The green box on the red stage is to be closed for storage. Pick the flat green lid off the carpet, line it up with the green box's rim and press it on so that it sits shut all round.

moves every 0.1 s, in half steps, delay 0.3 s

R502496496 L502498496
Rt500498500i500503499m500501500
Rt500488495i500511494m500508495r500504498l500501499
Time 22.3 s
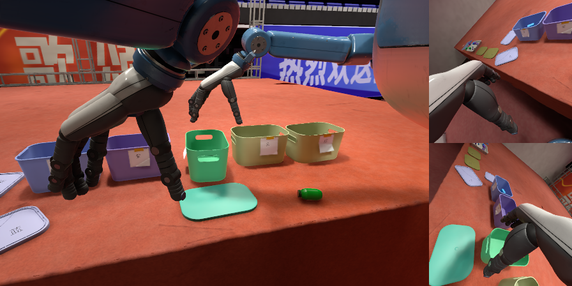C521 R502554445500600500403500523136t521485675i530648677m506649678r482650673l460647646e643498443 L465550330500600501597501477136t521516675i530351677m506351678r482350673l460353646e439475224

R501498498t499477488i500524485m500514490r500508494l499508495
Rt500471480i500530475m500527481r500526481l499516489
Rt502476481i500525477m500524480r500531477l497526478
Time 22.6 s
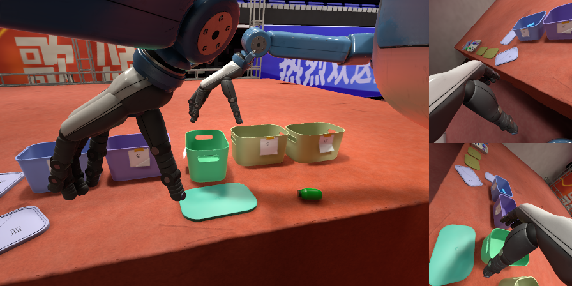C521 R502553445500600500403500523136t521484675i530649677m506649678r482650673l460647646e643498443 L465550330500600501597500477136t521516675i530351677m506351678r482350673l460353646e439475224

Rt499486486i500512487m500514486r500526478l497524476
Ri500505493m500509490r500511488
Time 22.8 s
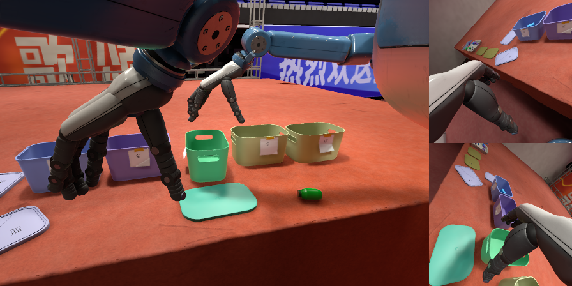C521 R502553445500600500403500523136t521472670i530660672m506657673r482653670l460647646e643498443 L465550330500600501597500477136t521516675i530351677m506351678r482350673l460353646e439475224

Rt499498497m500506494
Ri500499500m500502499r500498501l499502498
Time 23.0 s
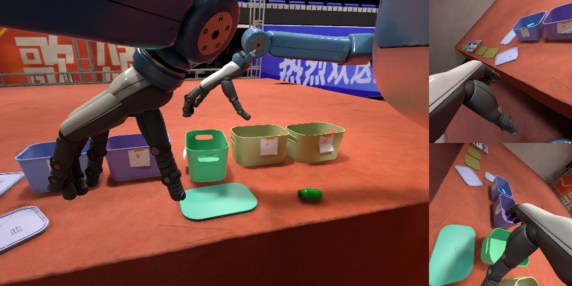C521 R502554445500600500403500523136t521457659i530675658m505671663r482668660l459658639e643498443 L465550330500600501597500477136t521516675i530351677m506351678r482350673l460353646e439475224

R505502491500504500500t501504502i500494507m500495506r500495506l502494507
R507512479503512499500t501508505i500491510m500491510r500492509l502494506
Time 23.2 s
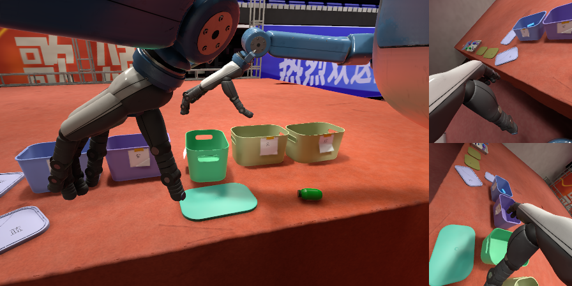C521 R502554445500600500403500523136t520448650i530683650m505680652r482685644l458674622e643498443 L465550330500600501597500477136t521516675i530351677m506351678r482350673l460353646e439475224

R510526464503522499500t500509509i500490510m500495505r500490510l502495505
R512536452504528497500i500495505m500495505r500494505l500499501
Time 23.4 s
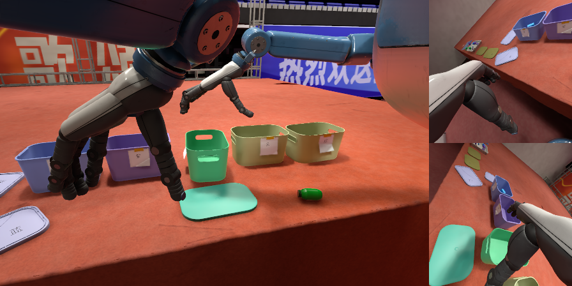C521 R502554445500600500403500523136t521448649i530684648m505684650r482685644l457676621e643498443 L465550330500600501597500477136t521516675i530351677m506351678r482350673l460353646e439475224

R514542444504532497500t500503505i500497503m500496504r500496504
R515544442504534497500t500502503i500499500m500499500
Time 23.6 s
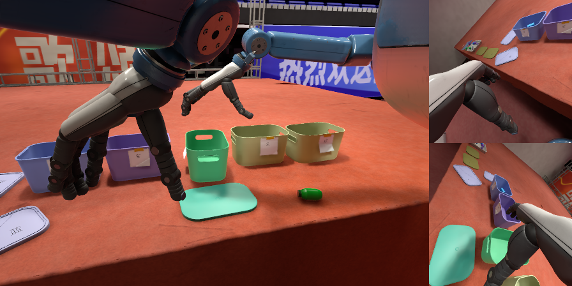C521 R502555444500600500404500526136t521452652i530678654m505679656r482681649l459671627e643499442 L465550330500600501597500477136t521516675i530351677m506351678r482350673l460353646e439475224

R515546442504536497500t501505503i500496502m500499499r500499501l500502498
R513546441502536496500t500499500i500500501m500499501
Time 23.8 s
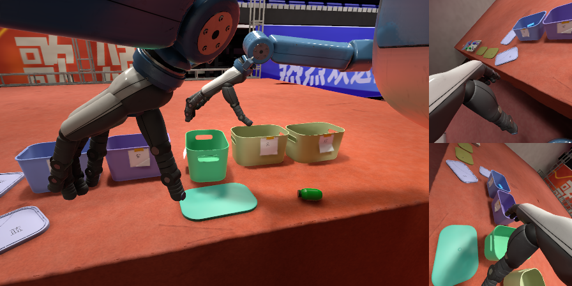C521 R503557441500600501406500533136t521456657i530674659m505676658r482676654l460667631e643503440 L465550330500600500597500477136t521516675i530351677m506351678r482350673l460353646e439475224

R512546443503534495500t500501500i500501500m500500501
R513548446503534495500t500505503i500497501m500498501
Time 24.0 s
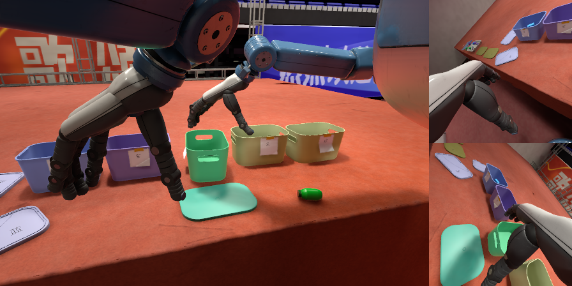C521 R505563434501600502412500547136t521458660i530672660m505674661r482674656l459668630e642510436 L465550330500600501597500477136t521516675i530351677m506351678r482350673l460353646e439475224

R512552452503534495500t500501500i500500499m500499500
R510560456503534495500m500499501e467574439
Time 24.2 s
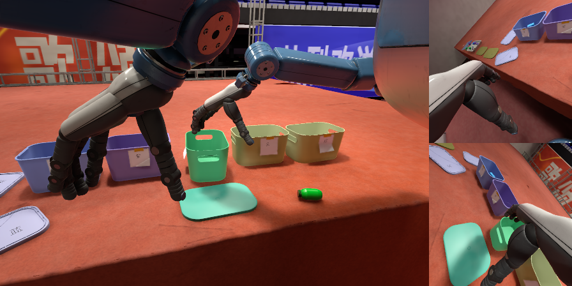C521 R506568429502600503419500559136t522461661i530671661m505674660r482673656l459669629e640518431 L465550330500600500597500477136t521516675i530351677m506351678r482350673l460353646e439475224

R507568465503534495500t500497498i500502499m500500501e465568438
R506578476503534495500t500498499e467564435
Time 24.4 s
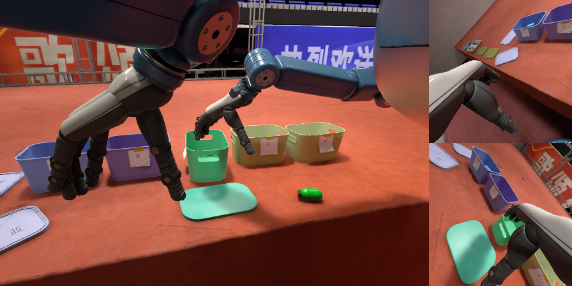C521 R507571425503600503425501566136t521460661i530672661m505673661r482673656l459669628e637525426 L465550330500600500597500477136t521516675i530351677m506351678r482350673l460353646e439475225

R502586488504534497500e468562433
R502594496504534497500e467556435
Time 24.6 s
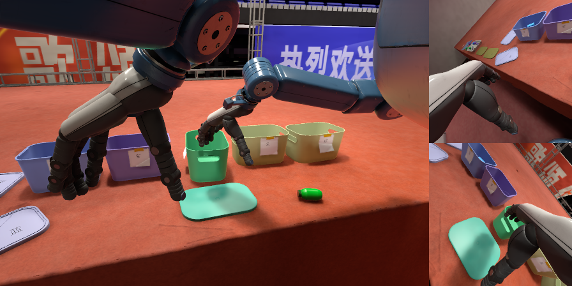C521 R508578420505600503436501577136t521461661i530671660m505672661r482673656l459669628e635533419 L465550330500600500597500477136t521516675i530351677m506351678r482350673l460353646e439475225

R500594504504532497500e468548442
R497586510502528496500e467538451
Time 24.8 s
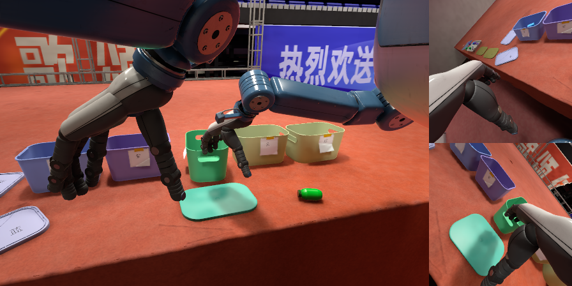C521 R509586417507600504446501584136t521460661i530672660m505672662r482673656l459669628e632539412 L465550330500600501597500477136t521516675i530351677m506351678r482350673l460353646e439475225

R497568510504522497500t500500501
R499548506503516499500
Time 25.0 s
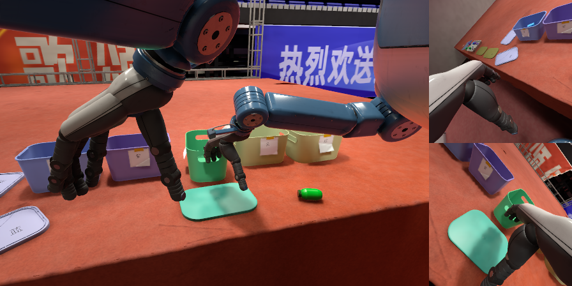C521 R509596417508600504457500590136t521459661i530672660m505672662r482673656l459669628e629545406 L465550330500600501597500477136t521516675i530351677m506351678r482350673l460353646e439475225

R501526503
hold
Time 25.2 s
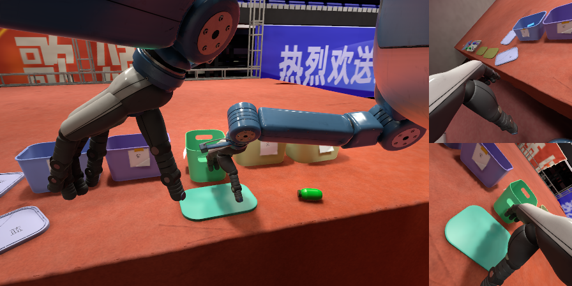C521 R508605418510599503466500594136t521459661i530672660m505672662r482673656l459669628e626549400 L465550330500600501597500477136t521516675i530351677m506351678r482350673l460353646e439475225

hold
hold
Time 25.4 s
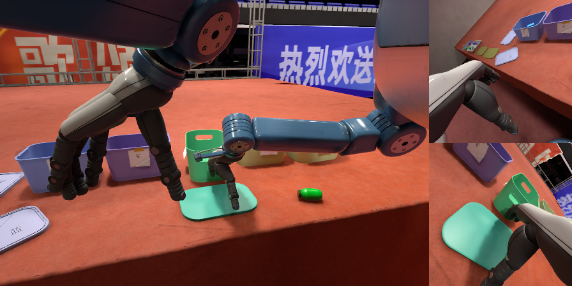C521 R508611419511599503473500596136t521460662i530672660m505672662r482673656l459669628e624551397 L464550330500600501597500477136t521516675i530351677m506351678r482350673l460353646e439475225

hold
hold
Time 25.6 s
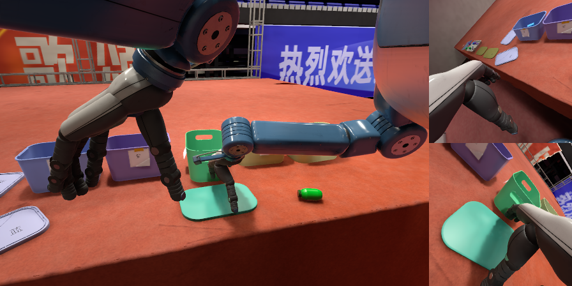C521 R508612419511599503473500596136t521459662i530672660m505672662r482673656l459669628e624552396 L465550330500600501597500477136t521516675i530351677m506351678r482350673l460353646e439475225

hold
R502496496
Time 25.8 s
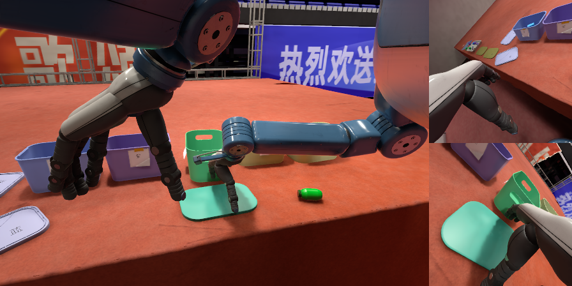C521 R508612419510599503473499596136t521459662i530672660m505672662r482673656l459669628e624552396 L465550330500600501597500477136t521516675i530351677m506351678r482350673l460353646e439475225

hold
R504496497
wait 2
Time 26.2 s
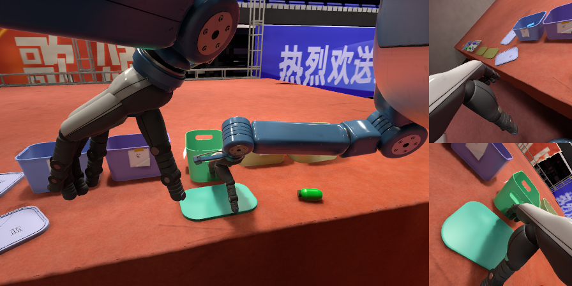C521 R508612419510599503473499596136t521459662i530672660m505672662r482673656l459669628e624552396 L465550330500600501597500477136t521516675i530351677m506351678r482350673l460353646e439475225

hold
R498508508500502500500
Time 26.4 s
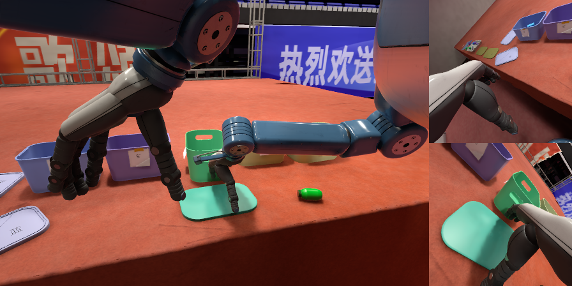C521 R508612419510599503473499596136t521459662i530672660m505672662r482673656l459669628e624552396 L465550330500600501597500477136t521516675i530351677m506351678r482350673l460353646e439475225

R495518518
R495526518
R497526510
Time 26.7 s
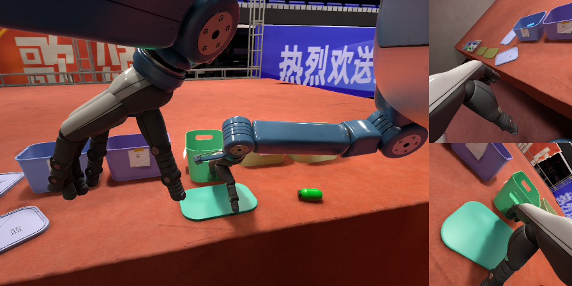C521 R508612419510599503473499596136t521459662i530672660m505672662r482673656l459669628e624551396 L465550330500600501597500477136t521516675i530351677m506351678r482350673l460353646e439475225

R499526502
R501524498e493504501
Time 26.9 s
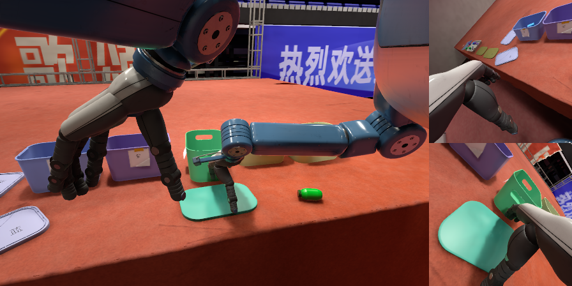C521 R508614421511599503474500597136t521459662i530672660m505672662r482673656l459669628e624552396 L465550330500600501597500477136t521516675i530351677m506351678r482350673l460353646e439475225

R501524498e493502501
R501522498e494502499
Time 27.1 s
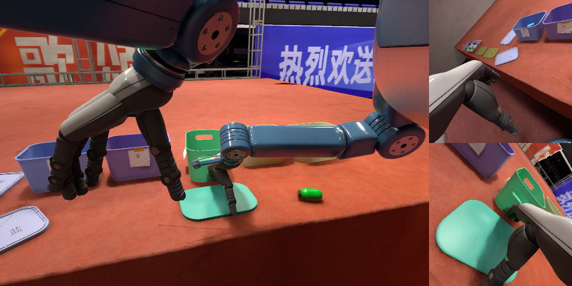C521 R507617422511599503474500597136t521459662i530672660m505672662r482673656l459669628e623552396 L464550330500600501597500477136t521516675i530351677m506351678r482350673l460353646e439475225

R503514499
hold
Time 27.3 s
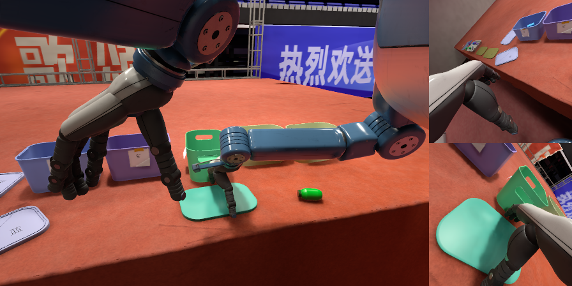C521 R507620422511599503474500597136t521459662i530672660m505672662r482673656l459669628e623552396 L465550330500600501597500477136t521516675i530351677m506351678r482350673l460353646e439475225

Rt500501500
hold
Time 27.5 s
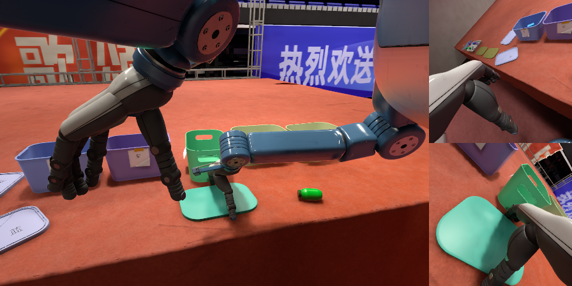C521 R507622422511599503474500597136t521459661i530672660m505672661r482673656l459669628e623552396 L465550330500600501597500477136t521516675i530351677m506351678r482350673l460353646e439475225

Rm501500500
R502498496t500504502i500498503m500497503r500497503l501497503
R501492498t500505503i500499501m500499501
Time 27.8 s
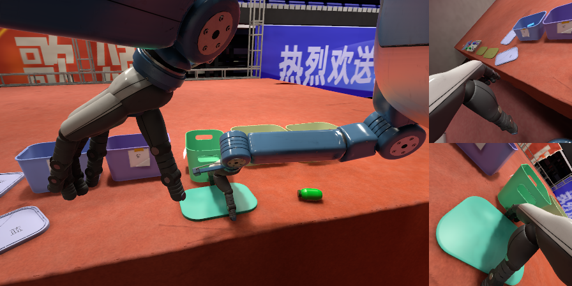C521 R507622423510599503474499597136t521459661i530672660m505672661r482673656l459669628e623552396 L465550330500600501597500477136t521516675i530351677m506351678r482350673l460353646e439475225

R501488498t501515508i500493503m500496502r500494505l501495505
R501488498t501525511i500488505m500492502
Rt501525510i500488505
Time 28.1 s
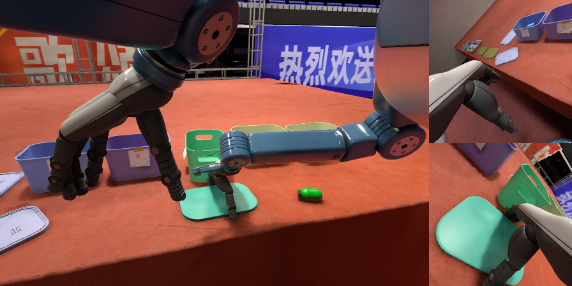C521 R507622423510599503474499597136t521459661i530672660m505672661r482673656l459669628e623552396 L465550330500600501597500477136t521516675i530351677m506351678r482350673l460353646e439475225

Rm500495501
R503498499i499487505m500495502r500499501l500499501
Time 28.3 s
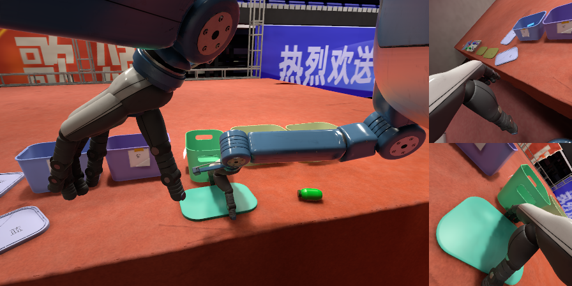C521 R507622422511599503474500597136t521462662i530670662m505671663r482671659l460666631e623552396 L465550330500600501597500477136t521516675i530351677m506351678r482350673l460353646e439475225

Rt501518506i499486506m500494503
Ri499485506m500493503r500498501l500498501
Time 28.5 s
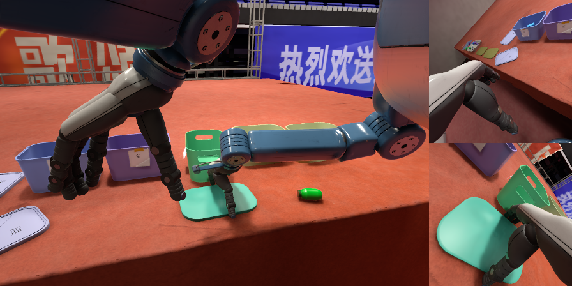C521 R507621422511599503474500597136t521470667i530668663m505668664r482667661l460664633e623552396 L465550330500600501597500477136t521516675i530351677m506351678r482350673l460353646e439475225

R501498494500496500500t500514505i500487506r500498501l500498502
R503498486500486500500t500509503i500489505m501495502
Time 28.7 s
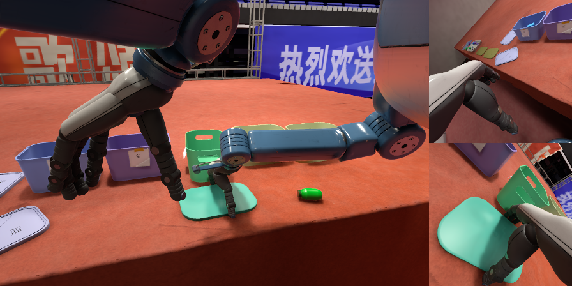C521 R507620422510599503474500597136t521472668i530668663m505668664r482667662l460663634e623552396 L465550330500600501597500477136t521516675i530351677m506351678r482350673l460353646e439475225

R504500475498476499500t499504501i500491504m501496501r500499501
R506500467498466499500t498499499i501494503m501498501
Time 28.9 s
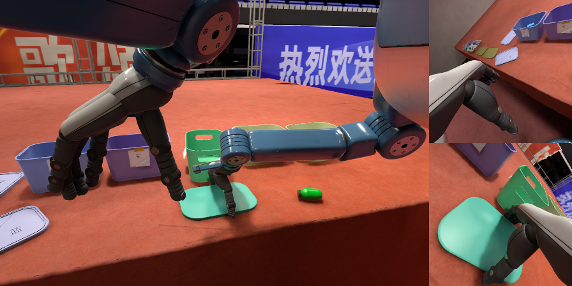C521 R507620423510599504474499597136t521472667i529668663m505668664r482665663l461661635e623552396 L465550330500600501597500477136t521516675i530351677m506351678r482350673l460353646e439475225

R505500464498462499500t498496498i501497502m501500501e526470541
R505500462498460499500m501500500e525466547
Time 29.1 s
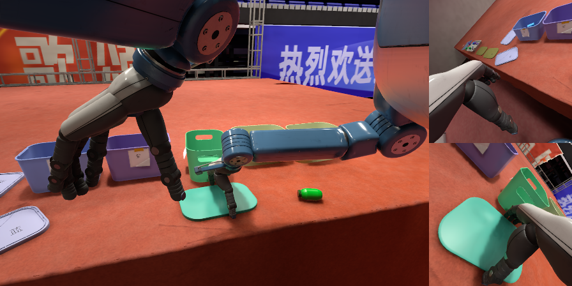C521 R507620422510599504471499596136t522472668i529668663m505667665r482665663l460661636e624551397 L465550330500600501597500477136t521516675i530351677m506351678r482350673l460353646e439475225

R505500462497462501500e523464546 L501498498
R505500462496460500500t501504501i502495503m501498502r500498501l500498501e521464545
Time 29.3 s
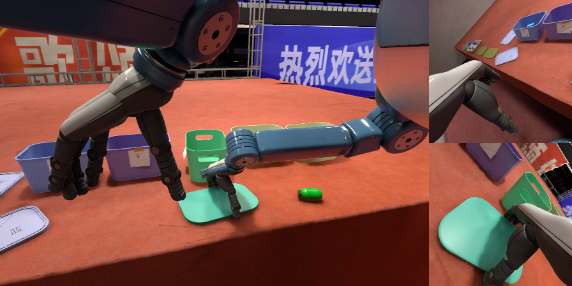C521 R508620419510599506458498591136t521470666i529667664m505667665r482664664l460661636e627549399 L465550330500600501597500477136t521516675i530351677m506351678r482350673l460353646e439475225

R505500464496460500500m500498502r500498502l500498502e518462546
R506500463496460500500e516462547
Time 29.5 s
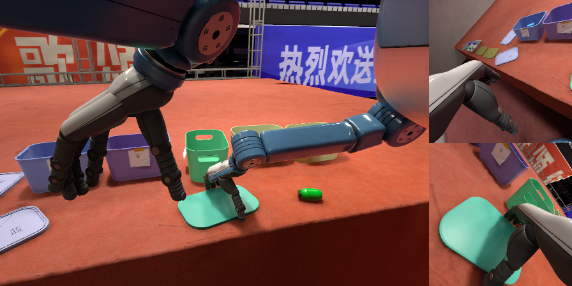C521 R508620416510599508447498585136t520468665i528669663m505667665r482664664l460661636e629546404 L465550330500600501597500477136t521516675i530351677m506351678r482350673l460353646e439475225

R506500460496460500500t499502501r500499501e510462549
R506502463496460498500t498502501e507460551
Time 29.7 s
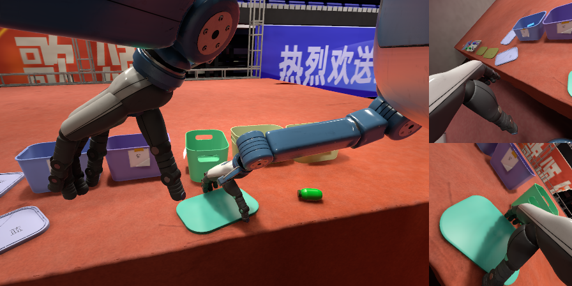C521 R508620413509599509436498577136t521469666i527669663m505667666r482663664l461659637e632543408 L465550330500600501597500477136t521516675i530351677m506351678r482350673l460353646e439475225

R506502463496460498500m501498501e501460553
R506502463496460498500e498458555
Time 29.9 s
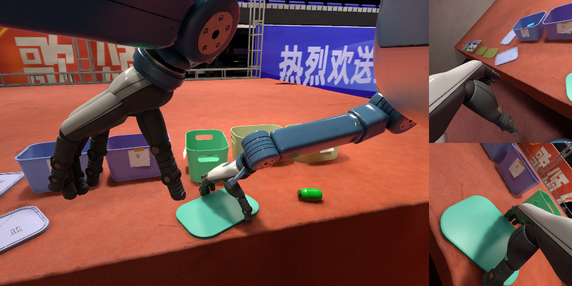C521 R508620410507599510429498571136t522470666i527669663m505667666r482662665l460659637e634539411 L465550330500600501597500477136t521516675i530351677m506351678r482350673l460353646e439475225

R507502461496458498500
R507502461496458498500t498503501i504493504m502497501r500499501l500499501
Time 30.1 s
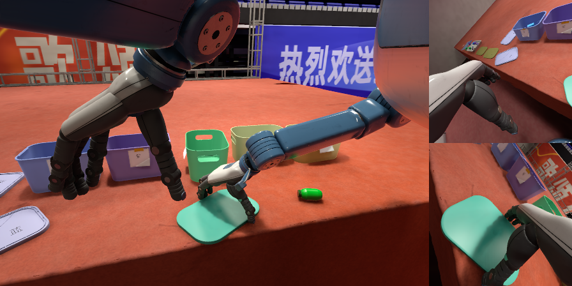C521 R509620406506599511419498559136t522470666i527669663m505667666r482662666l460659638e635536416 L465550330500600501597500477136t521516675i530351677m506351678r482350673l460353646e439475225

R507502461496458498500
R507502461495458497500t500503502i503494504m501497502
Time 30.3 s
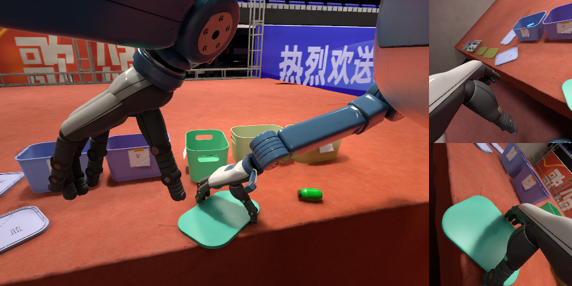C521 R509620404505599512414498551136t521470666i526669663m505667666r482662666l460659638e635532420 L465550330500600501597500477136t521516675i530351677m506351678r482350673l460353646e439475225

R509504462496458495500t501503501i503494503r500499500
R509504462496458495500t501503501m501497501
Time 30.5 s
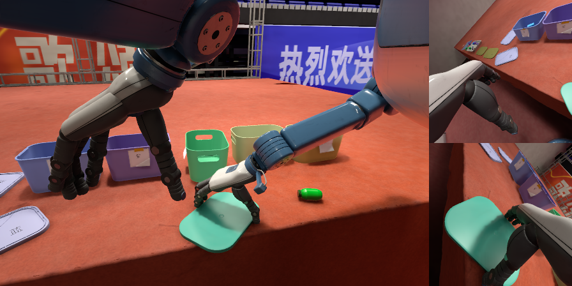C521 R509620400502599513407497537136t521471666i526668664m505667666r482661666l460658638e636528424 L465550330500600501597500477136t521516675i530351677m506351678r482350673l460353646e439475225

R509504462497458494500t500504501i504493503m503495501
R510504460497456494500t499504502
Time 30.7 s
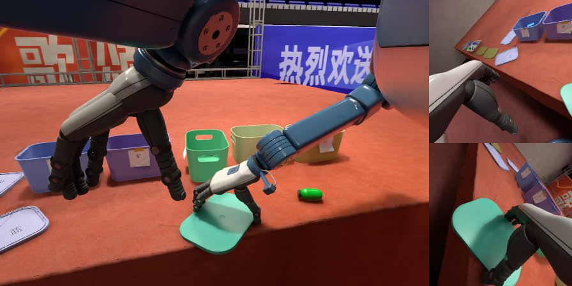C521 R509620398500599513404497527136t521472667i526668664m504666667r483661666l460658639e635525428 L465550330500600501597500477136t521516675i530351677m506351678r482350673l460353646e439475225

R509504457497456494500t499505502i505493503m504492502
R508506459497456494500t498507503i505493504
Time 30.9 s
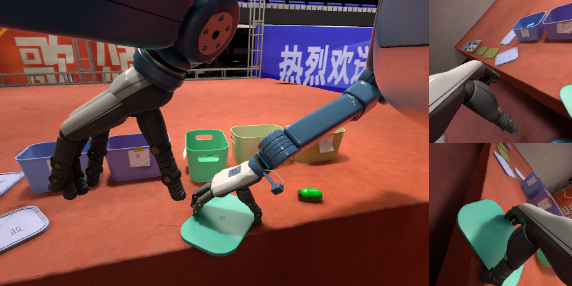C521 R510620394498599513401497512136t522473667i525667665m502670666r483660666l460658639e634522432 L465550330500600501597500477136t521516675i530351677m506351678r482350673l460353646e439475225

R508506464497460494500t498508503
R509506471498466492500t498509503i505493504m504492502
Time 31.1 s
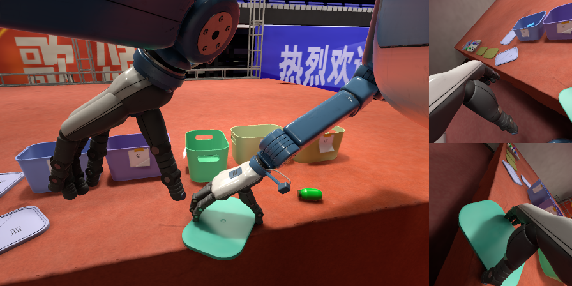C521 R510620391497599513400497500136t524473667i525666665m502670666r483660666l460658639e632519436 L465550331500600500597500477136t521516675i530351677m506351678r482350673l460353646e439475225

R510506478499474493500t498510504i505492504
R508506484t498510504m505491503
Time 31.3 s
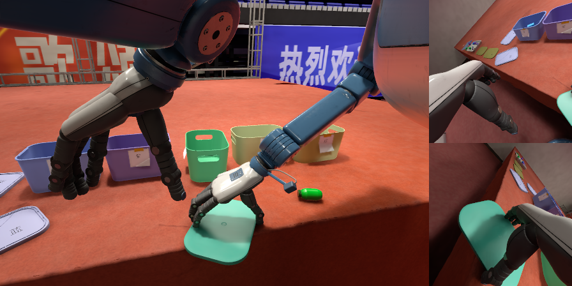C521 R510620388495599512401497488136t524473667i524666665m501670666r483660666l460658639e629516439 L465550330500600500597500477136t521516675i530351677m506351678r482350673l460353646e439475225

Rt498511504i505491504
Rt498512504
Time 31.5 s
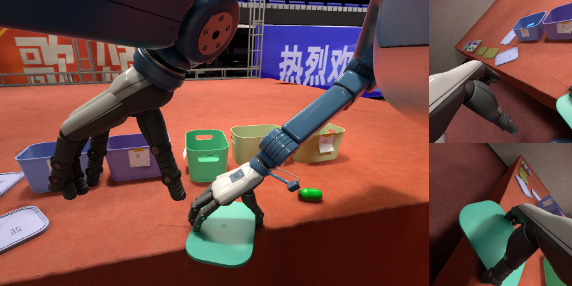C521 R510620386495599511402497480136t524473667i524666665m501670666r483660666l460658639e627514442 L465550330500600500597500477136t521516675i530351677m506351678r482350673l460353646e439475225

Rt498513504i505490505m505490503
Ri503490504m504490502
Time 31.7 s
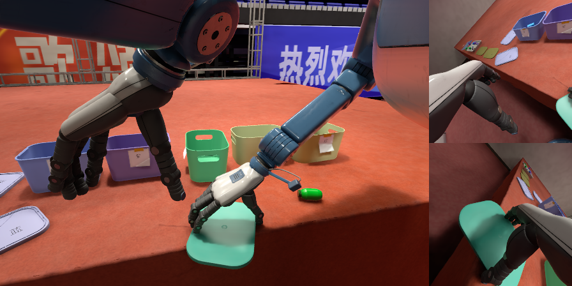C521 R510620385494599511403497478136t524473668i524666665m501670666r483660666l460658639e626513443 L465550330500600501597500477136t521516675i530351677m506351678r482350673l460353646e439475225

R507502490t497506503i504494503m504493501r500504498l500503498
R506498492t497496499i504501498m504499498r500509493l499507494
R506492494t500488495i504506496m504502496r500507493l500507494 L502498496
R505488496t499488494i504507495m504503496r500508493l500506495
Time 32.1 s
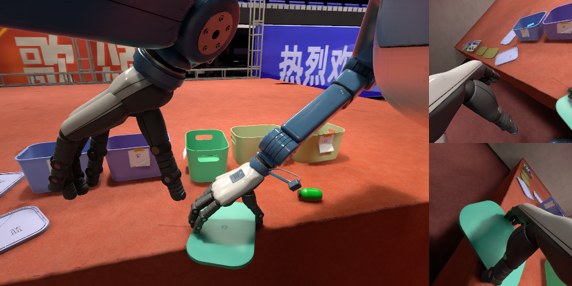C521 R510620385494599511403497478136t524474668i525666665m501670666r483660666l460658639e626513444 L465550330500600501597500477136t521516675i530351677m506351678r482350673l460353646e439475225

R499480502502502496500t497492495r500506496l499506494
R496476507501512498500t499496497m501501499l499505495e495496504
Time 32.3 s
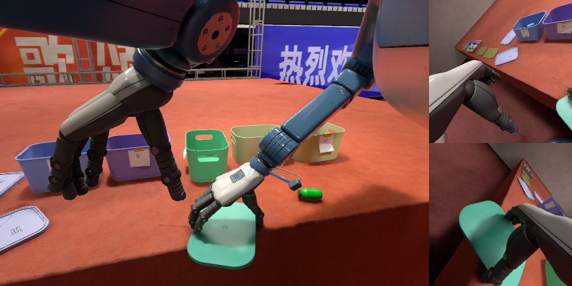C521 R511619385495599511403497477136t522473668i526666665m502670665r482664664l460659637e626512444 L464550330500600501597500477136t521516675i530351677m506351678r482350673l460353646e439475225

R494482511500522500500
R495492513500530500500i500499500
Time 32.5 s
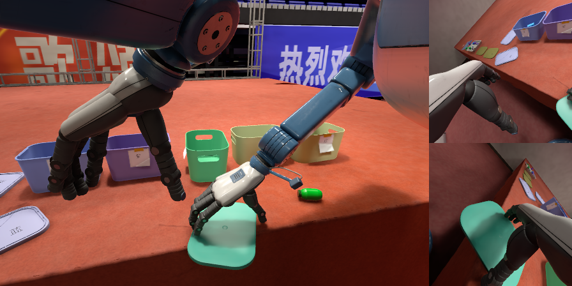C521 R511619384496599511403498475136t522466665i528669663m504670663r482668660l460663634e625511445 L465550330500600501597500477136t521516675i530351677m506351678r482350673l460353646e439475225

R494500515500534500500
R493498517501534498500
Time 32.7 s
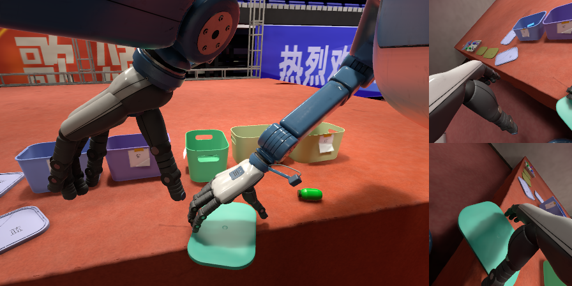C521 R511616385497599511402499479136t520461662i530672660m506673661r482673657l459667630e625511446 L465550330500600501597500477136t521516675i530351677m506351678r482350673l460353646e439475225

R493498517503534499500
R494500515503534499500
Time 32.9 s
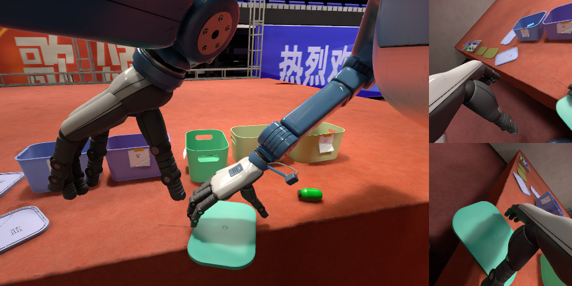C521 R510615386498599511401499485136t521460661i530673660m506673661r482673657l459669628e627513443 L465550330500600501597500477136t521516675i530351677m506351678r482350673l460353646e439475225

R496500512502528501500
R495498509502520501500
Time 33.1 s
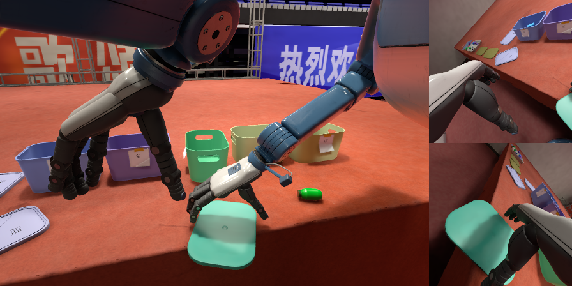C521 R510616389500599510400500500136t521460661i530671660m506673661r482673657l459669628e629516440 L465550330500600501597500477136t521516675i530351677m506351678r482350673l460353646e439475225

hold
hold
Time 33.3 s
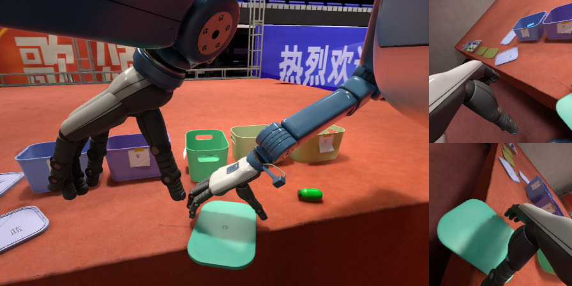C521 R509615390501599510400500509136t521460661i530671660m506673661r482673657l459669628e631520435 L465550330500600501597500477136t521516675i530351677m506351678r482350673l460353646e439475225

hold
R502514501502502501500
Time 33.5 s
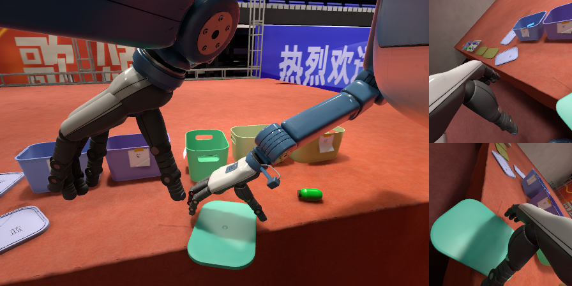C521 R508616392502599510402500520136t521460661i530671660m506673661r482673657l459669628e632523432 L465550330500600501597500477136t521516675i530351677m506351678r482350673l460353646e439475225

R501526503502504501500
R500534500e494520486
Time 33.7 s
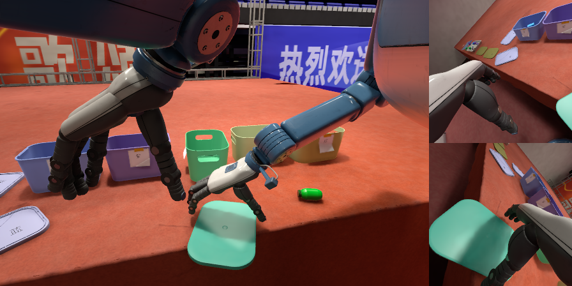C521 R508616392502599511402500521136t521460661i530671660m506673661r482673657l459669628e632524431 L465550330500600501597500477136t521516675i530351677m506351678r482350673l460353646e439475225

R499528497e491516491
R501518498
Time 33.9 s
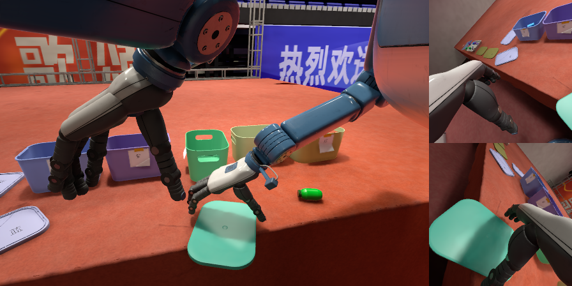C521 R508616392502599511402500521136t521460661i530671660m506673661r482673657l459669628e632524431 L465550330500600501597500477136t521516675i530351677m506351678r482350673l460353646e439475225

hold
hold
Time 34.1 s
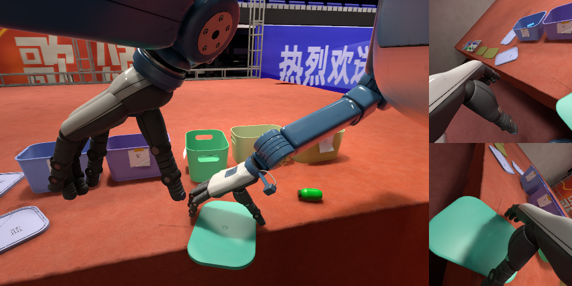C521 R508620392502599511403499523136t521460661i530671660m506673661r482673657l459669628e632526429 L465550330500600501597500477136t521516675i530351677m506351678r482350673l460353646e439475225

hold
R505498496500496500500t500504502i500498502m500497503r500497502l501498502
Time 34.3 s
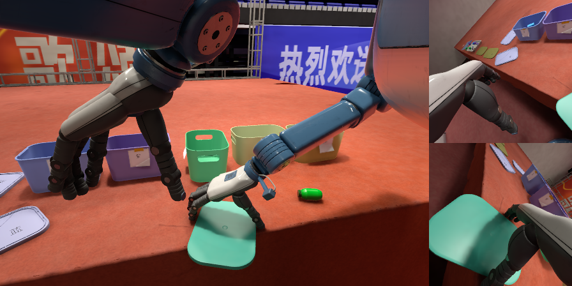C521 R508622392502599511403499523136t521459661i530671660m506672661r482673657l459669628e632527428 L465550330500600501597500477136t521516675i530351677m506351678r482350673l460353646e439475225

R506496494500492500500t500505503i500499501m500499501r500495504l501495505
R506494494500492500500t500515507i500494503m500495501r500495504
R504494497t500525511i500488505m500492502r500496503l500496504
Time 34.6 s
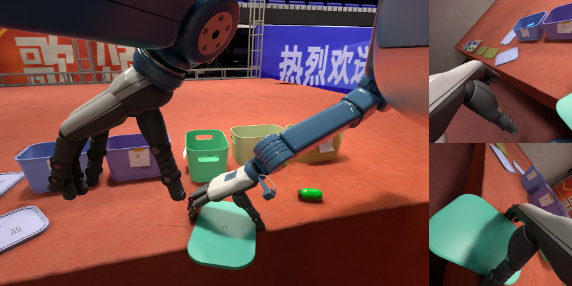C521 R508622392502599511403499523136t521459661i530671660m506673661r482673657l459669628e632527428 L465550330500600501597500477136t521516675i530351677m506351678r482350673l460353646e439475225

Rt500526510i500488505m500492502
Rt500523509i500490504m500495502
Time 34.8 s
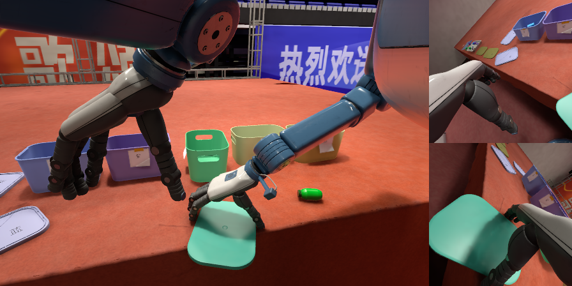C521 R508622392502599511402499521136t521461662i530671661m505672662r482672658l460668629e632526429 L465550330500600501597500477136t521516675i530351677m506351678r482350673l460353646e439475225

Ri499489504
Ri499489505m500495502r500499501
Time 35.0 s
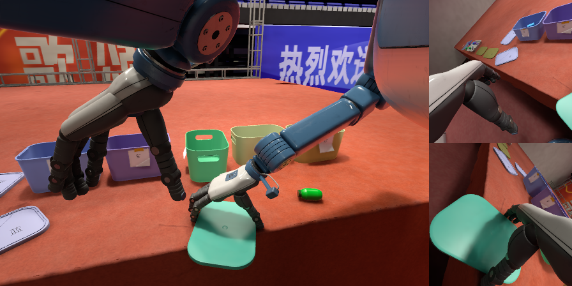C521 R509621392502599511402500519136t522467665i530667663m506668663r483668661l460664633e631525430 L465550330500600501597500477136t521516675i530351677m506351678r482350673l460353646e439475225

Ri499488505m500494502l500499501
R498498499t500522507r500499501
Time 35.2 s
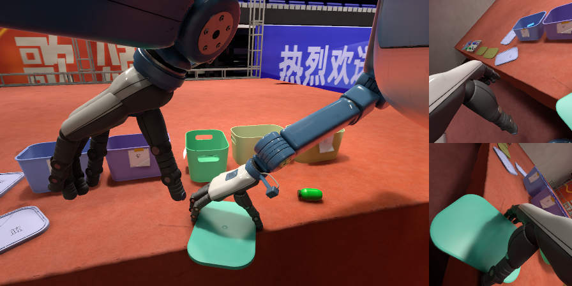C521 R509621392502599511402500519136t522469666i530667663m506667663r483667661l460663634e631525430 L465550330500600501597500477136t521516675i530351677m506351678r482350673l460353646e439475225

Ri500487505m500494503r500499501
hold
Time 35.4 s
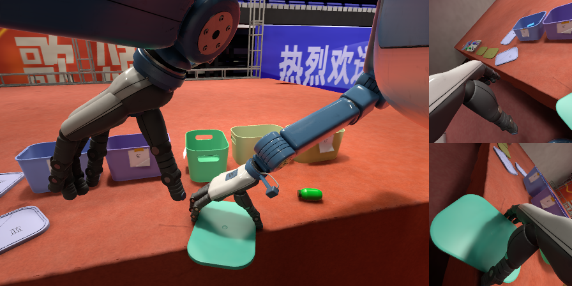C521 R509621392502599511402500519136t522469666i530667663m506667664r483666662l460663634e631525431 L465550330500600501597500477136t521516675i530351677m506351678r482350673l460353646e439475225

Rt500523507i500486506m500492503r500497502l500498501
Rm500492503r500495502
hold
R500498496500494500500i499485506m500492503r500495502l500500501
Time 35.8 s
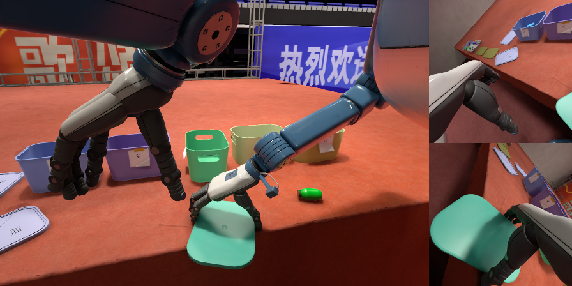C521 R509621392502599511402500519136t522469666i530667663m506667664r483666663l460662635e631525431 L465550330500600501597500477136t521516675i530351677m506351678r482350673l460353646e439475225

R499500493500486500500
R498500487500478500500
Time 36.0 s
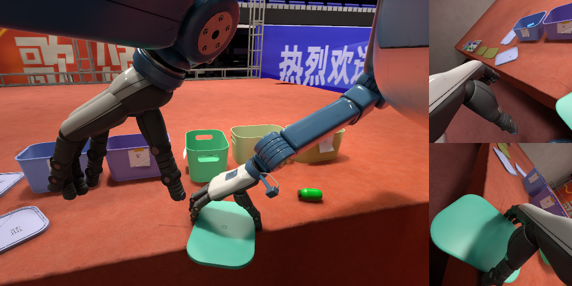C521 R508621392502599511402500519136t522470666i530667664m506667665r483665663l460660636e631525430 L465550330500600501597500477136t521516675i530351677m506351678r482350673l460353646e439475225

R498500487500474500500t498524508
R499500486500470500500
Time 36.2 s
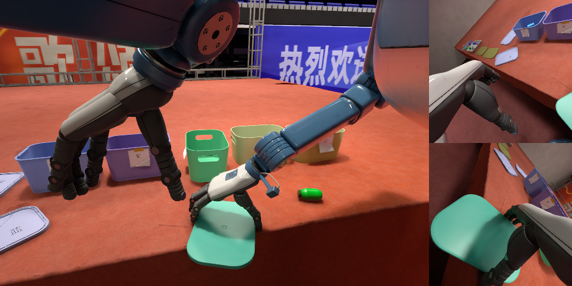C521 R508621392502599511402499518136t523470666i529667664m505667665r482664664l460660636e631525431 L465550330500600501597500477136t521516675i530351677m506351678r482350673l460353646e439475225

R498500487500468500500t495524508i501485506r501497501
R497500489498468499500
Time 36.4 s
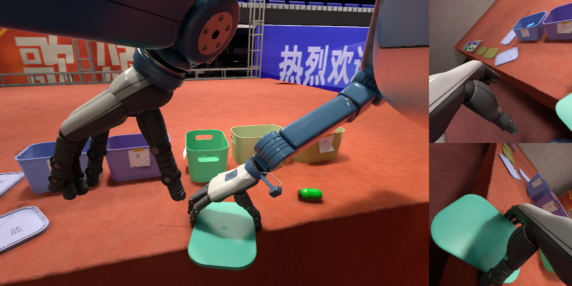C521 R508621390501599512400499509136t524469666i529667664m505667665r482664664l460660637e630523433 L465550330500600501597500477136t521516675i530351677m506351678r482350673l460353646e439475225

R497500489498468499500t493524507m502493502
R498500490498470499500
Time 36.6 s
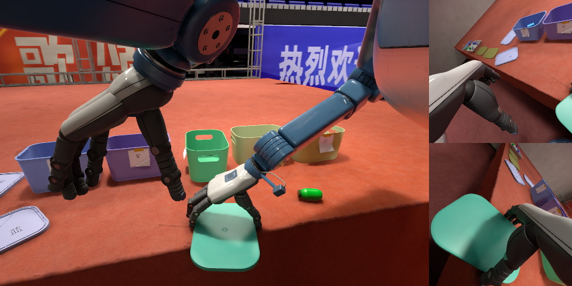C521 R508621389499599512400499500136t526469666i529667664m505666665r482663664l460660637e628521436 L465550330500600501597500477136t521516675i530351677m506351678r482350673l460353646e439475225

R500500487498474499500
R501500489498482499500
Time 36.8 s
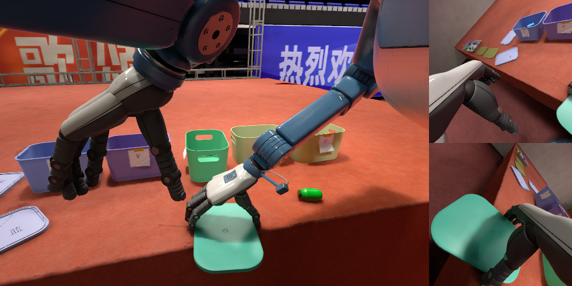C521 R507621388498599512401500490136t523469666i529667664m505667665r482664664l460660637e625518440 L465550330500600501597500477136t521516675i530351677m506351678r482350673l460353646e439475225

R502498492498490499500t499524508i501485506
hold
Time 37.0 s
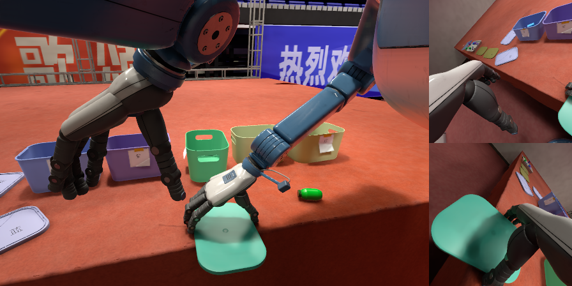C521 R506621388497599512402500482136t521470666i529667664m505667665r482664664l460660637e622516443 L465550330500600500597500477136t521516675i530351677m506351678r482350673l460353646e439475225

hold
R502500496t501524508m500492502
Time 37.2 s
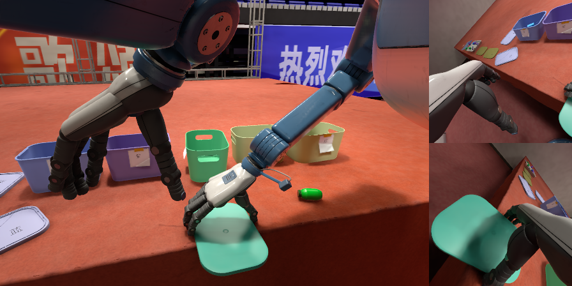C521 R506621387496599512403499476136t520470666i529667664m505667665r482664664l460660637e621514445 L465550330500600500597500477136t521516675i530351677m506351678r482350673l460353646e439475225

Rt499518506i500489504m500494501r501497501
R502496496t500506503i500496502m500498501r500499500
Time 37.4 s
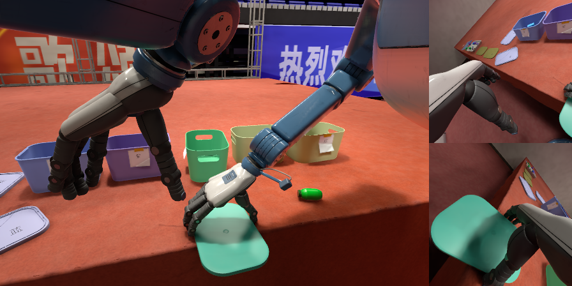C521 R506621387496599512403499475136t520470666i529667664m506667665r482664664l460660637e620513446 L465550330500600501597500477136t521516675i530351677m506351678r482350673l460353646e439475225

R502494496t499500500i500501500m501500500r500501500
R502492496t499499499i500501499m500501499r500501499l500501499
R502490496500498500500t496500499m500501499r500501499l500502499
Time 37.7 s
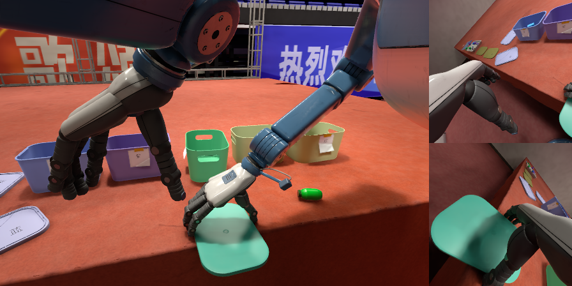C521 R506621387496599511403499475136t520469666i529667664m505667665r482664664l460660637e620513446 L465550330500600501597500477136t521516675i530351677m506351678r482350673l460353646e439475225

R501486498t499499499i500501499m500501499r500501499l500502498
R503484495t499497499i500503497m500503497r500503497l500503497
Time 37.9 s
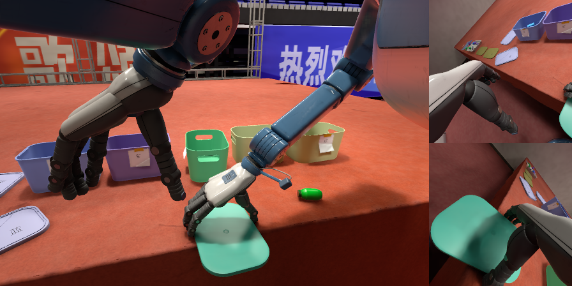C521 R506621387497599511403500475136t520468665i530668664m506668665r482665663l460660637e620513446 L465550330500600501597500477136t521516675i530351677m506351678r482350673l460353646e439475225

R507490479506500501500t502494498i500504496m500504496r500504496l500504496
R511498458514500503500t502494497i500503497m500503497r500506495l500505496
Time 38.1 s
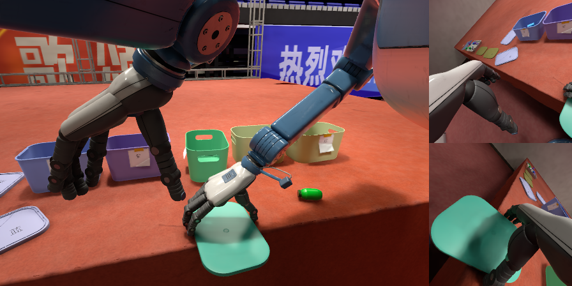C521 R506620386496599511403499474136t518468665i530669663m506669664r482666662l460661636e620513447 L464550330500600501597500477136t521516675i530351677m506351678r482350673l460353646e439475225

R518502433524500506500t503495498i500501500m500501500r500505496l500505496e521572436
R520500420530500507500l499505495
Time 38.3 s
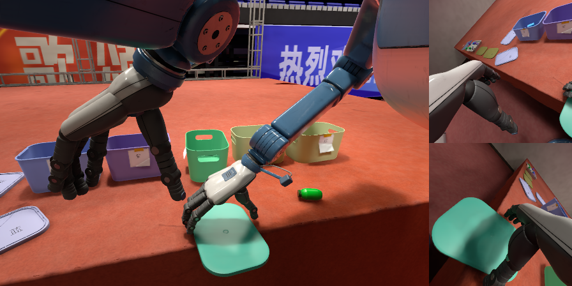C521 R506618386496599511403499474136t518466664i530670661m506671662r482667661l461659637e620512447 L465550330500600501597500477136t521516675i530351677m506351678r482350673l460353646e439475225

R521504418530500507500l498506494
R517512430526500507500
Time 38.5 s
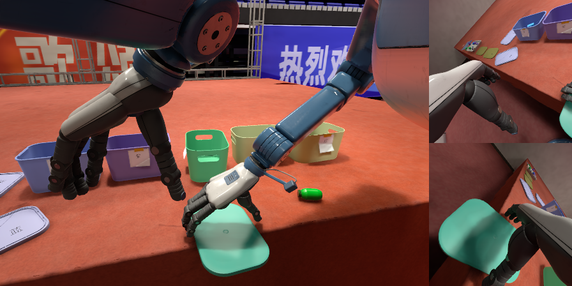C521 R507619382495598517403500474136t520463663i530672659m506673660r482671658l461662635e621515444 L465550330500600500597500477136t521516675i530351677m506351678r482350673l460353646e439475225

R513524455516500504500l499505495
R508530477508500502500l499504496
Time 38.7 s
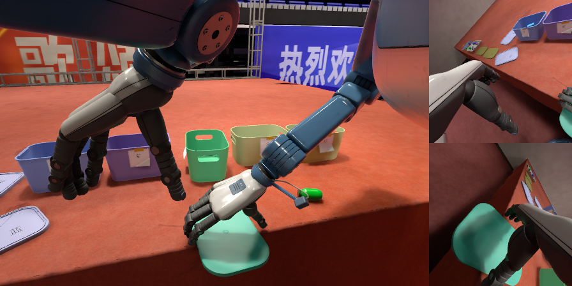C521 R509619374493596527403500474136t521460662i530672660m506673661r482673656l461663634e624523436 L465550330500600501597500477136t521516675i530351677m506351678r482350673l460353646e439475225

R504522493
R502508496
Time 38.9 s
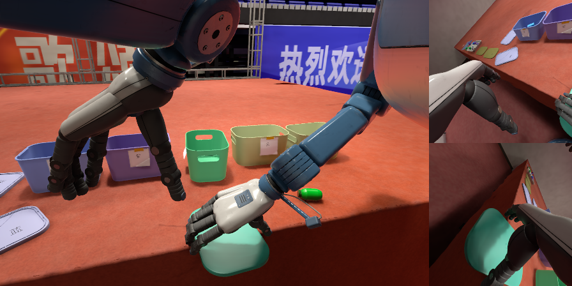C521 R511620368490593535403499475136t521460662i530672660m506673661r482673656l460665632e627531427 L465550330500600501597500477136t521516675i530351677m506351678r482350673l460353646e439475225

R501498498500500500500
Rt500502501i500498502m500498502r500499501l500496504
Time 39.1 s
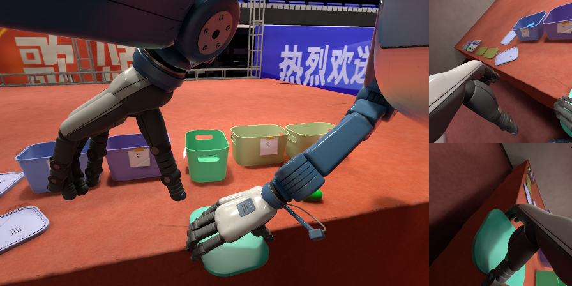C521 R511623367490593536403500475136t521460662i530672660m506673661r482673656l460666631e628534423 L465550330500600501597500477136t521516675i530351677m506351678r482350673l460353646e439475225

Rt500506502i500494505m500495505r500495504l500493506
Rr500495504l500494506
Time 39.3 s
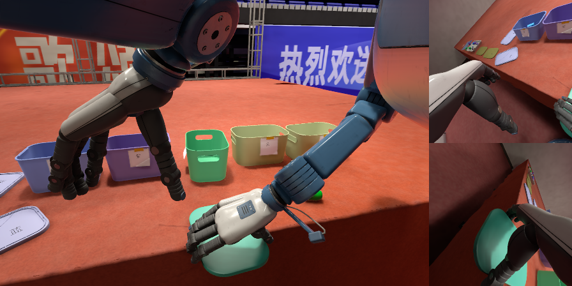C521 R511624367490593536403500475136t521460662i530672660m506673661r482673656l460667631e628535422 L464550330500600500597500477136t521516675i530351677m506351678r482350673l460353646e439475225

Rt500502500i500499500m500494504r500495504l500495504
Rt500499499i500497501m500499500r500496504l500498501
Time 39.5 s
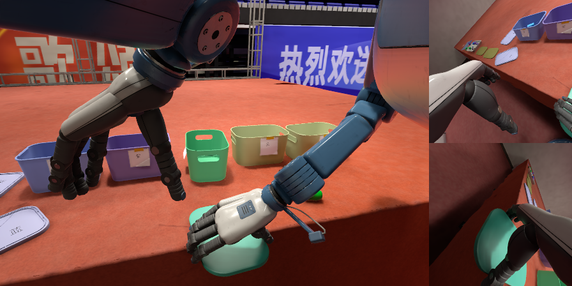C521 R511624367490593536403500475136t521460662i529671662m506672663r482673657l460664633e628535422 L465550330500600501597500477136t521516675i530351677m506351678r482350673l460353646e439475225

Rt500505502i500494503m500497500r500494505
Rt499511505i500490505m500495501
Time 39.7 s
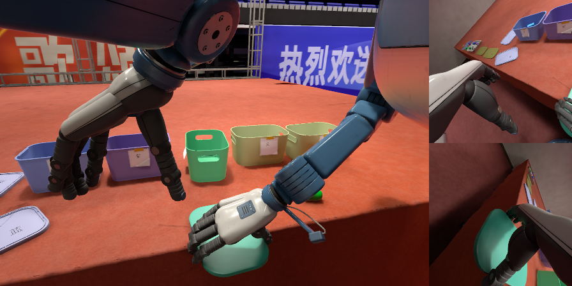C521 R511624367490593536403500475136t522464663i530669664m506669666r482669660l460660637e628535422 L465550330500600501597500477136t521516675i530351677m506351678r482350673l460353646e439475225

Rt499516507i500487506m500493502r500496501
R501498498r500496501
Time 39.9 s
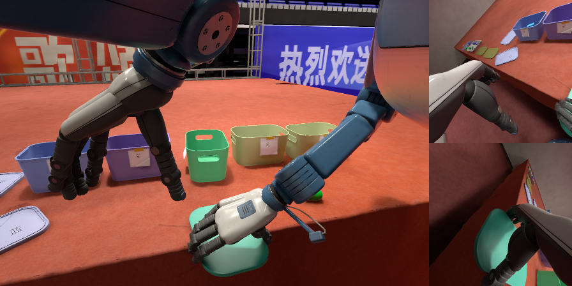C521 R511624367490593536403500475136t522466664i530669663m506669666r482667662l461655640e629535422 L465550330500600501597500477136t521516675i530351677m506351678r482350673l460353646e439475225

R501490498
R499478502r500498501
R499470511t499514505m500493502
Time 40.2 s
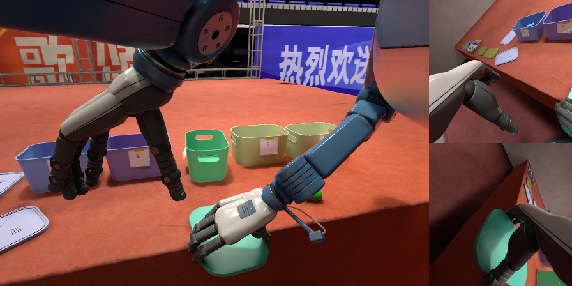C521 R511624367490593536403500475136t522467665i530668664m506668666r482665663l461654641e629535422 L465550330500600501597500477136t521516675i530351677m506351678r482350673l460353646e439475225

R496468520
R495470527
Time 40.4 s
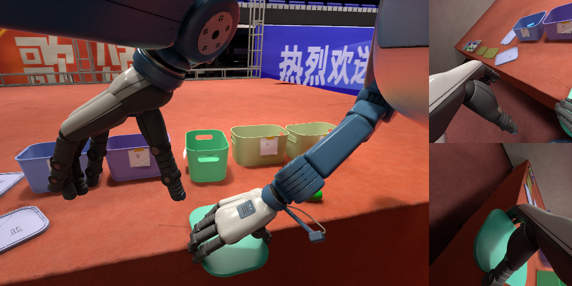C521 R511623367490593536403500475136t522468665i530668664m506668666r482665663l461654641e628535422 L465550330500600501597500477136t521516675i530351677m506351678r482350673l460353646e439475225

R493474526
R498484517
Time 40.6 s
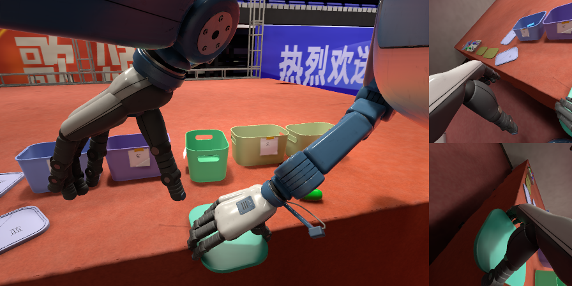C521 R511621367490593536403500475136t522468665i530668664m506668666r482665663l461654641e628533423 L465550330500600501597500477136t521516675i530351677m506351678r482350673l460353646e439475225

hold
R503498499
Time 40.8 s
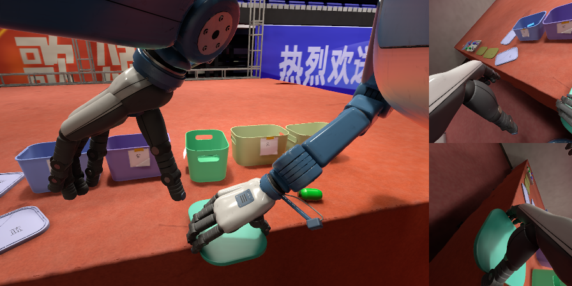C521 R510618371490593536403500475136t522468665i530668664m506668666r482665663l461654641e628531426 L465550330500600501597500477136t521516675i530351677m506351678r482350673l460353646e439475225

hold
Rt498512505i500487506r501497501
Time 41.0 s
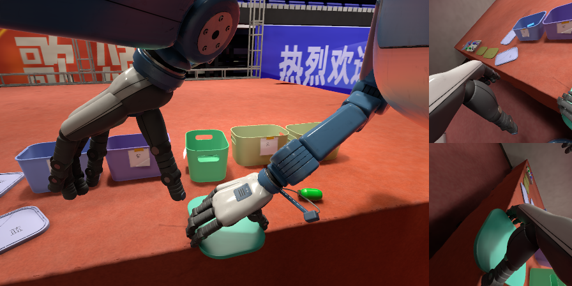C521 R510616373490593536403500475136t522468665i530668664m506668666r482665663l461654641e627530428 L465550330500600501597500477136t521516675i530351677m506351678r482350673l460353646e439475225

R494488503
R482470513
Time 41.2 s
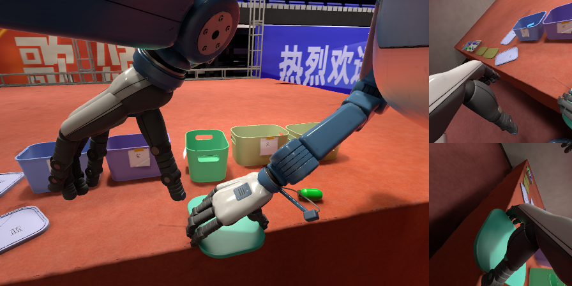C521 R510616373490593536403500475136t522468665i530668664m506668666r482665663l461654641e627529429 L465550330500600501597500477136t521516675i530351677m506351678r482350673l460353646e439475225

R463448526502502501500
R450430539e453482541
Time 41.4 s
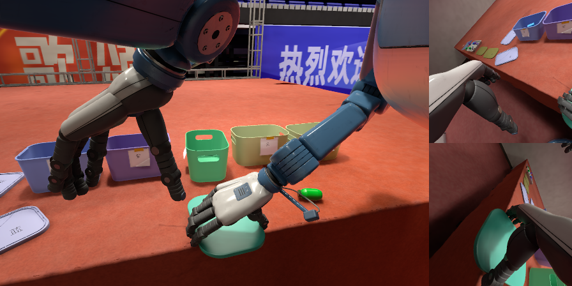C521 R510616373490593536403500475136t521468665i530668664m506668666r483665663l461654641e627529429 L465550330500600501597500477136t521516675i530351677m506351678r482350673l460353646e439475225

R441418548500504500500e447474549
R439412554500504500500e445468552
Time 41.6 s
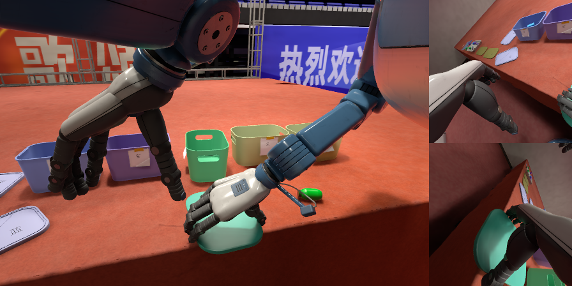C521 R508614374490593536403500475136t521467665i530668664m506668666r483665663l461654641e626529430 L465550330500600501597500477136t521516675i530351677m506351678r482350673l460353646e439475225

R442414557500504500500
R446416562502504501500
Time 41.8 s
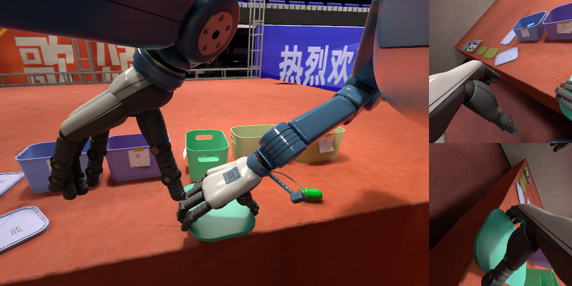C521 R502605379490592537403500476136t521467665i530668664m506667666r483665663l461654641e623527433 L465550330500600501597500477136t521516675i530351677m506351678r482350673l460353646e439475225

R450418568502504501500
R453422575502504501500
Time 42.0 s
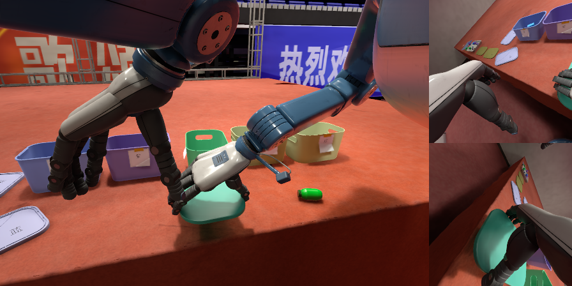C521 R496597385491593537403500477136t521467665i530668664m506667666r483665663l461654641e617524439 L464550330500600500597500477136t521516675i530351677m506351678r482350673l460353646e439475225

R457428584502504501500
R463436591502506501500t500512504r500498501
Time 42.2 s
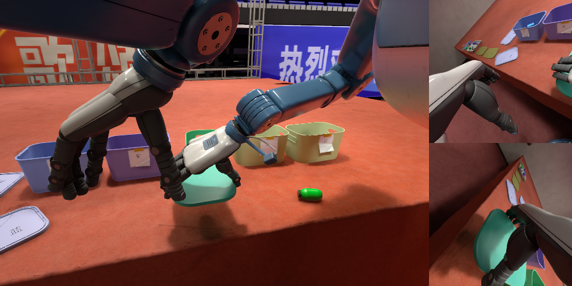C521 R491589392492593537402500478136t521467665i530668664m506667666r483665663l461654641e613520444 L464550330500600501597500477136t521516675i530351677m506351678r482350673l460353646e439475225

R472444599502506501500
R483456604502506501500
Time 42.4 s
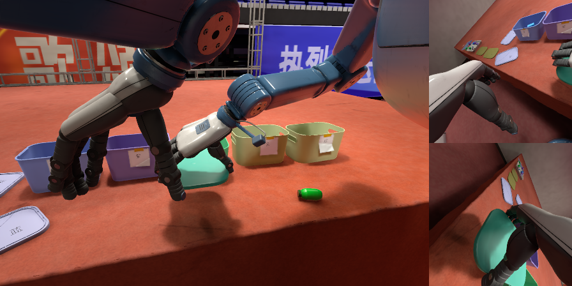C521 R486581400492592537402500479136t521467665i530668664m506667666r483665663l461654641e610514449 L465550330500600501597500477136t521516675i530351677m506351678r482350673l460353646e439475225

R494470608501506503500
R503482613501506503500
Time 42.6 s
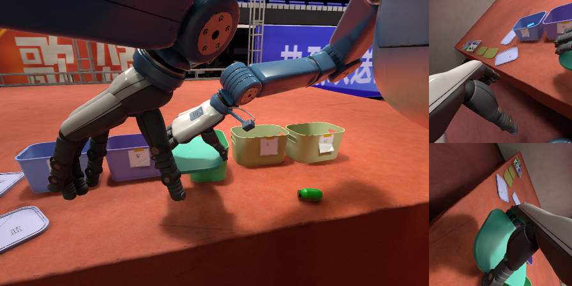C521 R482575409493592538402500481136t522468665i530668664m506668666r483665663l461654641e608507454 L465550330500600501597500477136t521516675i530351677m506351678r482350673l460353646e439475225

R515494612502506501500t497511504i500486506m500492502e500372538
R523506610502506501500e491368534
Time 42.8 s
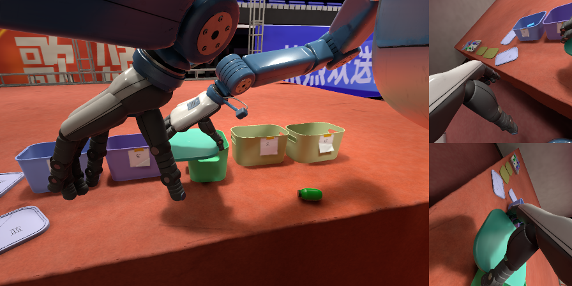C521 R481572417494592538402500483136t523468665i530668664m506668666r483665663l461654641e607497459 L464550330500600501597500477136t521516675i530351677m506351678r482350673l460353646e439475225

R528516604502506501500
R531522594e458374523
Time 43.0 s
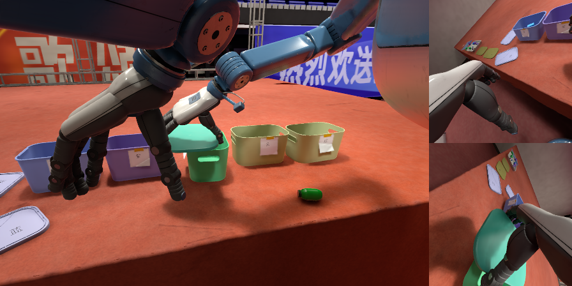C521 R481570432494593537401499485136t523468665i530668664m506668666r483665663l461654641e609485463 L465550330500600501597500477136t521516675i530351677m506351678r482350673l460353646e439475225

R534522589503504499500e454392514
R539524589503506499500e470422505
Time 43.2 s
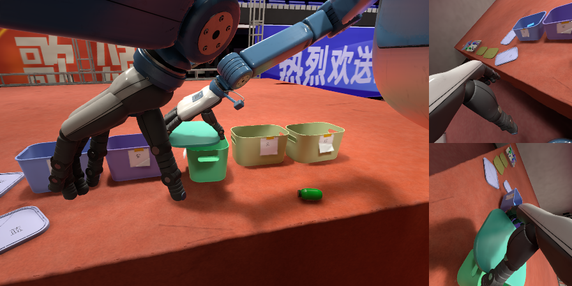C521 R482571440494592538401499486136t522468665i530668664m506668666r483665663l461654641e608470467 L465550330500600501597500477136t521516675i530351677m506351678r482350673l460353646e439475225

R542528586e488456501
R537524570
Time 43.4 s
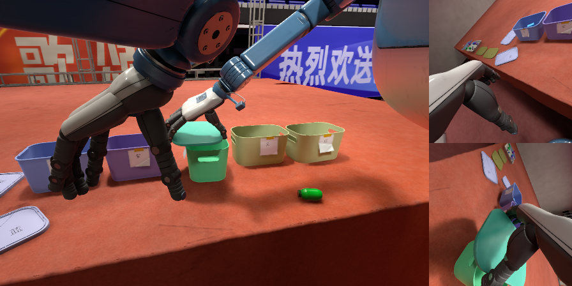C521 R486575452495592538401499488136t522468665i530668664m506668666r483665663l461654641e603456470 L465550330500600501597500477136t521516675i530351677m506351678r482350673l460353646e439475224

R529516547503502499500
R515506522
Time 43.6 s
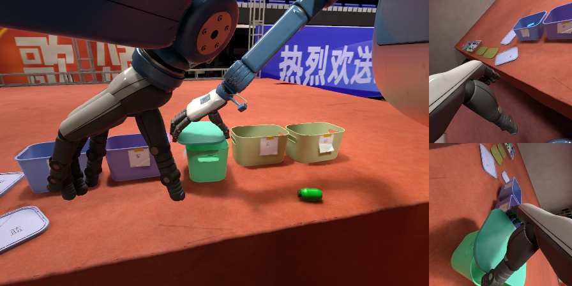C521 R489578461496592538401500490136t522468665i530668664m506668666r483665663l461654641e599446470 L464550330500600501597500477136t521516675i530351677m506351678r482350673l460353646e439475224

Rt498510504i499485506
hold
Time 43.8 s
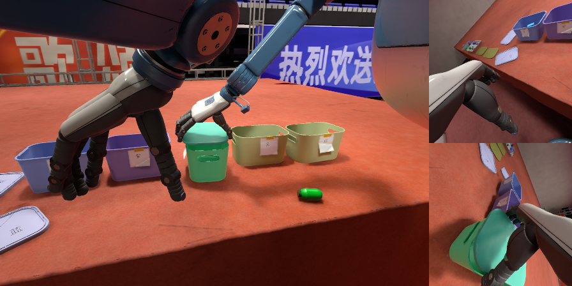C521 R492581468496592538400499490136t522468665i530668664m506668666r483665663l461654641e599443470 L465550330500600501597500477136t521516675i530351677m506351678r482350673l460353646e439475224

hold
R505496496
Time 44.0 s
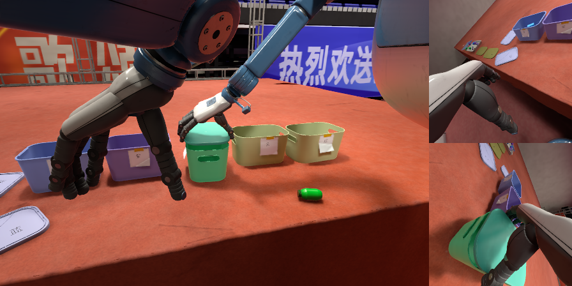C521 R493582470496592539400500491136t522468665i530668664m506668666r483665663l461654641e599443470 L465550330500600501597500477136t521516675i530351677m506351678r482350673l460353646e439475224

R505502496500502500500
R505514496498502499500
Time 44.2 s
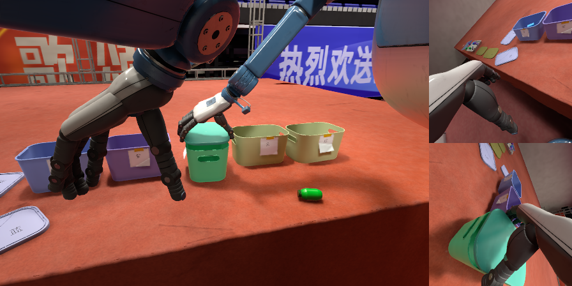C521 R493581470496592539400500491136t521468665i530668664m506667666r483665663l461654641e599443470 L465550330500600501597500477136t521516675i530351677m506351678r482350673l460353646e439475224

R505520496
R505520496497500501500
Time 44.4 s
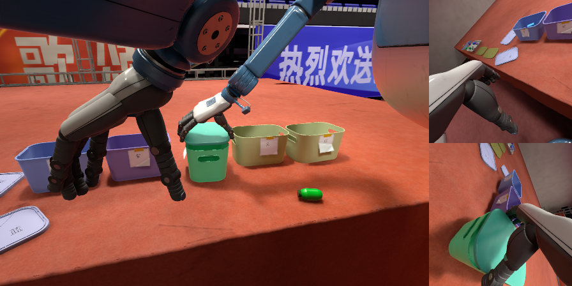C521 R493581470496592539400500491136t521468665i530668664m506667666r483665663l461654641e599443470 L464550330500600501597500477136t521516675i530351677m506351678r482350673l460353646e439475224

R504516497
R504514497
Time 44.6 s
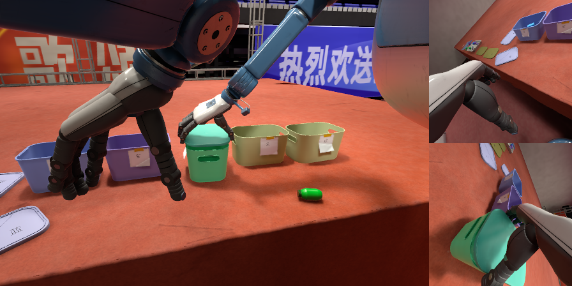C521 R494584470497592538400501492136t521468665i530668664m506667666r483665663l461654641e600445470 L465550330500600501597500477136t521516675i530351677m506351678r482350673l460353646e439475224

R504514497t498509503
R504514497
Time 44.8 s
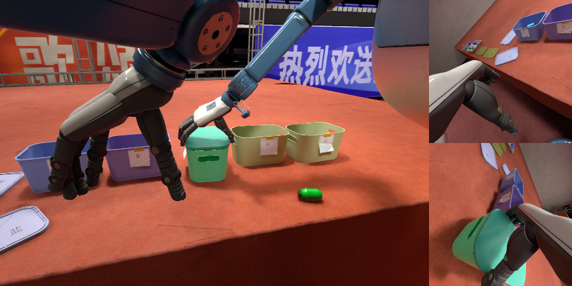C521 R494585469497593537400501492136t521468665i530668664m506667666r483665663l461654641e601448470 L465550330500600501597500477136t521516675i530351677m506351678r482350673l460353646e439475224

R504512497
hold
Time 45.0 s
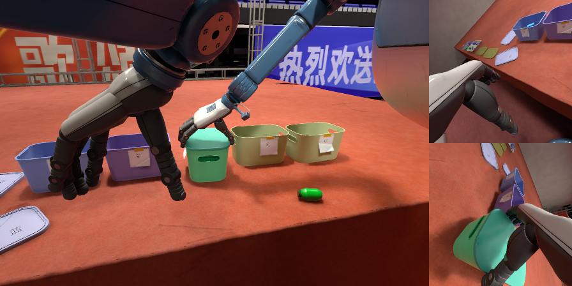C521 R494588469497593537400500492136t521468665i530668664m506667666r483665663l461654641e602451470 L465550330500600501597500477136t521516675i530351677m506351678r482350673l460353646e439475224

hold
hold
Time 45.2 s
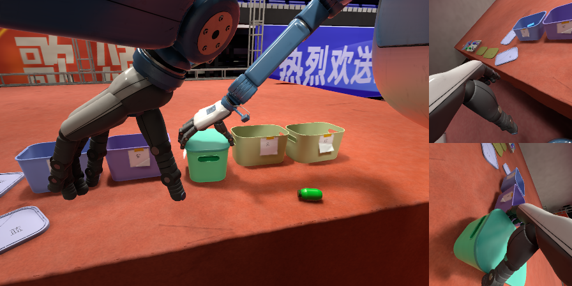C521 R493589469497593537400500492136t521468665i529668664m506668666r482665663l461654641e603454470 L465550330500600501597500477136t521516675i530351677m506351678r482350673l460353646e439475224

R505512498t501508503i501485506m500491503
R505516498
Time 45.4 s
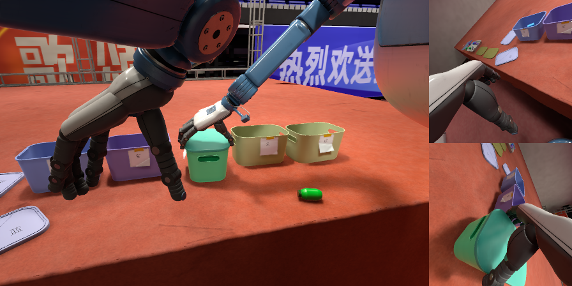C521 R493589469497593537400500492136t520468665i529668664m505668666r482665663l461654641e604455470 L465550330500600501597501477136t521516675i530351677m506351678r482350673l460353646e439475224

R508520498
R508526498t502515506i500489505m501494502
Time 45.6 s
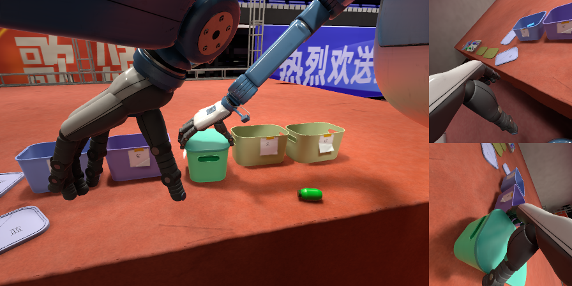C521 R493589469497593537400500492136t520468665i529668664m505668666r482665663l461654641e604455470 L465550330500600501597500477136t521516675i530351677m506351678r482350673l460353646e439475224

R508530498
R508534498
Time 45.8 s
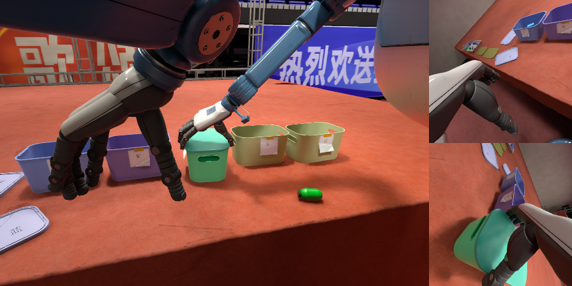C521 R493589469496593538400499492136t520468665i529668664m505668666r482666663l461654641e604456469 L465550330500600501597500477136t521516675i530351677m506351678r482350673l460353646e439475225

R507538499
R508542498
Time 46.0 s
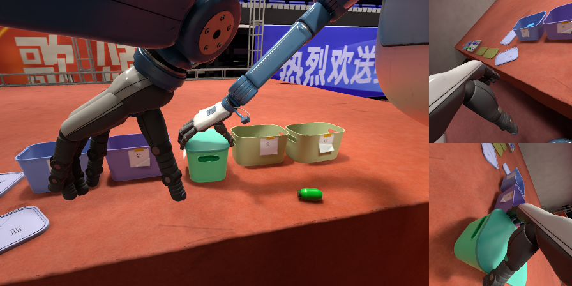C521 R493590469496593538400499492136t518468665i528669664m504668666r481667662l461654641e605458469 L465550330500600501597501477136t521516675i530351677m506351678r482350673l460353646e439475225

R510546498
R509550500
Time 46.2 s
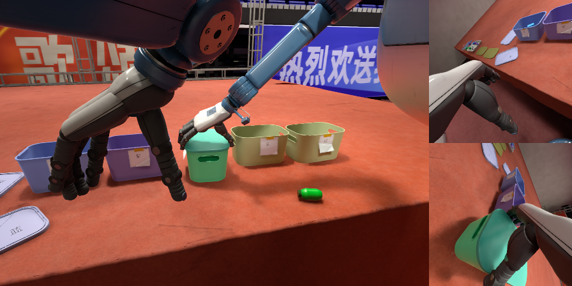C521 R494590469496592538400499492136t517468665i527669663m504669666r481667662l461654641e605459469 L465550330500600501597501477136t521516675i530351677m506351678r482350673l460353646e439475225

R509550500
hold
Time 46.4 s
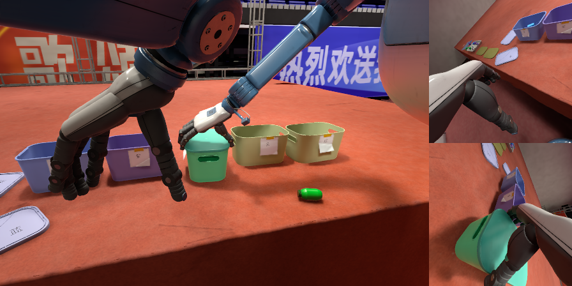C521 R494591469496592538400499493136t515468665i526669663m504669665r481668662l461654641e606460469 L465550330500600501597501477136t521516675i530351677m506351678r482350673l460353646e439475225

hold
hold
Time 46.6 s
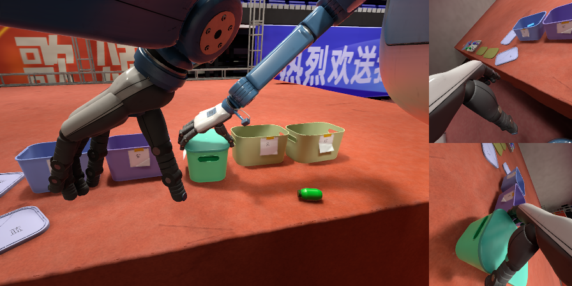C521 R494591469496592538400499493136t513468665i525670662m504669665r480669661l461654641e606461469 L465550330500600501597501477136t521516675i530351677m506351678r482350673l460353646e439475225

R507534504
R507520504
R504508505
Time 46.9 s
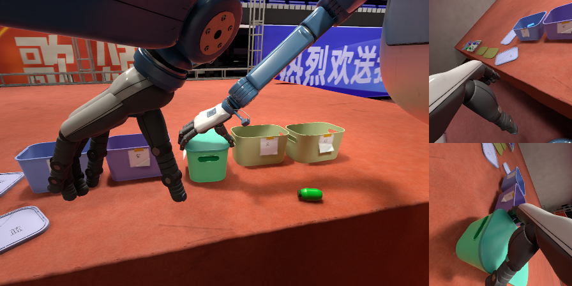C521 R494591468497592538400499493136t513468665i525670662m504669665r480669661l461654641e606462469 L465550330500600501597501477136t521516675i530351677m506351678r482350673l460353646e439475225

R504496502
R504488502
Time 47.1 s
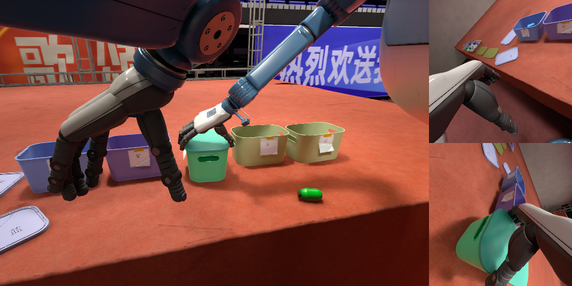C521 R494591468497592538400500493136t513468665i525670662m504669665r480669661l461654641e606461469 L465550330500600501597501477136t521516675i530351677m506351678r482350673l460353646e439475225

R504480500
R504480497t501515506m499494501
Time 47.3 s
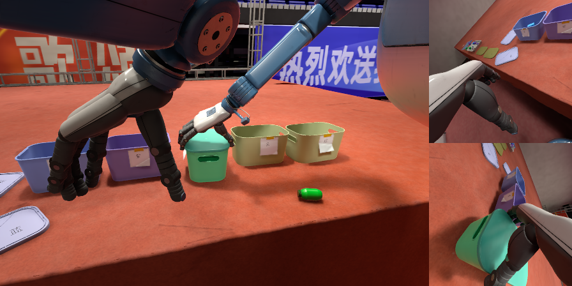C521 R494590469497593538400500493136t516467665i527669663m505669666r481668662l461654641e605459469 L464550330500600501597500477136t521516675i530351677m506351678r482350673l460353646e439475224

R506486497t498515506i500489505
hold
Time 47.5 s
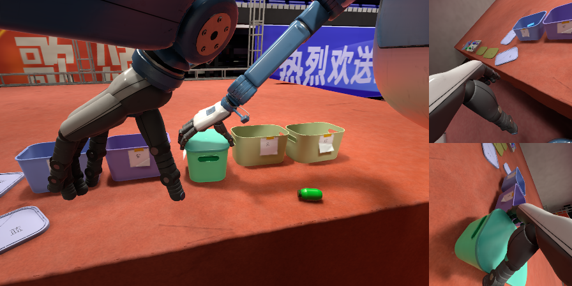C521 R493590469497593537400500492136t519467665i528669664m506668666r482667662l461654641e603455470 L464550331500600500597500477136t521516675i530351677m506351678r482350673l460353646e439475225

R504494497t497515505i501489505
hold
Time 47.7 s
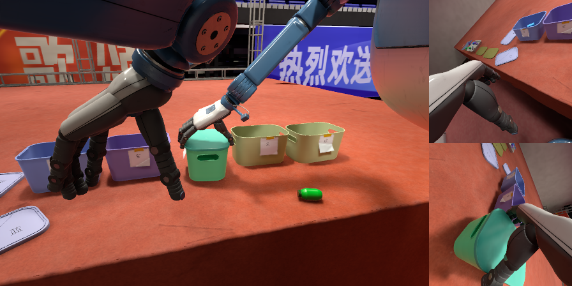C521 R493588470497593537400500492136t522467665i529669664m507668667r483666663l461654641e602452470 L464550331500600500597500477136t521516675i530351677m506351678r482350673l460353646e439475224

hold
hold
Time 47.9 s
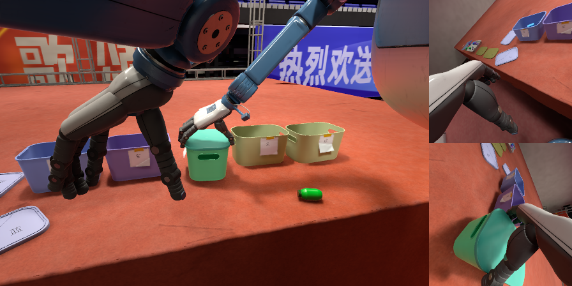C521 R494588469497593537400500492136t521467665i529669664m507668666r483666663l461654641e602451470 L465550330500600501597500477136t521516675i530351677m506351678r482350673l460353646e439475224

R504496497t497515505
R504500497t497522508i501484507m500491502r501495502
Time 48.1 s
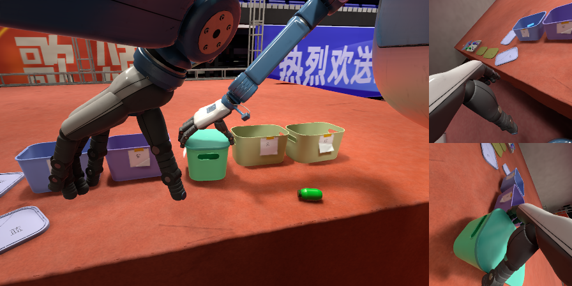C521 R494588469497593537400500492136t521468665i529669664m507668666r483666663l461654641e602452470 L465550330500600501597500477136t521516675i530351677m506351678r482350673l460353646e439475224

R504506497t497525508i501483507
R504510497t498513505i500491504m500495501r500497501l500503498
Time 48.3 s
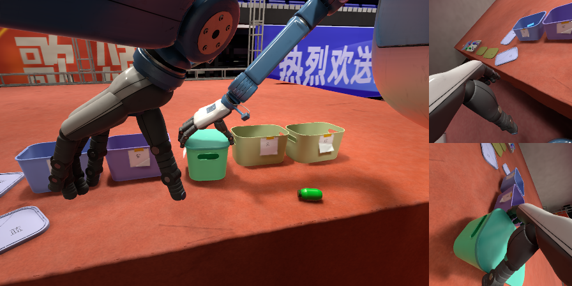C521 R494588469497593537400500492136t521468665i529669663m507668666r483666663l461654641e602452470 L465550330500600500597500477136t521516675i530351677m506351678r482350673l460353646e439475224

R505508498t501501500i499500500m499500500r499500500l500501500
Rt501499499i499501499m499501499
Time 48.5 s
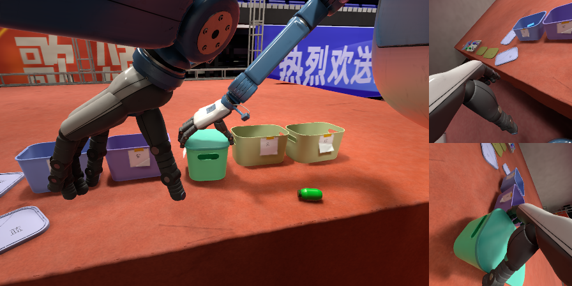C521 R494588469497593537400500492136t520468665i529669663m507668666r483666663l461654641e602452470 L465550330500600501597500477136t521516675i530351677m506351678r482350673l460353646e439475224

R504498500t499499499r500500499
R503496499t498499499i500499500m500500499r500500499l500501499
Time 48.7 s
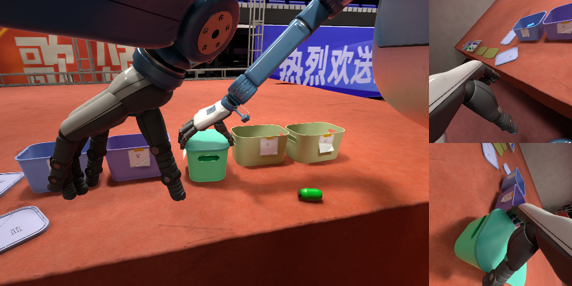C521 R494589469497593537400500492136t519468665i529669663m507669666r483667662l461655640e603454470 L465550330500600501597500477136t521516675i530351677m506351678r482350673l460353646e439475224

R503492499t500498499i500500499m500501499r500501499l500502499
R503482499t500494497i500504496m500504495r500504497l500505497
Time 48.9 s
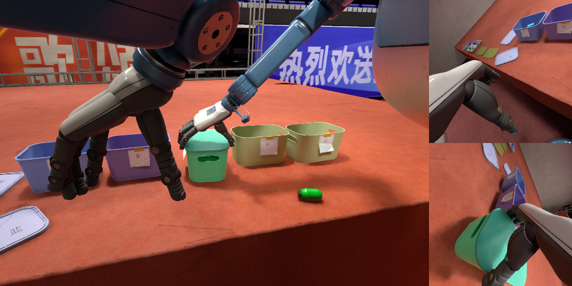C521 R494590469497593537400500492136t520468665i529671662m507670666r482668662l461655641e604455470 L465550330500600501597500477136t521516675i530351677m506351678r482350673l460353646e439475224

R504466497t501491494i500506493m499506493r500508492l500506495
R506446492t501493495i501505495m499504495r500506494l500506495
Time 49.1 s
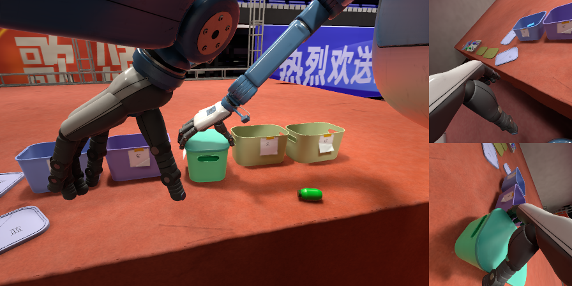C521 R494590469497593537400500492136t520467664i529672662m507670665r482669661l461655640e604455470 L465550330500600501597500477136t521516675i530351677m506351678r482350673l460353646e439475224

R513426480t502496497i501501499m499501499l500506495
R525420466t503498499i501498503l498509492
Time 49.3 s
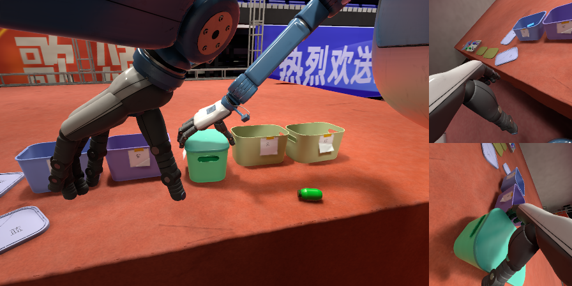C521 R494588470497593537400500492136t520464663i529674659m507673662r482671659l461658638e603453470 L465550330500600500597500477136t521516675i530351677m506351678r482350673l460353646e439475224

R542428447t501500500l498509491e479400489
R552442437e487420486
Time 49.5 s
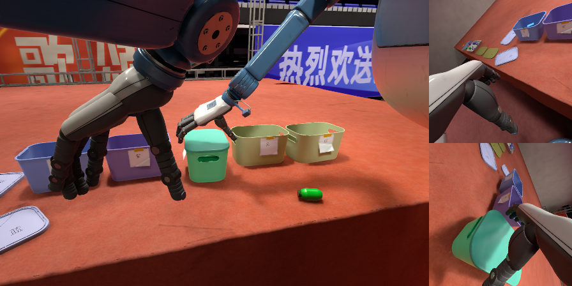C521 R494583469497593537400500492136t520458659i529677655m506676658r482676654l461661636e600446470 L465550330500600500597500477136t521516675i530351677m506351678r482350673l460353646e439475224

R553452435i500499500e491436486
R545462445r500499500
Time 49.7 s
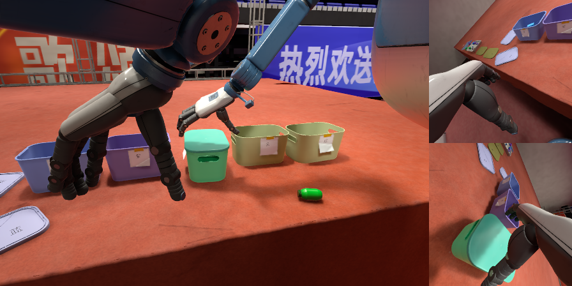C521 R496576467496593537400499492136t521458659i530676657m506675659r482676654l460665632e597435470 L464550330500600500597500477136t521516675i530351677m506351678r482350673l460353646e439475224

R536472458
R521484473
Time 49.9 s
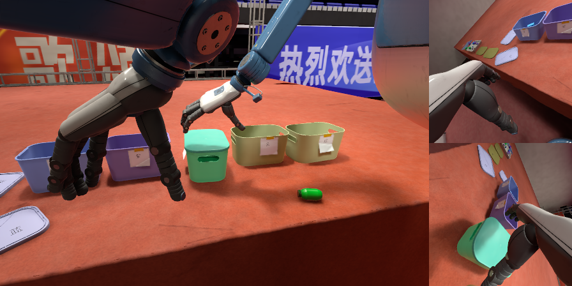C521 R502569459496593537400499492136t521457659i530675658m506675659r482676654l459669629e596425468 L465550330500600501597500477136t521516675i530351677m506351678r482350673l460353646e439475224

R512492486
hold
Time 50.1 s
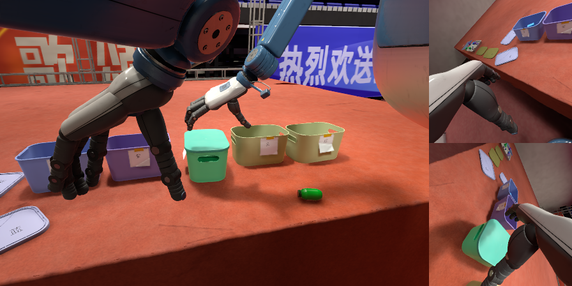C521 R506565454496593537400499492136t521457659i530674658m506675659r482675654l459669629e597420467 L465550330500600501597500477136t521516675i530351677m506351678r482350673l460353646e439475224

Rl499502498
hold
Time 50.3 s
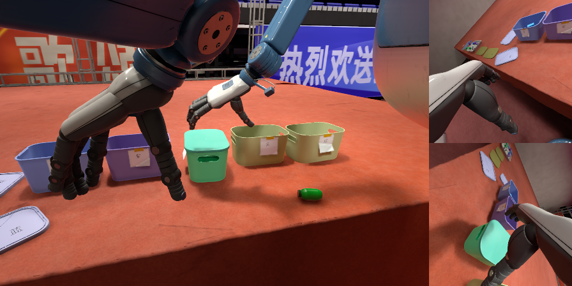C521 R507564452496593537400499492136t521457659i530674658m506675659r482675654l459669628e597417466 L465550330500600501597500477136t521516675i530351677m506351678r482350673l460353646e439475224

hold
Rl500501499
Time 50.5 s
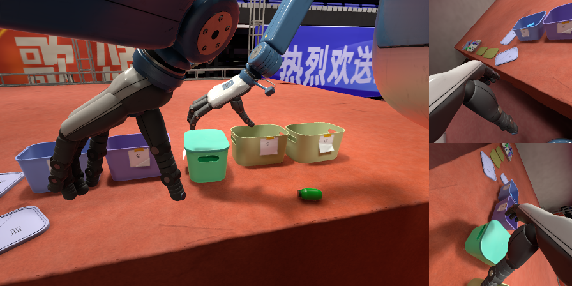C521 R508564452497593537400500492136t521457659i530674658m506675659r482675654l459669628e597417466 L464550330500600501597500477136t521516675i530351677m506351678r482350673l460353646e439475224

hold
R501498498
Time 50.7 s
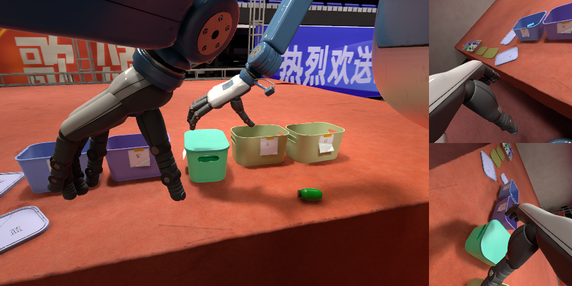C521 R508564452497593537400500492136t521457659i530674658m506675659r482675654l459670627e597417466 L465550330500600501597500477136t521516675i530351677m506351678r482350673l460353646e439475224

hold
hold
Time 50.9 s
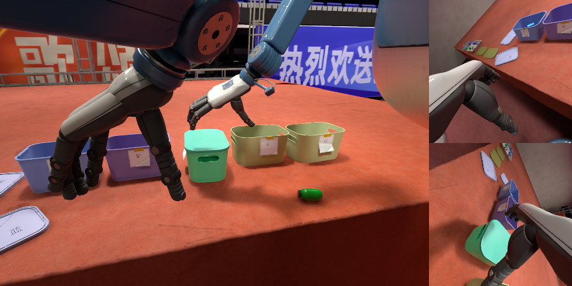C521 R508564452497593537400500492136t521457659i530674658m506675659r482675654l459671627e597417466 L465550330500600501597500477136t521516675i530351677m506351678r482350673l460353646e439475224

hold
hold
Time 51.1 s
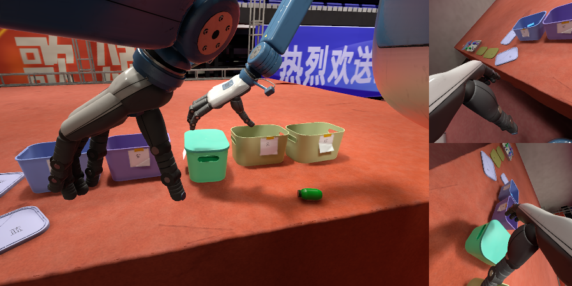C521 R508564452497593537400500492136t521457659i530674658m506675659r482675654l459671626e597417466 L465550330500600501597500477136t521516675i530351677m506351678r482350673l460353646e439475224

hold
hold
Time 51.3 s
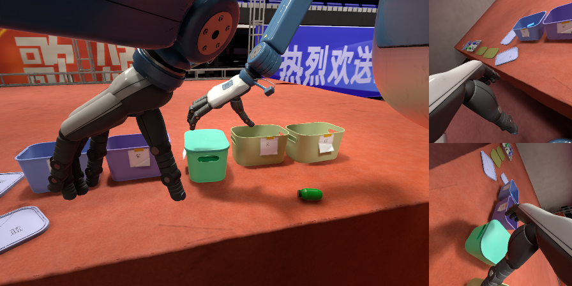C521 R507564452497593537400500492136t521457659i530674658m506675659r482675654l459671626e596417466 L465550330500600501597500477136t521516675i530351677m506351678r482350673l460353646e439475224

done
